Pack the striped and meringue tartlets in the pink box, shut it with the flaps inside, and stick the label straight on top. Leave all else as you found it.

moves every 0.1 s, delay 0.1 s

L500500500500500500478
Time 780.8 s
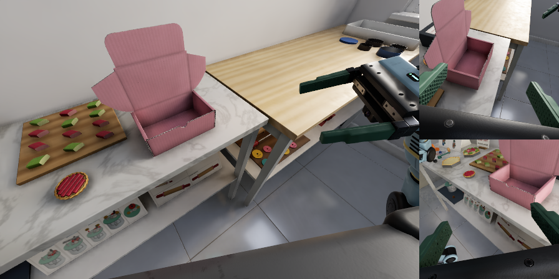C550 R544540301408537510508493599110e618589270 L442526284562542566570510429110e365563227

L499503504498502502500
L498507510494504506500
L497511514491506509500
L496514515490507511500
L494516515490507512500
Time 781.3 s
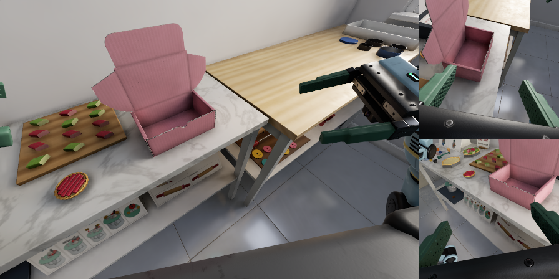C550 R544540301408537510508493599110e618589270 L441529287561552559565509425088e364559230

L492516514489507512500
L490517511489506512500
L488518509489505513500
L485521505489505513500
L482523501489504513500e499491501
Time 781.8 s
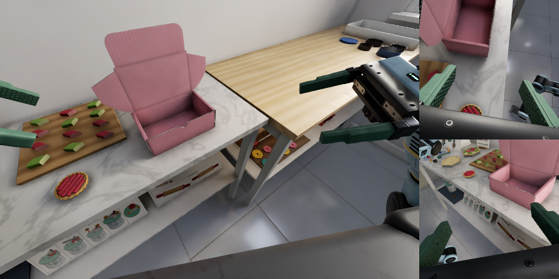C550 R544540301408537510508493599110e618589270 L436539294551578536553505415088e367554241

L479530497490503513500e491486485
L477538493491502513500e489489477
L477544491492502510500e491500475
L480547491494502507500e491506471
L484543492496501505500
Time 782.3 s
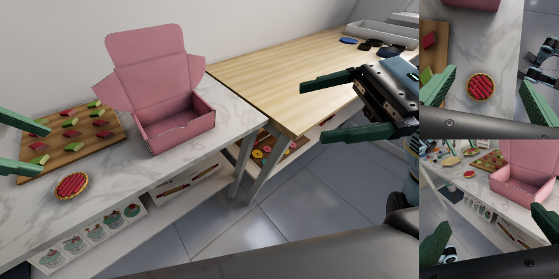C550 R545540301408537510508493599110e618589270 L424560291534592519547500412088e364550233

L489534493498501504500
L494522495
L497509498
hold
hold
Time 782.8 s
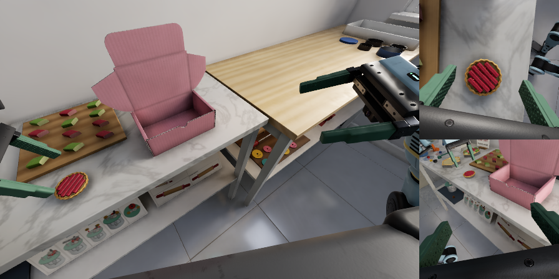C550 R545540301408537510508493599110e618589270 L419572289530594516546500411088e361552223

L497509500500505500500
L495520500500510500500
L495527500500508500500
L497528501500504500500
L499525501500502500500
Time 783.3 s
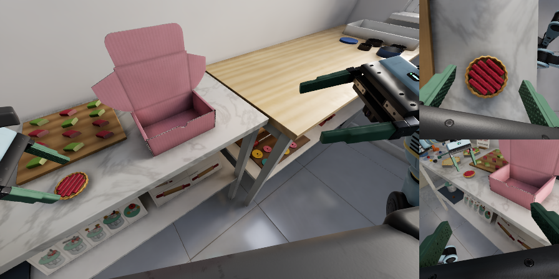C550 R545540301408537510508493599110e618589270 L418581288532594512536500407088e361553220

L499520500
L500515500
L500511500
L500506500
L500502500
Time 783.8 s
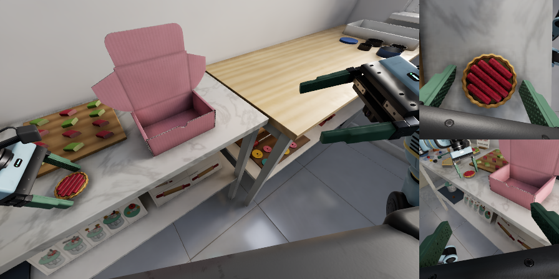C550 R545540301408537510508493599110e618589270 L417591288532594512535500406088e361555218

hold
L500500500500500500492
hold
L500500500500500500480
hold
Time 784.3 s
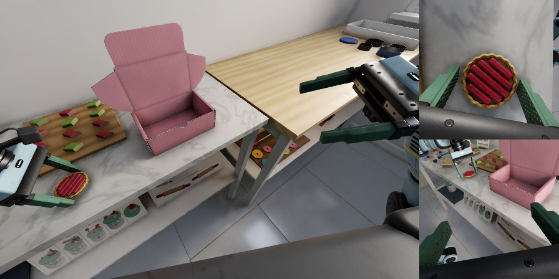C550 R545540301408537510508493599110e618589270 L417591288532594512535500406073e361555218

hold
hold
L500500500500500500493
hold
hold
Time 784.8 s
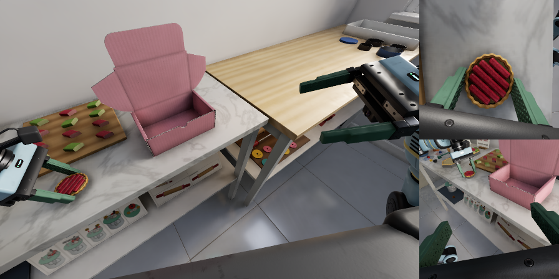C550 R545540301408537510508493599110e618589270 L417591288532594512535500406061e361555218

L500500500500500500490
hold
hold
L500500500500500500504
hold
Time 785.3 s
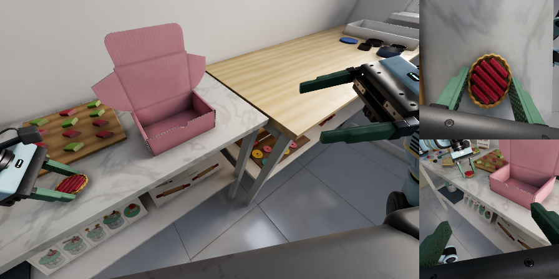C550 R545540301408537510508493599110e618589270 L417591288532594512535500406055e361555218

hold
hold
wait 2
L501491500
L502480501500499500500
L507469505500497500500
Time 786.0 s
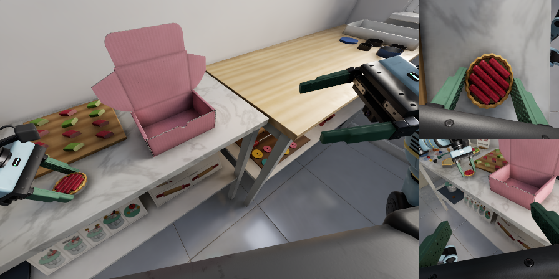C550 R545540301408537510508493599110e618589270 L418588288532594512535500406061e361555218

L513462510500495500500
L521462517500493500500
L529466522500491500500
L535474526500490500500
L538481529500490500500e522490549
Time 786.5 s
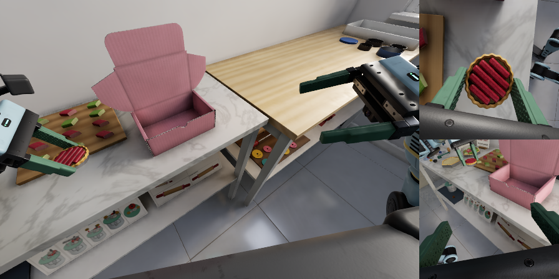C550 R544540301408537510508493599110e618589270 L429569297530594516547500412061e366556236

L539487532500491500500e524486546
L539491532500492500500e527490543
L541495533500492499500e527487538
L541497533500492499500e528486534
L540500534500492500500
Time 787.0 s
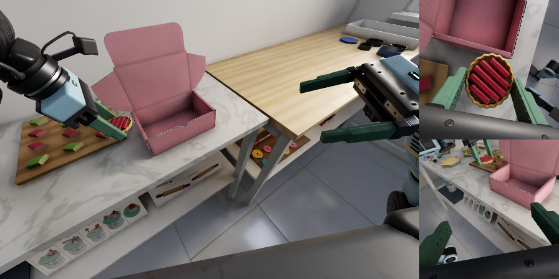C550 R544540301408537510508493599110e618589270 L450564315527594520561500421061e380550261

L539502535501493500500
L539503536501493499500
L538504536500492499500
L537505537500492499500
L535506536501492500500
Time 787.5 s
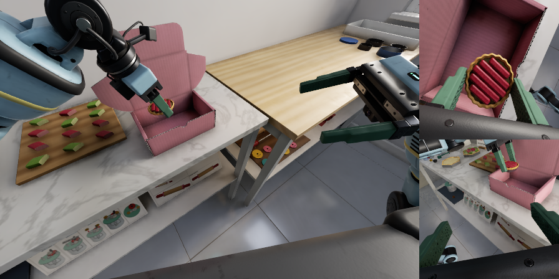C550 R544540301408537510508493599110e618589270 L472565334524594524572499431061e400546279

L529506531501494500500
L522506525500495499500
L511503515
L503501505
L500500501501500500500
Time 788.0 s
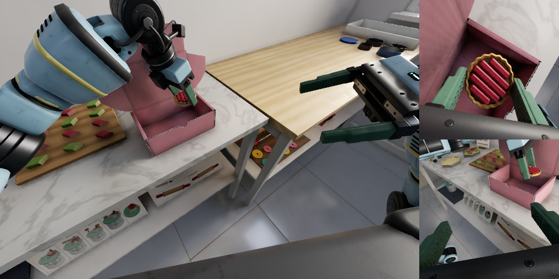C550 R544540301408537510508493599110e618589270 L483567347521594526578500437061e417544286

L499501500
L499503500
L497513499
L495525499
L496532499
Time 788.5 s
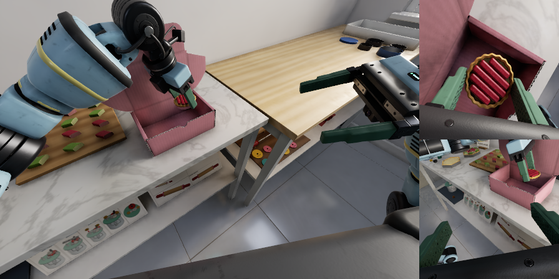C550 R545540301408537510508493599110e618589270 L482571347521594527578500437061e416545286

L498533500
L500529500
L500523500
L500517500
L500512500
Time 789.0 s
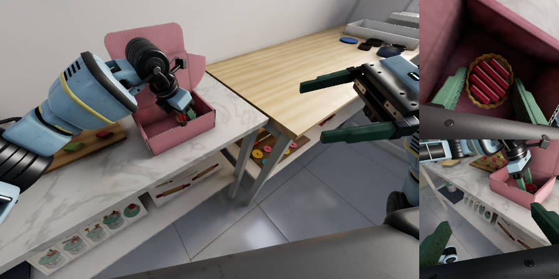C550 R545540301408537510508493599110e618589270 L482587347521594526578500437061e414554284

L500506500
L500502500500500500514
hold
hold
hold
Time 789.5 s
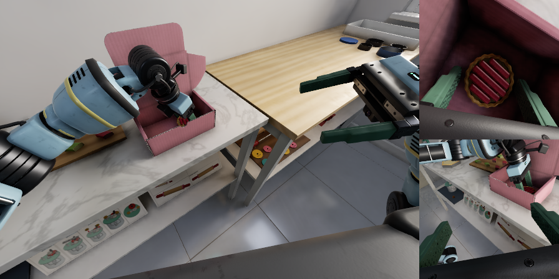C550 R545540301408537510508493599110e618589270 L482589347521594526578500437075e414556283

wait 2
L500489500
L500476500
L500463500
L499456498
L493456491500501500500
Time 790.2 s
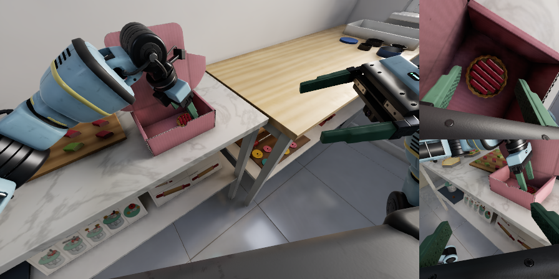C550 R545540301408537510508493599110e618589270 L482577347521594527578500437075e414551285

L486462482501503500500
L477474473501504500500
L472485466501505500513
L469492462501506500500
L468494460501506500500
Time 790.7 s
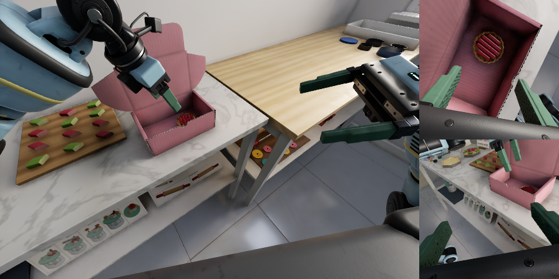C550 R545540301408537510508493599110e618589270 L471561333523593527573501432083e404544281

L469495460501506500500
L470495460501506500500
L470494459500506499500
L471493459499506499500
L471492459500506500500
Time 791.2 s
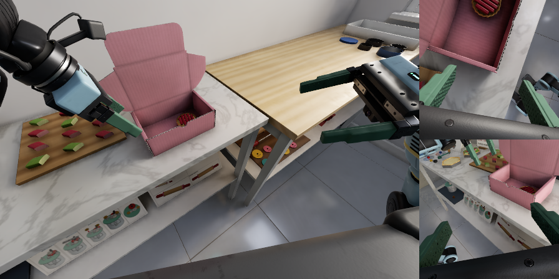C550 R545540301408537510508493599110e618589270 L455558311528593526566502425088e384546266

L472491459500506500500
L473490458499506499500
L474490459498506499500
L478491465499505500500
L483493473499503500500
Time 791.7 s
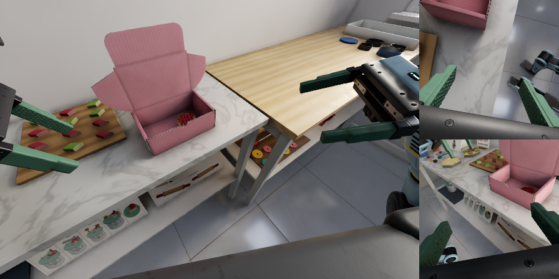C550 R545540301408537510508493599110e618589270 L440552289531592523557501418088e369545247

L491496486
L497499496499501500500
hold
hold
B501500499
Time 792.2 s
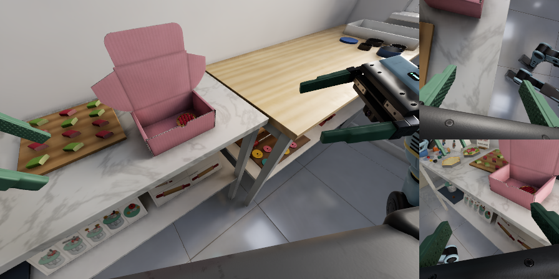C550 R545540301408537510508493599110e618589270 L437550284532592521555500417088e366544239

B510499492
B524496481
B538493471
B543493467
B537494471
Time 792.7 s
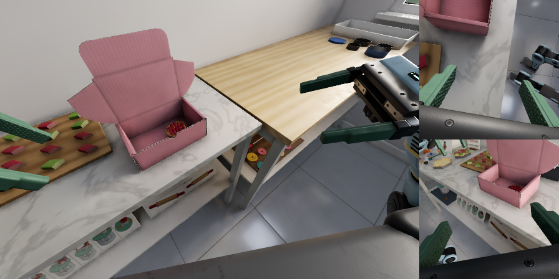C550 R545540301408537510508493599110e618589269 L437550284532592521555500417088e365544235

L500499498 B523496482
hold
hold
hold
hold
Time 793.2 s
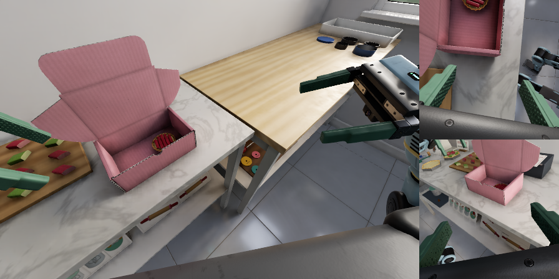C550 R544540301408537510508493599110e618589271 L437550284532592521555500417088e366544241

hold
hold
hold
L484497497499501500500
L468495496499503499500
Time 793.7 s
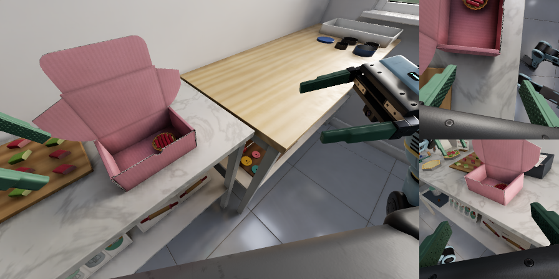C550 R545540301408537510508493599110e618589270 L436550284532593521555500417088e366544240

L458496501499504498500
L455499509499505499500
L458502521499506499500
L464505531500507498500
L470509537501507498500
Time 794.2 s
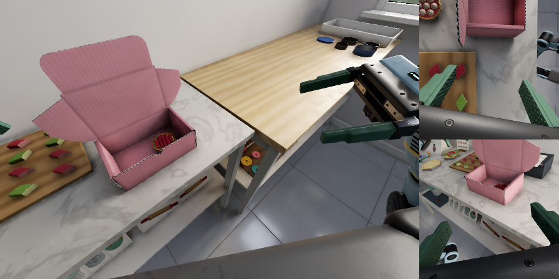C550 R545540301408537510508493599110e618589270 L414549289536592516547497412088e362545228

L476511541501507498500e506503519
L487514545501506499500e509499526
L497515547502506500500e513499534
L508517547501506502500e515498534
L515518546501505503500e518497536
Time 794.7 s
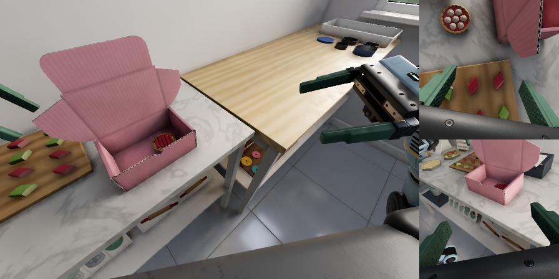C550 R544540301408537510508493599110e618589270 L405557312540591512535497407088e366547240

L521518543501504503500e522501538
L526519541501504503500
L529519539501504503500
L531517537501504504500
L528515531500503504500
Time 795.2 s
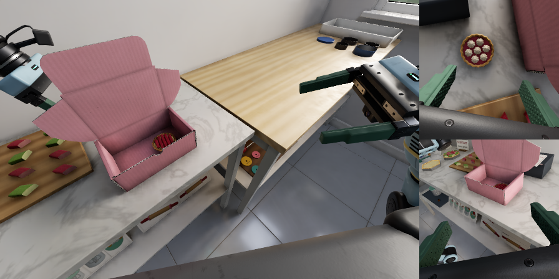C550 R544540301408537510508493599110e618589270 L417567334536593509527499404088e378547259

L522511523500502503500
L513506512
hold
hold
hold
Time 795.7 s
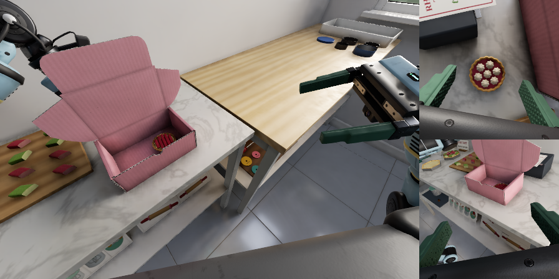C550 R545540301408537510508493599110e618589270 L424571342533594508525499403088e387547269

L501519499501502500500
L501537498501504500500
L500539498
L500530500
L500523500
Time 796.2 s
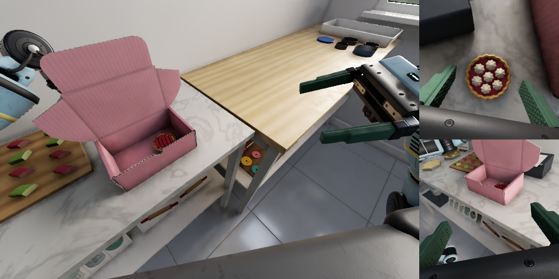C550 R545540301408537510508493599110e618589270 L424585341533594507521500402088e386553266

L500517500
L500509500
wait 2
L500499500500500500491
hold
L500500500
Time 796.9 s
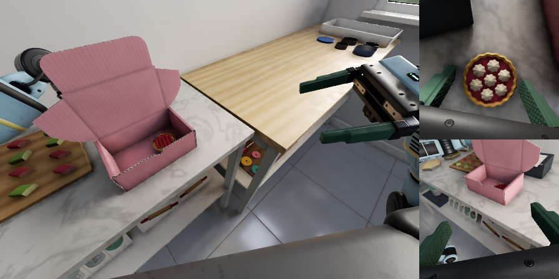C550 R545540301408537510508493599110e618589270 L424591341533594508521500402088e385557265

hold
hold
hold
L500500500500500500489
hold
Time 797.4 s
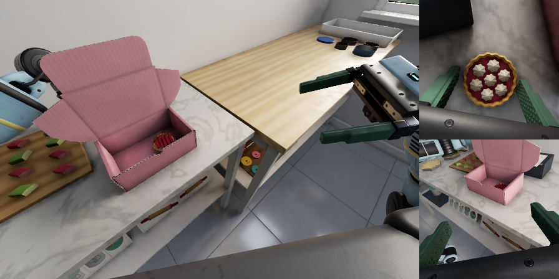C550 R545540301408537510508493599110e618589270 L424591341533594508521500402079e385557265

L500500500500500500490
hold
hold
hold
hold
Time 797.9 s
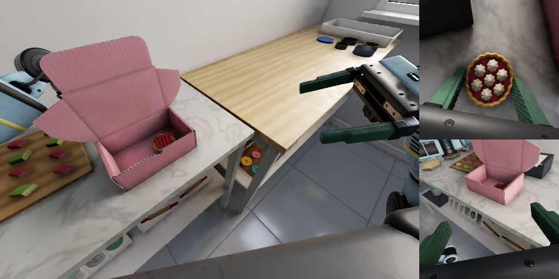C550 R545540301408537510508493599110e618589270 L424591341533594508521500402062e385557265

hold
L499491499500499500500
L497480496499497500500
L491469489500495500500
L485463481500493500500
L480462473500492500500
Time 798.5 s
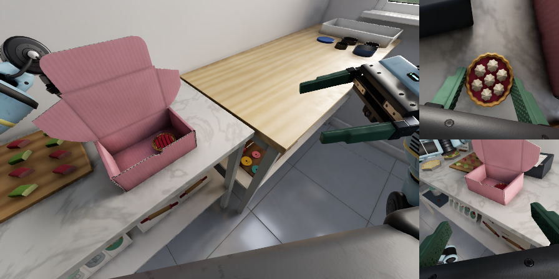C550 R544540301408537510508493599110e618589270 L423583339533594509525500403061e383554264

L477465469500491500500
L475468466500491500500
L474470465499491500500
L474472463499491500500
L475472462499491500500
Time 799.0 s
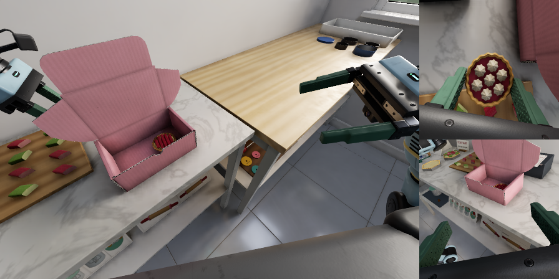C550 R545540301408537510508493599110e618589270 L410564322531594515541501409061e371547250

L480472460499490500500
L488472458500489500500
L500473457500489500500
L512475458499489500500
L526481464499490500500
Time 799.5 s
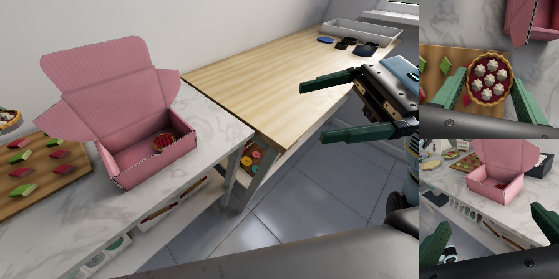C550 R545540301408537510508493599110e618589270 L403549300528594521559501419062e362541231

L538488471499490500500e500489499
L546498483499489500500
L549508496499489500500
L547517510499488499500
L543523519500488499500
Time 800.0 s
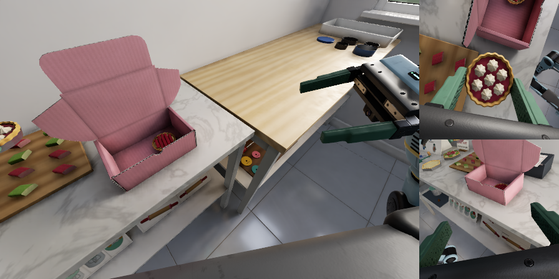C550 R544540301408537510508493599110e618589271 L423544288522594526574501433061e363537233

L539527524500488499500
L535529526500489500500
L533531529500490500500
L530531530500490499500
L524527527500491499500
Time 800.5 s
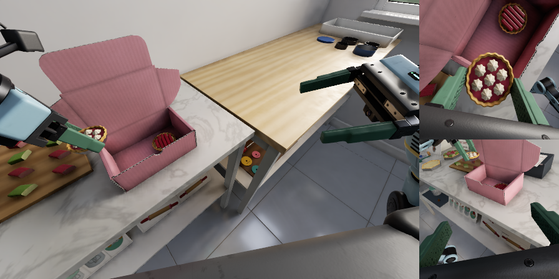C550 R544540301408537510508493599110e618589270 L444559300516594530587501451061e373542254

L518520521500493500500
L509511512
L503504504
hold
hold
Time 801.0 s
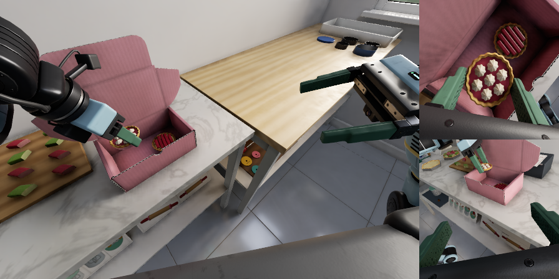C550 R545540301408537510508493599110e618589270 L452568309513594531592500460061e380546262

L501513500
L501527500
L501533499e496514493
L500532500e495512492
L500528500500499500500
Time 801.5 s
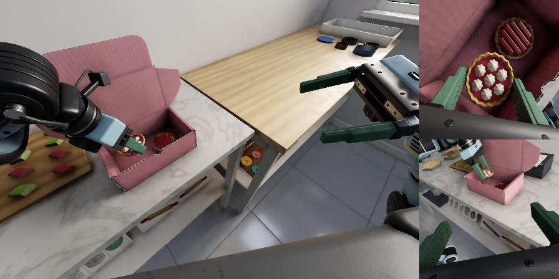C550 R545540301408537510508493599110e618589270 L452578309514594531591500459061e379551260

L500523500
L500517500
L500513500
L500506500
L500503500500500500513
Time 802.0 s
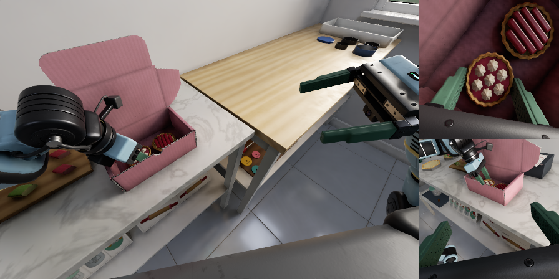C550 R545540301408537510508493599110e618589270 L452590309513594531592500460062e379556258

hold
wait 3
L500500500
hold
hold
R497496515499497495460 L500487500
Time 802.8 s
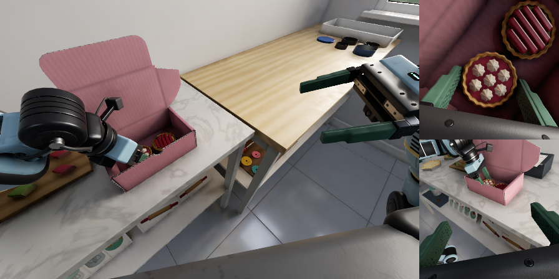C550 R545540301408537510508493599110e618589270 L452590309513594531592500460075e379556258

R495491530497495491460 L500472500
R494489539496493488460e491460540 L500458500
R493489543496492486460e483457543 L499450498500501500500
R492488544496492485460e486449538 L495448492501504499500
R494488544496492485464e489443531 L489450485502507498500
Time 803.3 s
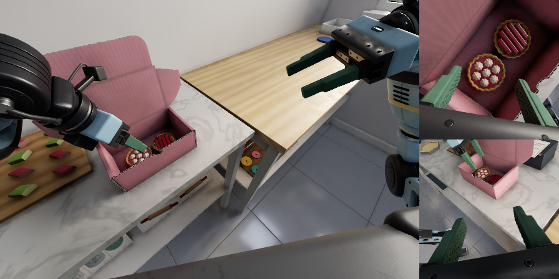C550 R541535320417555496495499600058e615572286 L452570309514594532591500459075e379548261

R495488543496492486500e486442526 L484454476503511497500
R496489542496493486500e479444523 L480459472504514496460
R496492540497493486500e475444519 L477462476504515496460
R497494537497493486500e470447515 L476463482503515496462
R494501538499495488500e467454512 L473464496502515497500
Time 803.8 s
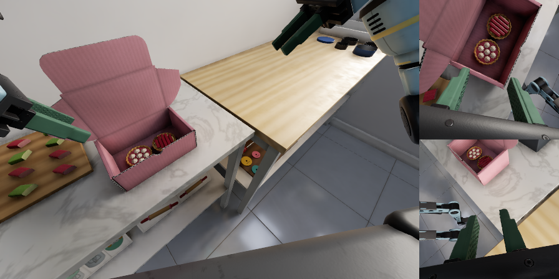C550 R539530343436574480481510598030e605541301 L442546297527590533579498439047e371539250

R488510543502498491500e462461510 L469465512501515498500e497496495
R483519543505501494500e465477508 L473466526501514499500e506489510
R478526538508503498500 L482466535500514501500
R479529530509503500500 L494466539499514504500
R483526523508504501500 L505466540499515505500e525449522
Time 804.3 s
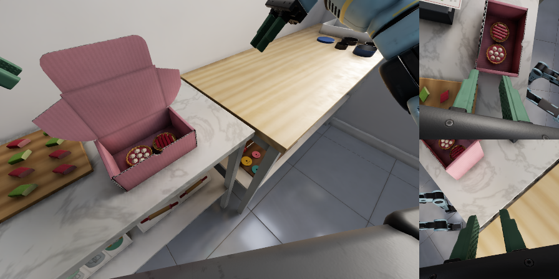C550 R531538363445582484481507598030e587525306 L429527307537590524560497420030e372533251

R488517513505503502500 L511470535499513505500e524445513
R495506504 L511472529500511505500e527452512
L509484519500507504500e521471510
L504495508
hold
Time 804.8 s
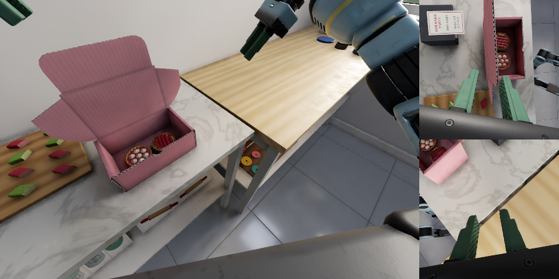C550 R527544368443582490484500599030e584529307 L432514322534593515543499410030e385511260

L500500500501499500500
hold
hold
B499499501
B498496506
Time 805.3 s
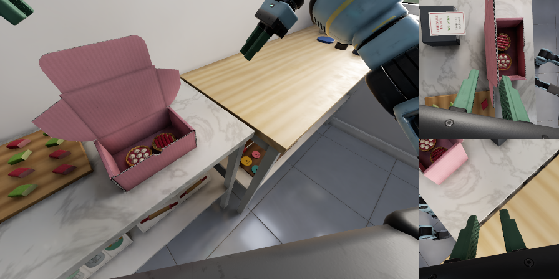C550 R527544368443582491484500599030e585529307 L433514322534593516544500410030e385511260

B497491515
L501500500 B496485524
B494480533
B493475541
B492471547
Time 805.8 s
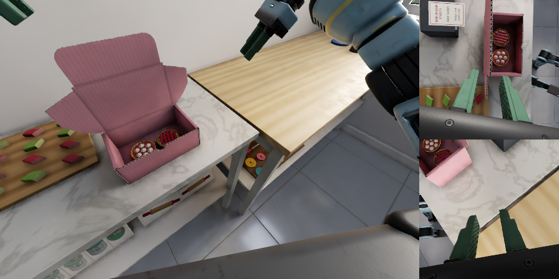C550 R527544368443582490484500599030e585529306 L433514322534593516544500410030e385511263

B491468552
B490466556
B490464558
B490464559
B491464558
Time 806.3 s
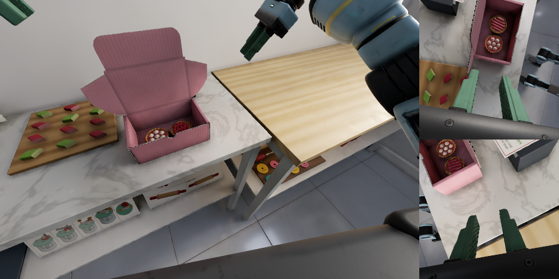C550 R527544368443582490484500599030e585529306 L433514322534593517544500410030e385511264

B491466555
B491469551
B492472546
B493476539
B495481532
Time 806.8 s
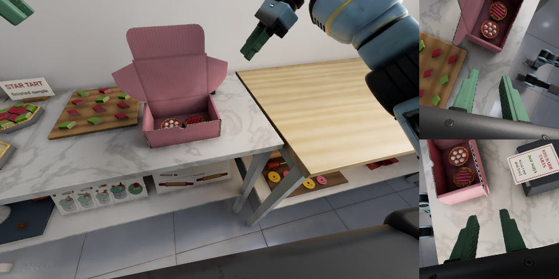C550 R527544368443582490484500599030e585529307 L433514322534593517544500410030e385511263

B496486524
B497491514
B499497505
hold
hold
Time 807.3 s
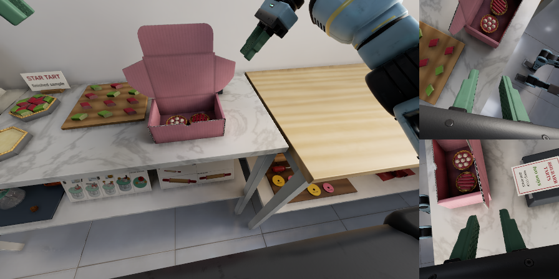C550 R527544368443582491484500599030e585529308 L433514322534593517544500410030e385511261

hold
hold
hold
hold
L500502502
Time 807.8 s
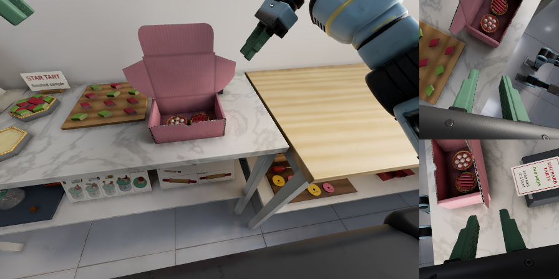C550 R527544368443582490484500599030e585529307 L433514322534593516544500410030e385511261

L503508511501502499500
L505516522501505498500
L506523530501507498500
L507526534502508499500
L508527535501508499500
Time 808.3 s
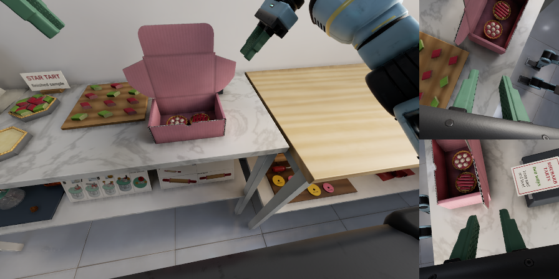C550 R527544368443582491484500599030e585529307 L435522332537592515536500407030e388514265

L508527534500508500500
L507528534500508501500
L507527532500509501500
L506523527500508501500
L505517520500506501500
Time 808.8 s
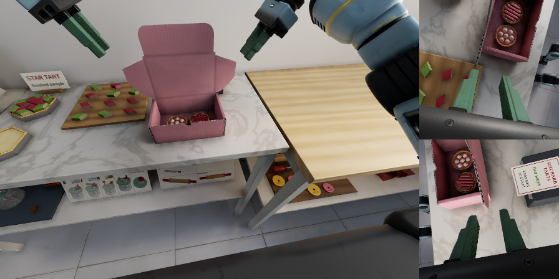C550 R527544368443582491484500599030e585529307 L438537350538592508520500402030e402519277

L503510510
hold
L499500500
hold
R499501500 L501501501
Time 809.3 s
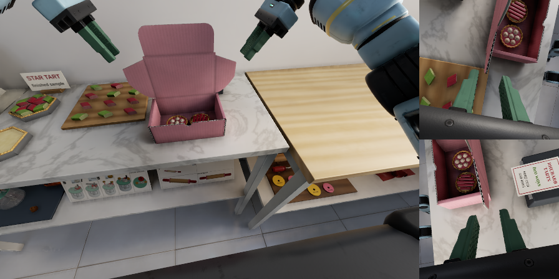C550 R527544368443582491484500599030e585529307 L439540354537593506516500401030e409519280

R494506497 L504511501
R488513494 L506523502
R485518494 L508528503500499500500
R484520495 L509528503
R486518496 L508524502
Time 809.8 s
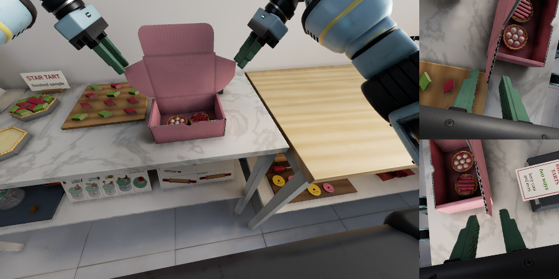C550 R522550366443582491484500599030e586533307 L442550355537593507517500401030e407524280

R489515497500500500470 L506517501500499500470
R494509498500501500500 L504509500500498500500
R498503499500503500500 L502503499500497500500
R501499498500505500500 L501500498500496500500
R501499497500506500500 L500500498500494500500
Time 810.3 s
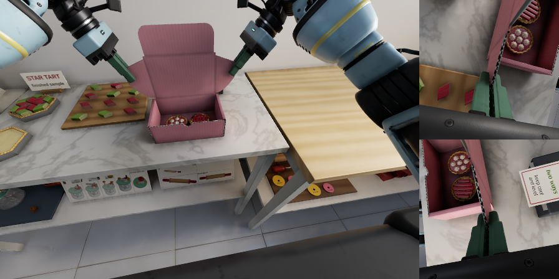C550 R518555364443582492486500599003e587537307 L445557355537593508520500402003e405529280

R501499496501510500500 L501500496499490500500
R500500495501514500500 L501500494499486500500
R500500493500516500500 L502499493500483501500
R500499492500518500500 L502499493499482500500
R499499492501519500500 L503500493499482500500
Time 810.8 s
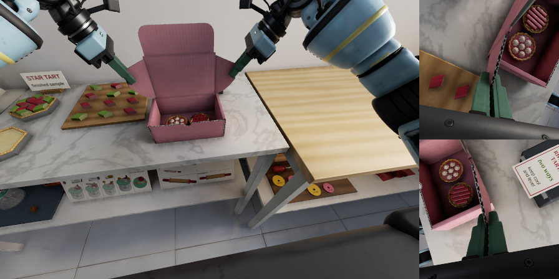C550 R518555361443582506511500599002e595540305 L446557352534593517543501410002e398530277

R499500493501518500500 L503500493499481500500e489495492
R498499493501518500500 L504500493499481500500
R498499493501519500500 L504500493500481501500
R497500493502519500500 L505501494500482501500
R497500493502518500500 L505501494500482500500
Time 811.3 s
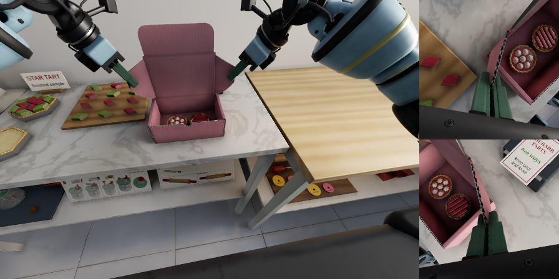C550 R517555357448581527545499589002e603540302 L448557349526592530572502430002e392529273

R496500493502518500500 L505501495500481500500
R496500494502518501500 L505501495499481500500
R495500494502518501500 L506502495500482500500
R495500494502519501500 L506502495500482500500
R495500494502519501500 L506502495500481500500
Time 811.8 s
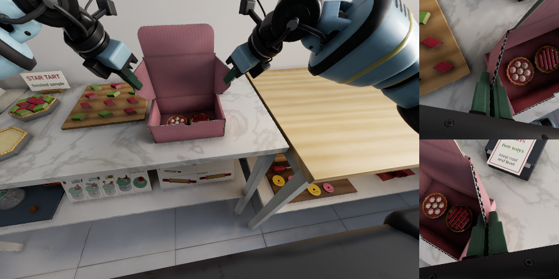C550 R514556353460580545572498569002e604538301 L451557346515591540591503459002e391527271

R494500495502518501500e491492504 L507502496500481499500
R494500496502518502500 L507502497500482499500
R494500496503519502500 L507502497500482499500
R494501496503519502500 L507503498501481499500
R494501496503518502500 L507503498501481499500
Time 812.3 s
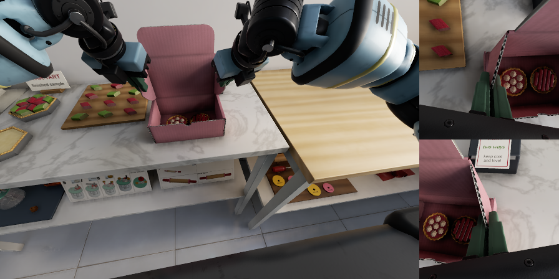C550 R511556350476577559592498540002e598535304 L455557345502589546600502492002e394524273

R494502496504518503500 L507504498502482499500
R493502496505518503500 L507505498503482498500
R493503496506517504500 L506506498505483498500
R495504495508515505500 L506507497507485498500
R497507494512510505500 L504510495511489500500
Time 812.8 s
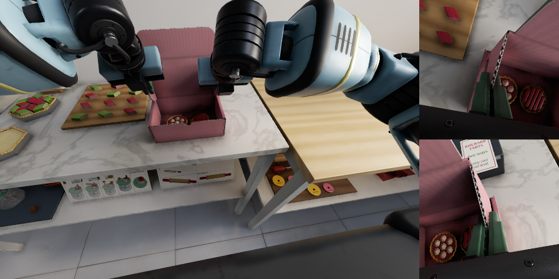C550 R507557348493570571600501508002e587535307 L460558344488584553597498524002e400523277

R499509493516505504500 L502512494515494501500
R501510493518501503500 L499513494516498503500
R502510494517499502500e507501498 L498514494516501504500e493507495
R503510495517497502500e509492498 L497514494516502505500
R503510495517496501500e505487498 L496514495515503505500
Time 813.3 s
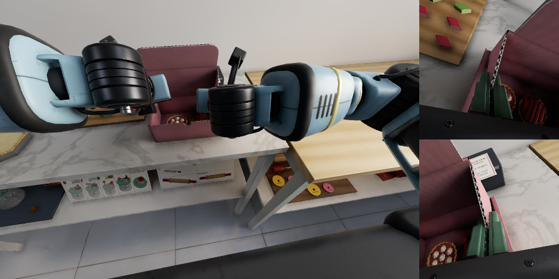C550 R507563345493545589600505505002e587539307 L461563340483563576596494527002e398526276

R503509495514496500500e503483499 L496513496512503506500
R501505497510496500500e495468499 L496510497509502505500
R501503499506498500500e494475499 L497508498
L498504500500499501500
L499504501499499501500
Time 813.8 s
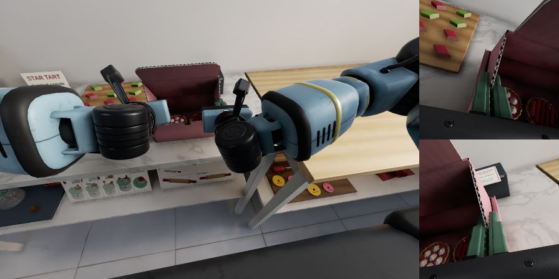C550 R509567343488526596599502512002e587528307 L460567338484546587598496520002e395530275

hold
hold
Re498492499 L500500500500500500500
hold
hold
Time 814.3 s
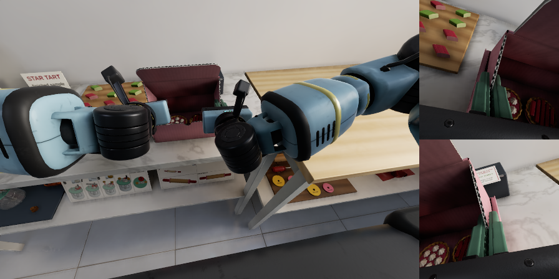C550 R509567343488526596599502512002e586526307 L460567338484546587598496520002e395530275

hold
hold
L500500500500500500500
hold
hold
hold
L500500500
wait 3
L500500500500500500514
hold
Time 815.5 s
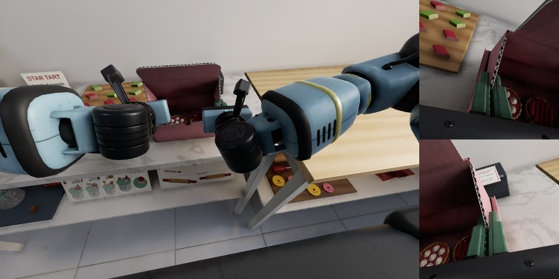C550 R509567343488526596599503512002e586526307 L461567338484546587598496520002e395530275

hold
hold
L500499498499499500500
L501497489493499500500
L501493481489501499500
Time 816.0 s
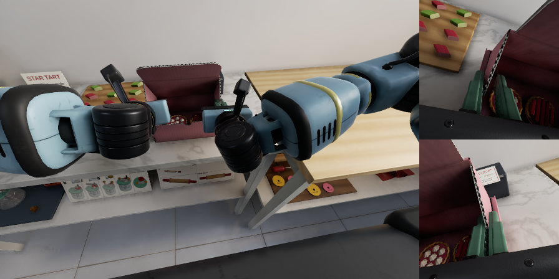C550 R509567343488526596599503512002e586526307 L460567337483548586598496521016e395530275

L498486479490507499500
L493483482493514500500
L490483486496517500500e467490469
L489484489497518501500
L490484491498519501500
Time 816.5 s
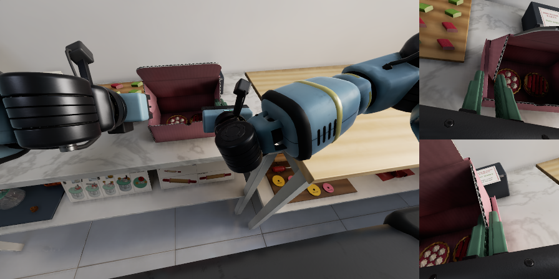C550 R509567343488526596599503512002e586525307 L458559328500560580600498501016e385524265

L490484493498519501500
L490484496497519501500
L491484499497519501540
L493483503498519501540e488498480
L494483505498519502540e493495486
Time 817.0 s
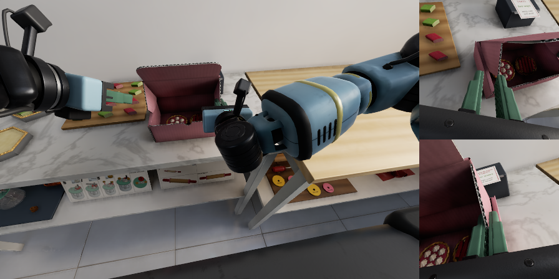C550 R509567343488526596599503512002e586525307 L452550325527564572594499466025e372524249

L495483508497519502540
L496482510497519502540
L497481513497519502529
L498482514497519502500
L501483516497519502500
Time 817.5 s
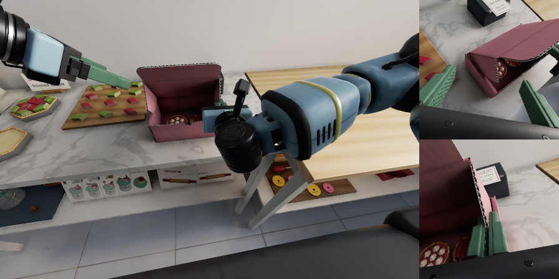C550 R509567343488526596599503512002e586526307 L450541331547569555576500435090e371523247

L504485517498519503500
L509486519498519503500
L514488520498518503500
L520491522499518504500
L526495523499518504500
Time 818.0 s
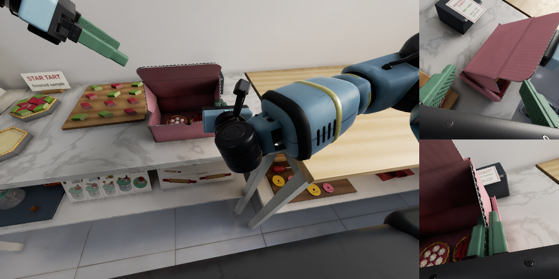C550 R509567343488526596599503512002e586526307 L454533341558575532549499413090e382521261

L533497524499518503500
L538500524499518503500
L539502523500516503500
L536504518501512503500
L522505501501506502500
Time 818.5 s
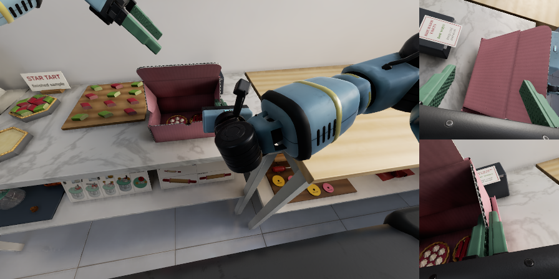C550 R509567343488526596599503512002e586526306 L473533354560579511518499402090e410518280

L509506483e485500495
L501509477
L500514477
L502519481
L502522485
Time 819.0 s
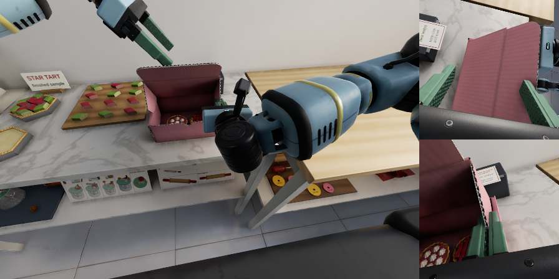C550 R509566343488526596599503512002e586525307 L478537346560580509515500401090e407519279

L501525488499500501500
L501528490497500501500
L500528496495501500500
L500528502493501499495
L499526507491500499500
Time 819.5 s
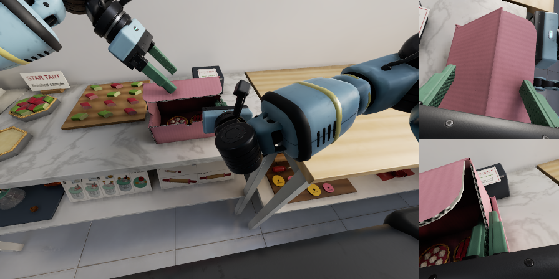C550 R508567343487525596599503512002e586526307 L479550340561579505515495401090e401525278

L498523510491500499495
L498518510492500499500
L498514508494500500500
L499509505
hold
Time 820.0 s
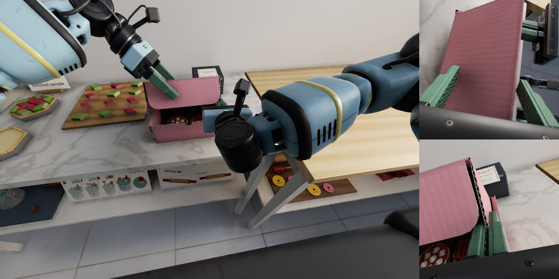C550 R509567343488526596599503512002e586526306 L478559344562578493515479403080e407531282

hold
L501501501
L502501501
L502501501500499500500
R500499499501499501512
L500501501501499500500
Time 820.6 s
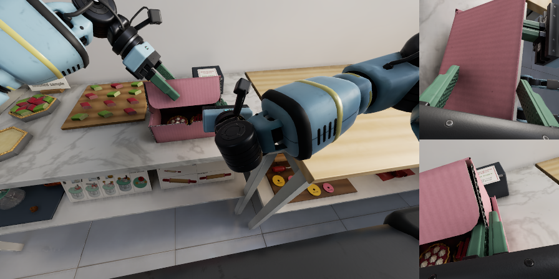C550 R509567343488527596599503512002e586525306 L479560344562578493515479403080e408532282

L500501501
hold
R499500500
hold
R500500498499500500500
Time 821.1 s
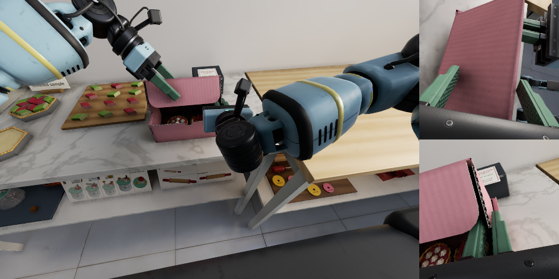C550 R509566343487526596599503512014e586526306 L479560344562578493515480403080e407532282

R501496491495500499500
R503490483491500499500
R507485478488498498500
R514483479487495498500e528481487 L500502500501500501497
R523480489489491498500e546483478 L500505500503499501507
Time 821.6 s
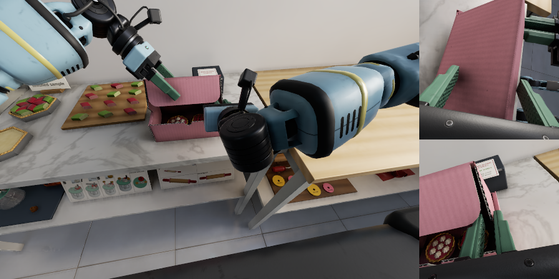C550 R510563337487538592599503513014e590522305 L479559344563578493515480403081e407531282

R528479499491489498500e557489471 L501507498506499501490
R523478502494491499500e545492473 L501508497507500502500
R513477502497494500500e527491480 L501508496508500502500
R504485502 L500509496508500502508
R501495501 L500510496507500502500
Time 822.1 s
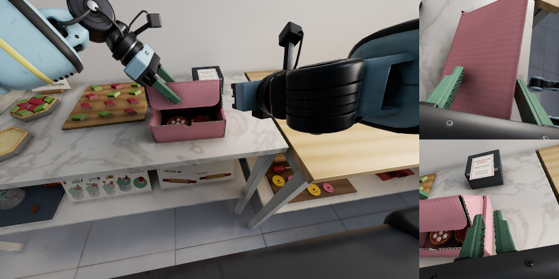C550 R521551334474550582596503528014e612515293 L479562343561579503516492402070e402532280

L500511497507500502500
L500511497508500501497
L501513495508500501500
L501515493506500502519
L501515490500500501500
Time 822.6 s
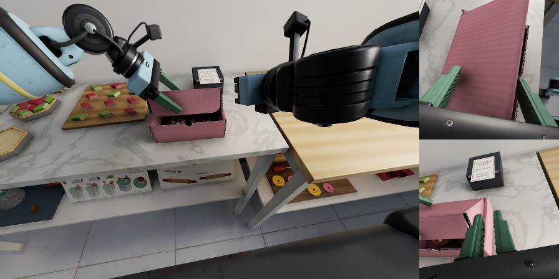C550 R521550334474551582596503528014e613515292 L479566341559579516516509402077e396534276

L502511489495500500515
L502510489492500500500e500501500
L502511491492500500500e502500501
L501512495493500500500
L500512498
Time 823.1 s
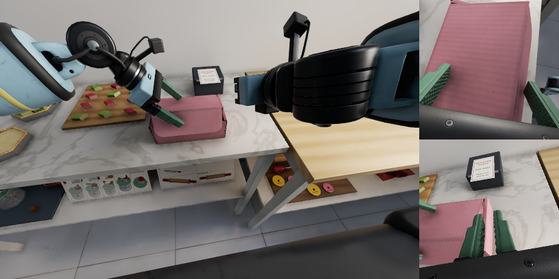C550 R521550335474551582596503528014e612515292 L480571336559579514516505401103e394535275

L500511499496500500500
hold
hold
hold
L500505499
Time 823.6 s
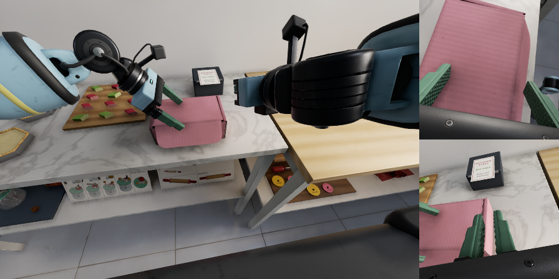C550 R521551335474551582596503528014e612515292 L480573336560579512516502401102e394537275

R500501502
hold
hold
hold
L496495496497500499460
L491487492497499497460
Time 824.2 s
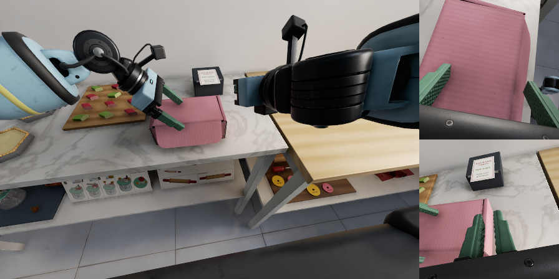C550 R521551335474551582596503528014e612515292 L480573336560579512516502401102e394537275

L480484484498496493460
L471488476497495489469
L466495472497494488500
L466501470497494487500
L470505470496494486500
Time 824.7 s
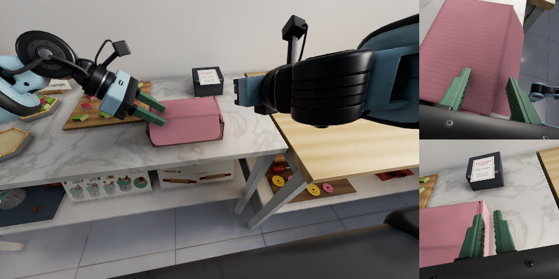C550 R521551335474551582596503528014e612515292 L469568326570570513523495403050e380540262

L474510471495494486500
L481518474495494486500
L488523479496495487500
L495523487497496491500e492512479
L500519495499498495500e496507490
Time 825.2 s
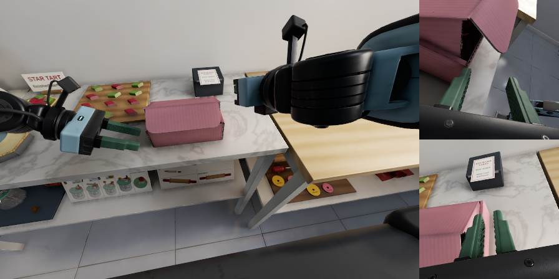C550 R521551335474551582596503528014e612515292 L457575311584551518531481407050e366550239

L502511499500499498500
hold
L500501500499500500500
hold
L501500500
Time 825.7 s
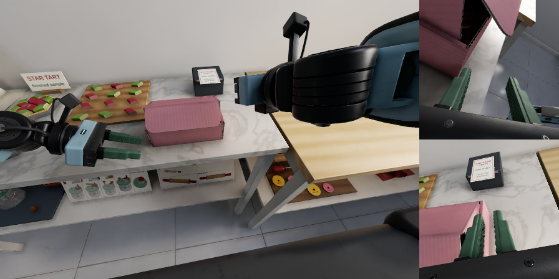C550 R521550335474551582596503528014e612515292 L457579309586548519533478408050e365551236

L507494498500499500500
L514488496500497500500
L519486498
L519486502500499500500
L516484507
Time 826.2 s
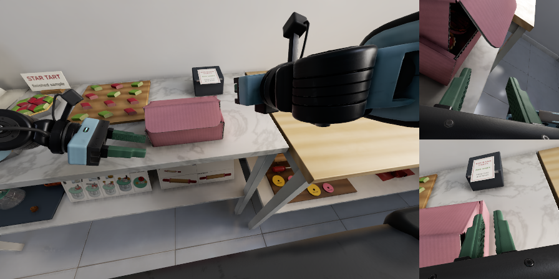C550 R521550335474551582596503528014e612515292 L462575308585548521535478409050e366549238

L511482508
L506479508
R500501500500500500514 L502478508
R497506497501501499500 L500477509
R493512494503503498500 L499478510
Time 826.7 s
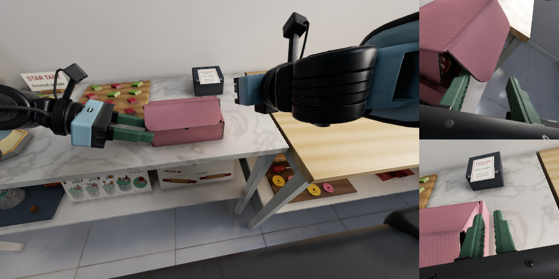C550 R521550335474551582596503528020e612515292 L467565313585547521535478409050e368546245

R490515492503504498500 L498479511e504489508
R488515492502504498500 L498480512
R486512493502503499500 L498483511
R484511493501503499500 L499487509
R483509494501503499500 L499492506
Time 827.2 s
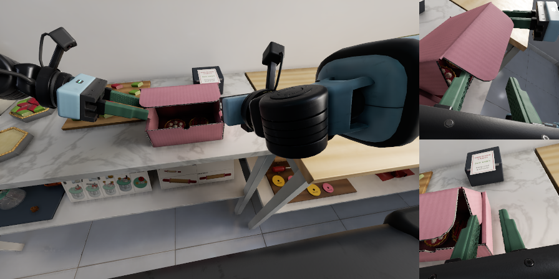C550 R516558331481548586597499523028e601516299 L466554319585548522535478409050e371542249

R485507496e474499508
R491504498500501500500
R497500499500501500500
hold
hold
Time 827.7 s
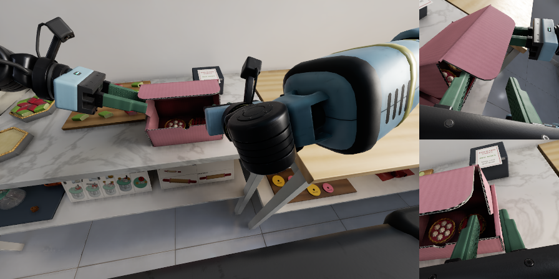C550 R510561329484547587598498519028e590516303 L466552320585548522535478409050e371541251

hold
hold
hold
R501500499
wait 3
R498505508503500501500
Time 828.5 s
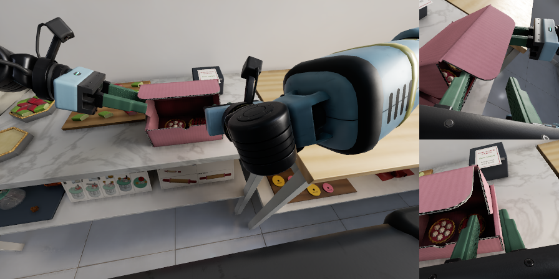C550 R510561329484547587598498519028e590516303 L466552320585548522536478409050e371541250

R496511517507500501500
R496515520509500501500
R496515520509500502500
R496513518508501502500e494512505
R497510514507501502500e494508504
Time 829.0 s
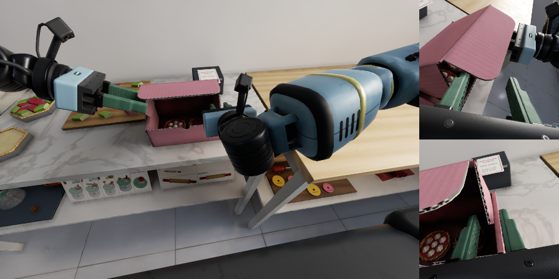C550 R508567338484535592598498518028e588523305 L466552320585548522536478409050e371541250

R498505508504500501500
hold
hold
R500500499500500500472
R500500500
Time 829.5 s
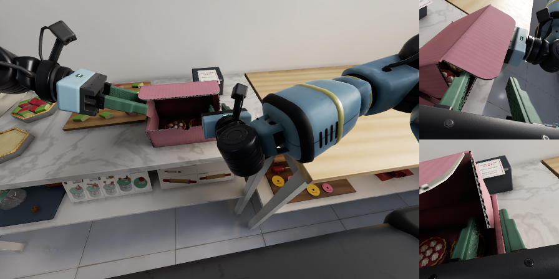C550 R507570341484530594598498518027e586526307 L466553321585548522535478409050e371541251

hold
hold
L498500499500500500503
L488498496
L476494493500501501515
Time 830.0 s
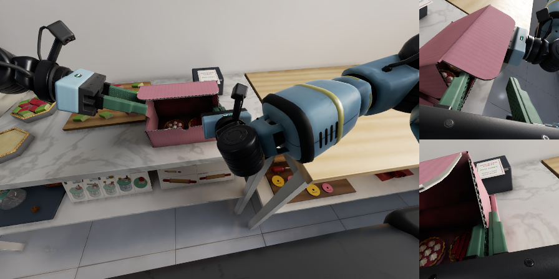C550 R507570341484530594598498518002e586526307 L465553320585548522535478409053e371541250

L471483494501502504500
L474474499502504508514
L488470507503507512500
L502473515503509515507
L516480525503509516500
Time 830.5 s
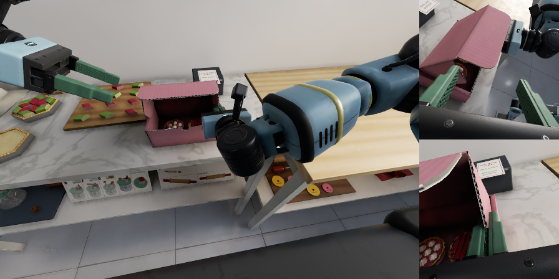C550 R507570341484530594598498518002e586526307 L454541321579558517531485406085e370536249

L526488532502508515503
L533496534502508513500
L537503531503508512500
L538511525502506511500
L535516518502505508500e536491522
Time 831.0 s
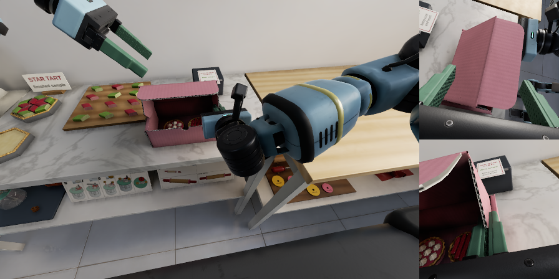C550 R507570341484530594598498518002e586526307 L469538337564577508518496402089e392524272

L521520506501503504500
L507523495
R500500500500500500500 L501524490500499500500
L500525490498499500500
R500500500 L501525495495500499500
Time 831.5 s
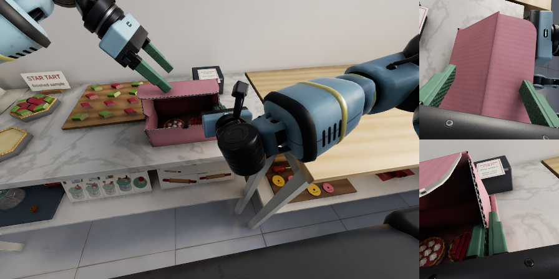C550 R508569341484530594598498518002e587525306 L477548337559580506515497401089e399524276

L500525502492500499495
L500523507491500499500
L499519510491500498496
L499515508493501499500
L499513506494500500500
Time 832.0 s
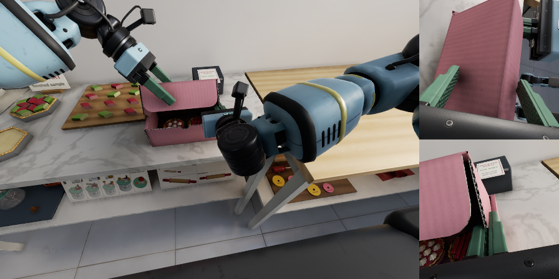C550 R507569341484530594598498518002e587525306 L477559339562578495514482403080e401531279

L500510503496500500497
hold
hold
L500506500500500501490
R500499500500500500512 L500506501501500501490
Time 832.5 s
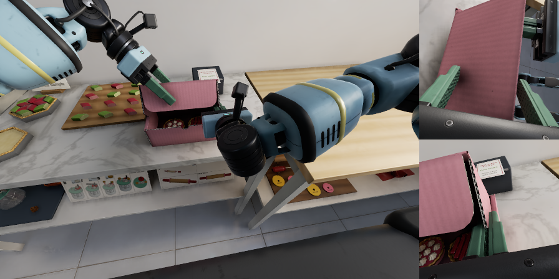C550 R507569341484530594598498518002e586526306 L476561341562578493515479403072e403532280

L501505500500500501503
hold
R500501500499500500500
R500501499
R501500490498500501500e499495499
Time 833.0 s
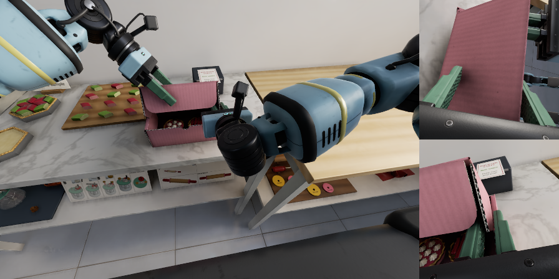C550 R507569341484530594598498518014e587525306 L476562341561579493515480403073e403533280

R503500481496500501500e500494499 Le501499501
R504498475495500500500
R506497475494499499500 L500501499500500500500
R512498484493498498500 L500503499502500500500
R519494497493498499500 L500504498503500500500
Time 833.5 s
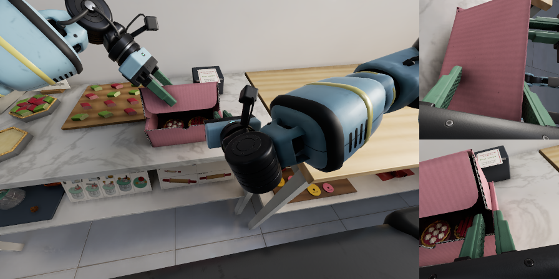C550 R510568330482538591598500519014e587523306 L477562341561579494515481403073e403532280

R522488504493496499500 L500505498504500501500
R522480506493494498500e544483476 L500506497505500501500
R516475507493494498500e537481476 L500506497506500501500
R510474508493495498500e527485480 L500506497506500501500
R505479507495496499500e516489486 L500506497505500501500
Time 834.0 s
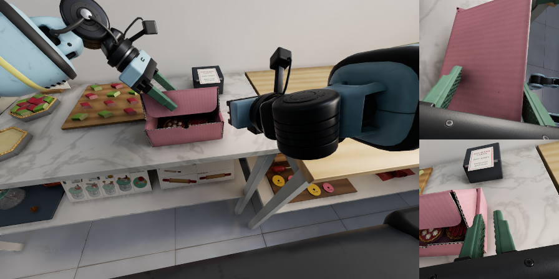C550 R520558332476550583596500528014e607517296 L477564339561579502514492401073e399533278

R502485505497497499500 L500506497504500501500
R500492503 L500506497504500502500
L500506497504500502500
hold
R500500500
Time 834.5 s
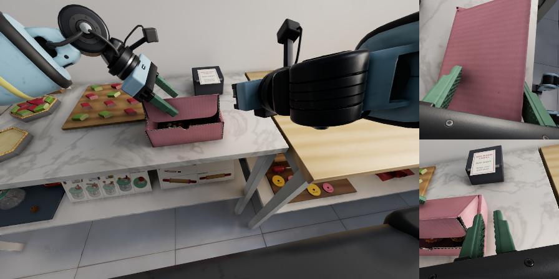C550 R521553334474553580595500531014e612513292 L477566338559580510514502401074e395534275

hold
hold
R498499505501498496500 L499504497500499500500
R496499510501495491500 L498506496502499501500
R494498514501492487500 L498508496502499501500
R493498517502491485500 L498508496502499501500
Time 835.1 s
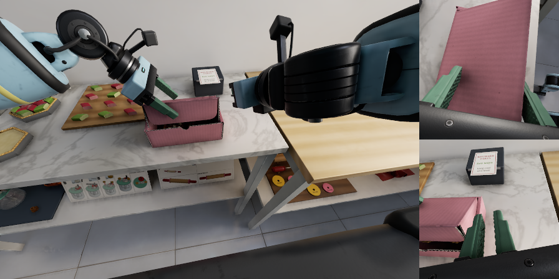C550 R520552336475555580593491536014e610512292 L477567337559580513515505401074e393534274

R492498518502491484500 L498510496502499501500
R492499517502490484500e488489502 L499510495501500501508
R493498517502490484500 L499508494497500501500
R493499518502490484500 L499506493494500500515
R493500517502490484500e489498505 L500505494493500500500
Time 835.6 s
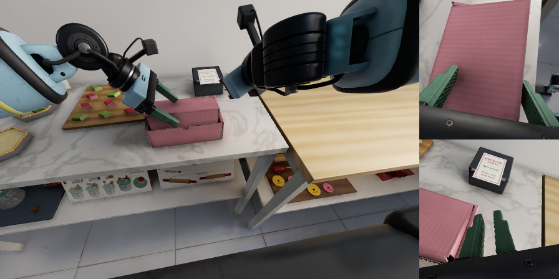C550 R516551346478559578578463551014e604507294 L477570335558580515515508401089e391535273

R493501517502490484522 L500504494493500500511
R493502516502490485500 L501505491494499500500
R493502516503490485500 L501508491495499500500
R493505517503490484500 L500511493
R493507517502490484500 L500511497
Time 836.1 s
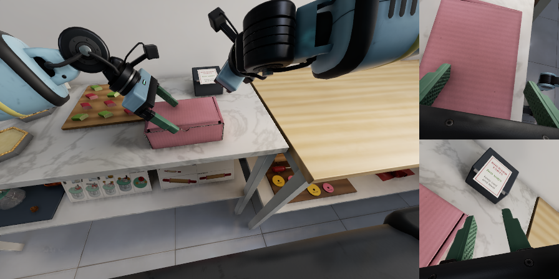C550 R512552355481562576552440561036e597506296 L477572331559580509516500401102e391536273

R491509518502489484500 L500509498
R491510518503489485500e482497505
R491513519503490485500 L500507498
R491513519502490484500
R490515519502489484500
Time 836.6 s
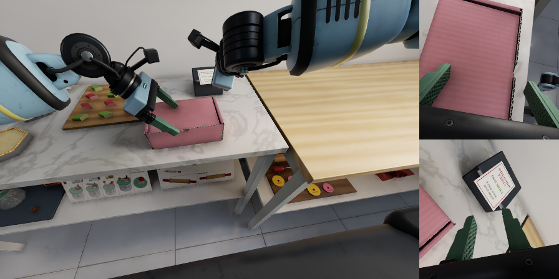C550 R507558365485564576519427565036e588505300 L477573331559580510516501401102e390537272

R490514519502490485500
R491512516502492487500
R493511512502493490500
R496506507501496495500
hold
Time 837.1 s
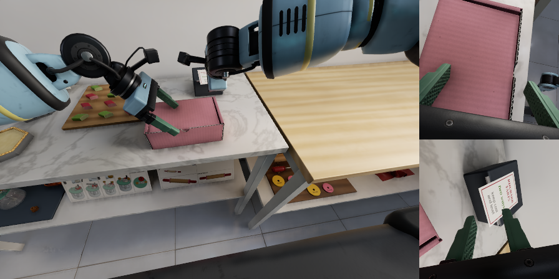C550 R503565374488564576490423564036e578507303 L477573331559580511516501401102e390537272

R500500501500500500500
hold
R500502502 L499505498
R501507507 L494496499496499500500
R502512514 L486485501497498499460
R500515518 L472476505499495498460
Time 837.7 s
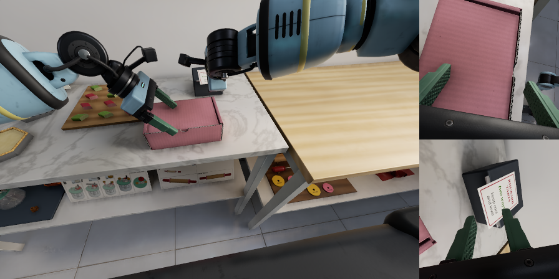C550 R503567376488564576490424564036e577508303 L476572331559580509517499401101e390537272

R499515518 L461474507500493497460e480490481
R499514514 L455477508500492496460
R499510511500500500490 L455481509500491496460
R499504506 L461487508501492497460
R499499502500500500485 L470491506501495498463
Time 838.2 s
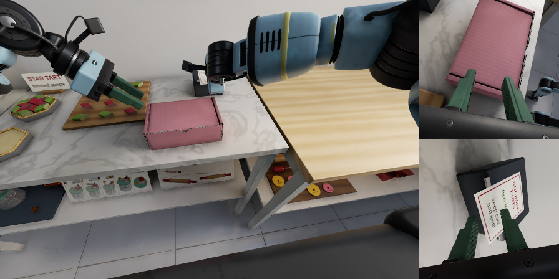C550 R503574384488565575489424564027e573515306 L454560335562576519531498405030e380534262

R500494500 L483495503500497499500
R500491501500500500483
R501492500e498493498
R501493500 L501500500
R501499497
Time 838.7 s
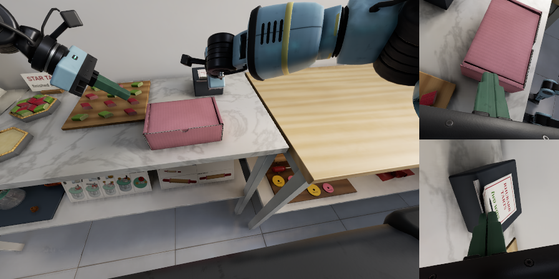C550 R502569385488564576490423563000e573513305 L448558336563575521535498406000e377534259

hold
hold
hold
R500490500 L510501501
R500477500 L519501503
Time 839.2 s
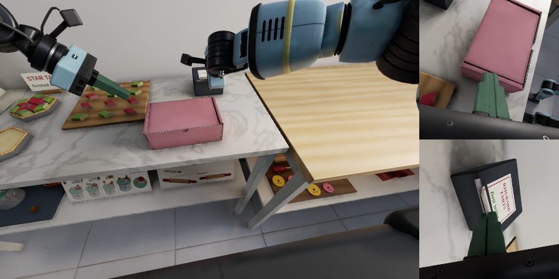C550 R503569384488565575489424564000e573512305 L448558336563575521535498406000e378534259

R500463500 L523500503e509495510
R499458497 L521500503
R492461484 L513500501
R485473469 L504500500
R479488457e499489495
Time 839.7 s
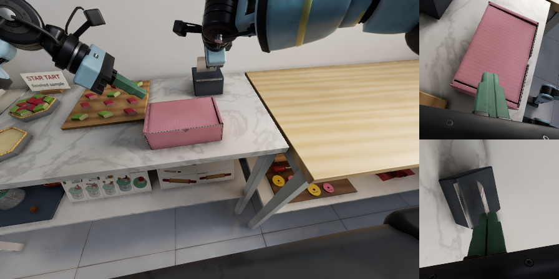C550 R500550379488565575490424564000e574504301 L458558338562575521534498406000e381532263

R477498452e498494497
R478503451500499500500e492491496 L500500501
R477503450e490495498
R477500450500499500500e488499500
R478500452e485498499
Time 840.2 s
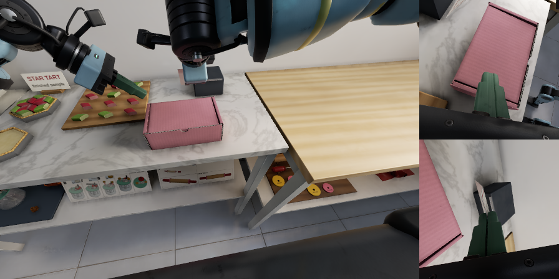C550 R488549353487564576489423563000e571499299 L458558338563575521534498406000e382532264

R482500459499499500500e486503502
R486500469e490505503
R493500484e493504502
Re498500500
hold
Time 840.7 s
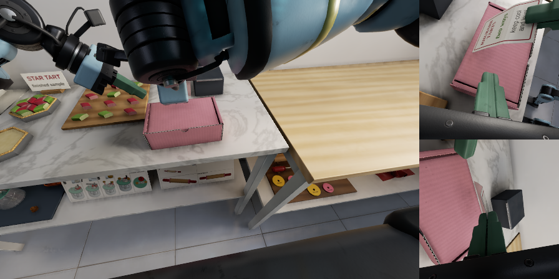C550 R481548336486565575488424563000e565500300 L458558338563575521534498406000e382532264

hold
R504508497 L510502502
R507515494 L521504504501500500500
R507518492 L528506505
R505519490 L530506505
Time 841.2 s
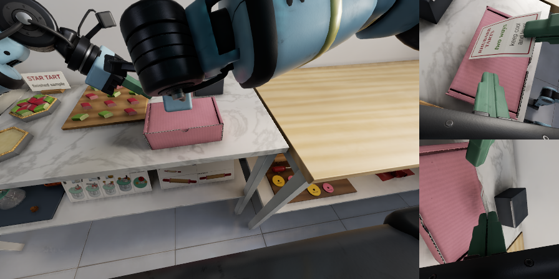C550 R483552334486565575488424564000e566501300 L464559339563575522534499406000e384533266

R503520488 L530507506
R502520489 L529509506501500500500
R501521491 L524514505
R501521492 L518519503
R501518494 L510521502
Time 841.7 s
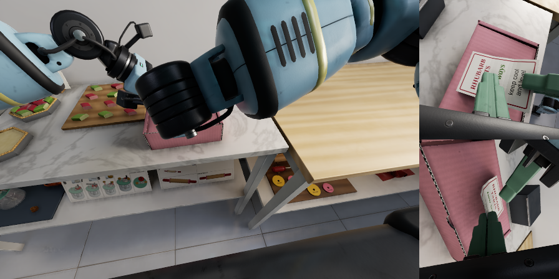C550 R485563329486565575488424564000e565505302 L478565342562575522534500406000e392534273

R501514496 L503519501501500499500
R500507498 L500515500
L499510500500500500500
L500505500
hold
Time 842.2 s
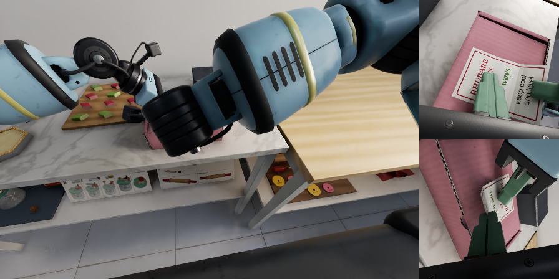C550 R485568327486565575488424564000e564508304 L480573342563574523534500406000e393538274

hold
R500500500500500500512
hold
hold
R500500499
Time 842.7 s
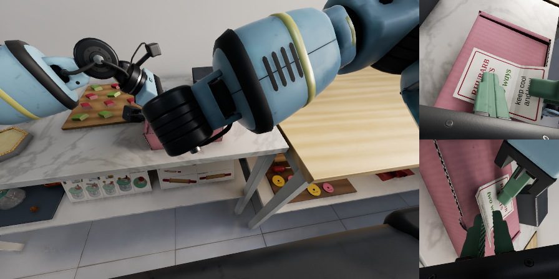C550 R485568328486565575488424564012e564508304 L480573342563574523534500406000e393539274

R501500496
R502499492e498494497
R505496488 Le500497500
R510492485500499500500
R520488488500496500528 L500500500
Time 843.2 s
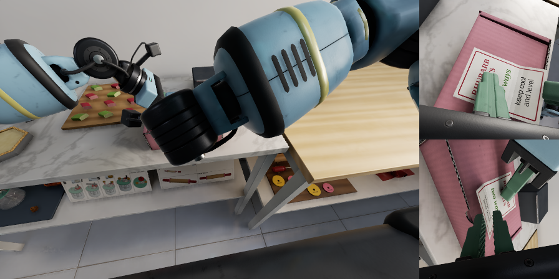C550 R486567324486565575488424564012e564506303 L480573342563574523534500406000e393538274

R534484496500493500500 L500495500
R543482502500492500500 L499491508
R546482504500491500500e570506487 L497491523
R542484505500491500500e567515485 L496497525
R535488505500492500500 L497504514
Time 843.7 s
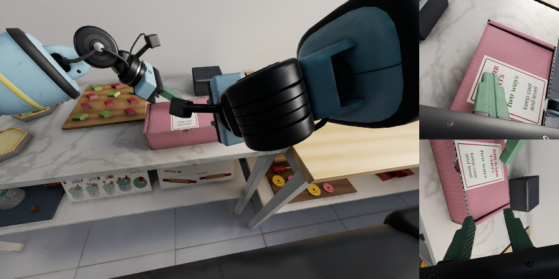C550 R507558322475564572479423561040e590504298 L479570348563574523534500406000e395537276

R523492503500495500500 L499507503
R509496501 L499507499
L499506500
hold
L500500500
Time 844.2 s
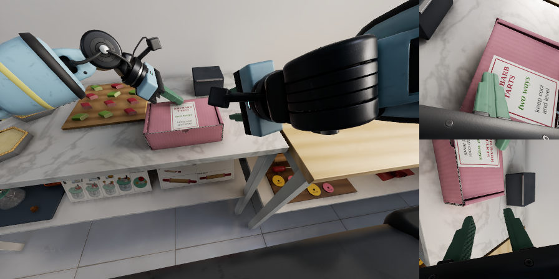C550 R515555323470564571475423559040e607509293 L479573350563574523534500406000e397538277

L500494500
R500500500 L501490494
L504490482
L505493474
L505497472
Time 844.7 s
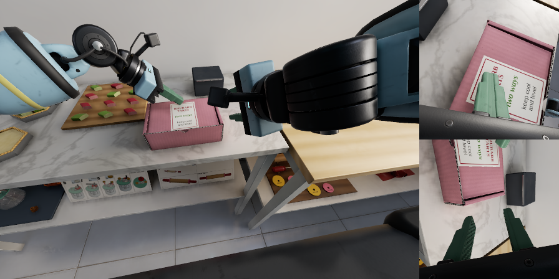C550 R515555323471564571475424560040e607508293 L480569345563574523534500406000e395537276

L505501472
L506504472
L504506478e492496493
L502508490
L501509498
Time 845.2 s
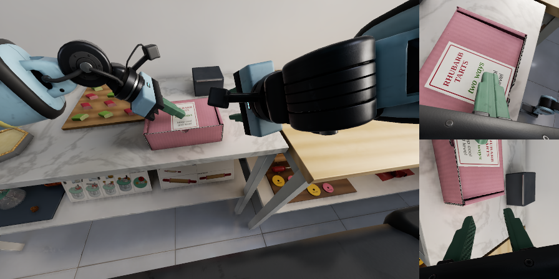C550 R515555323471564571475423559040e607509293 L482571332563574523534500406000e389535271

L500510500
L500506500
L500503500
hold
hold
L493490500500499500500
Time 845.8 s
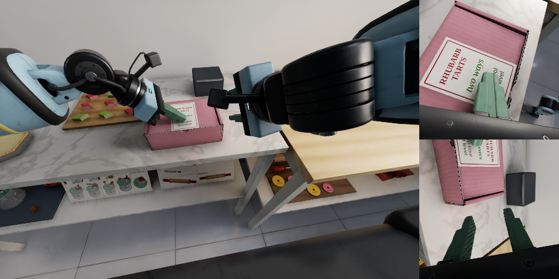C550 R515556323471564571475424560040e607509293 L482574332563574523534500406000e388537270

L484478499500497499500
L471469499501495498500
L461469499501494497540
L454470499502493496500
L453475499502493496500
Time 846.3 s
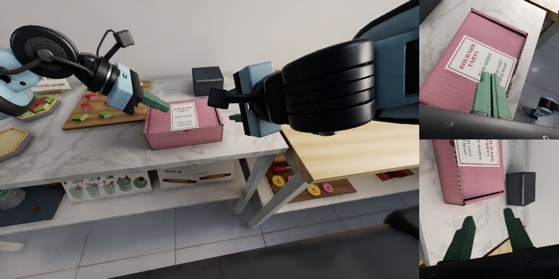C550 R515556323470564571475423559040e607509293 L471562331564572528540500409008e381534263

L459480499502494496500
L468485499501495497500e485497478
L482492500
L495497500500499500500
hold
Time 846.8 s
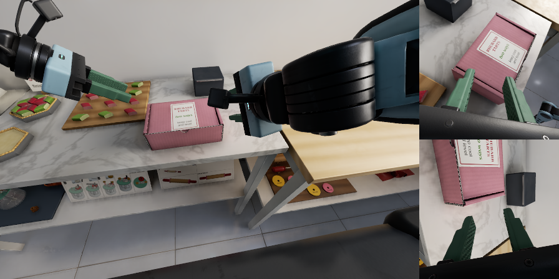C550 R515555323471564571475423560040e607509293 L451552331564567537550500413040e372532250

hold
hold
hold
hold
hold
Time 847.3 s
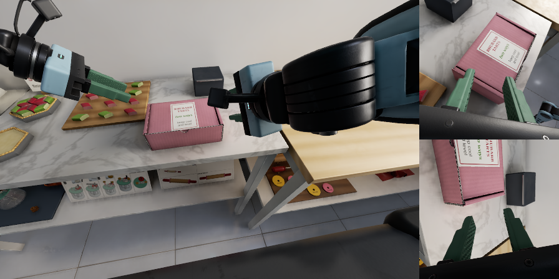C550 R515555323471564571475423560040e607509293 L452552330564567537550500413040e371532250

hold
hold
hold
hold
hold
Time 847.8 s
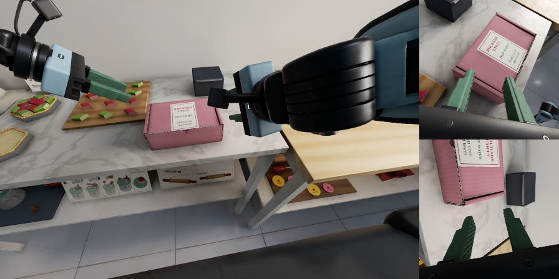C550 R515555323471564571475424560040e607509293 L452552330564567537550500413040e371532250

done
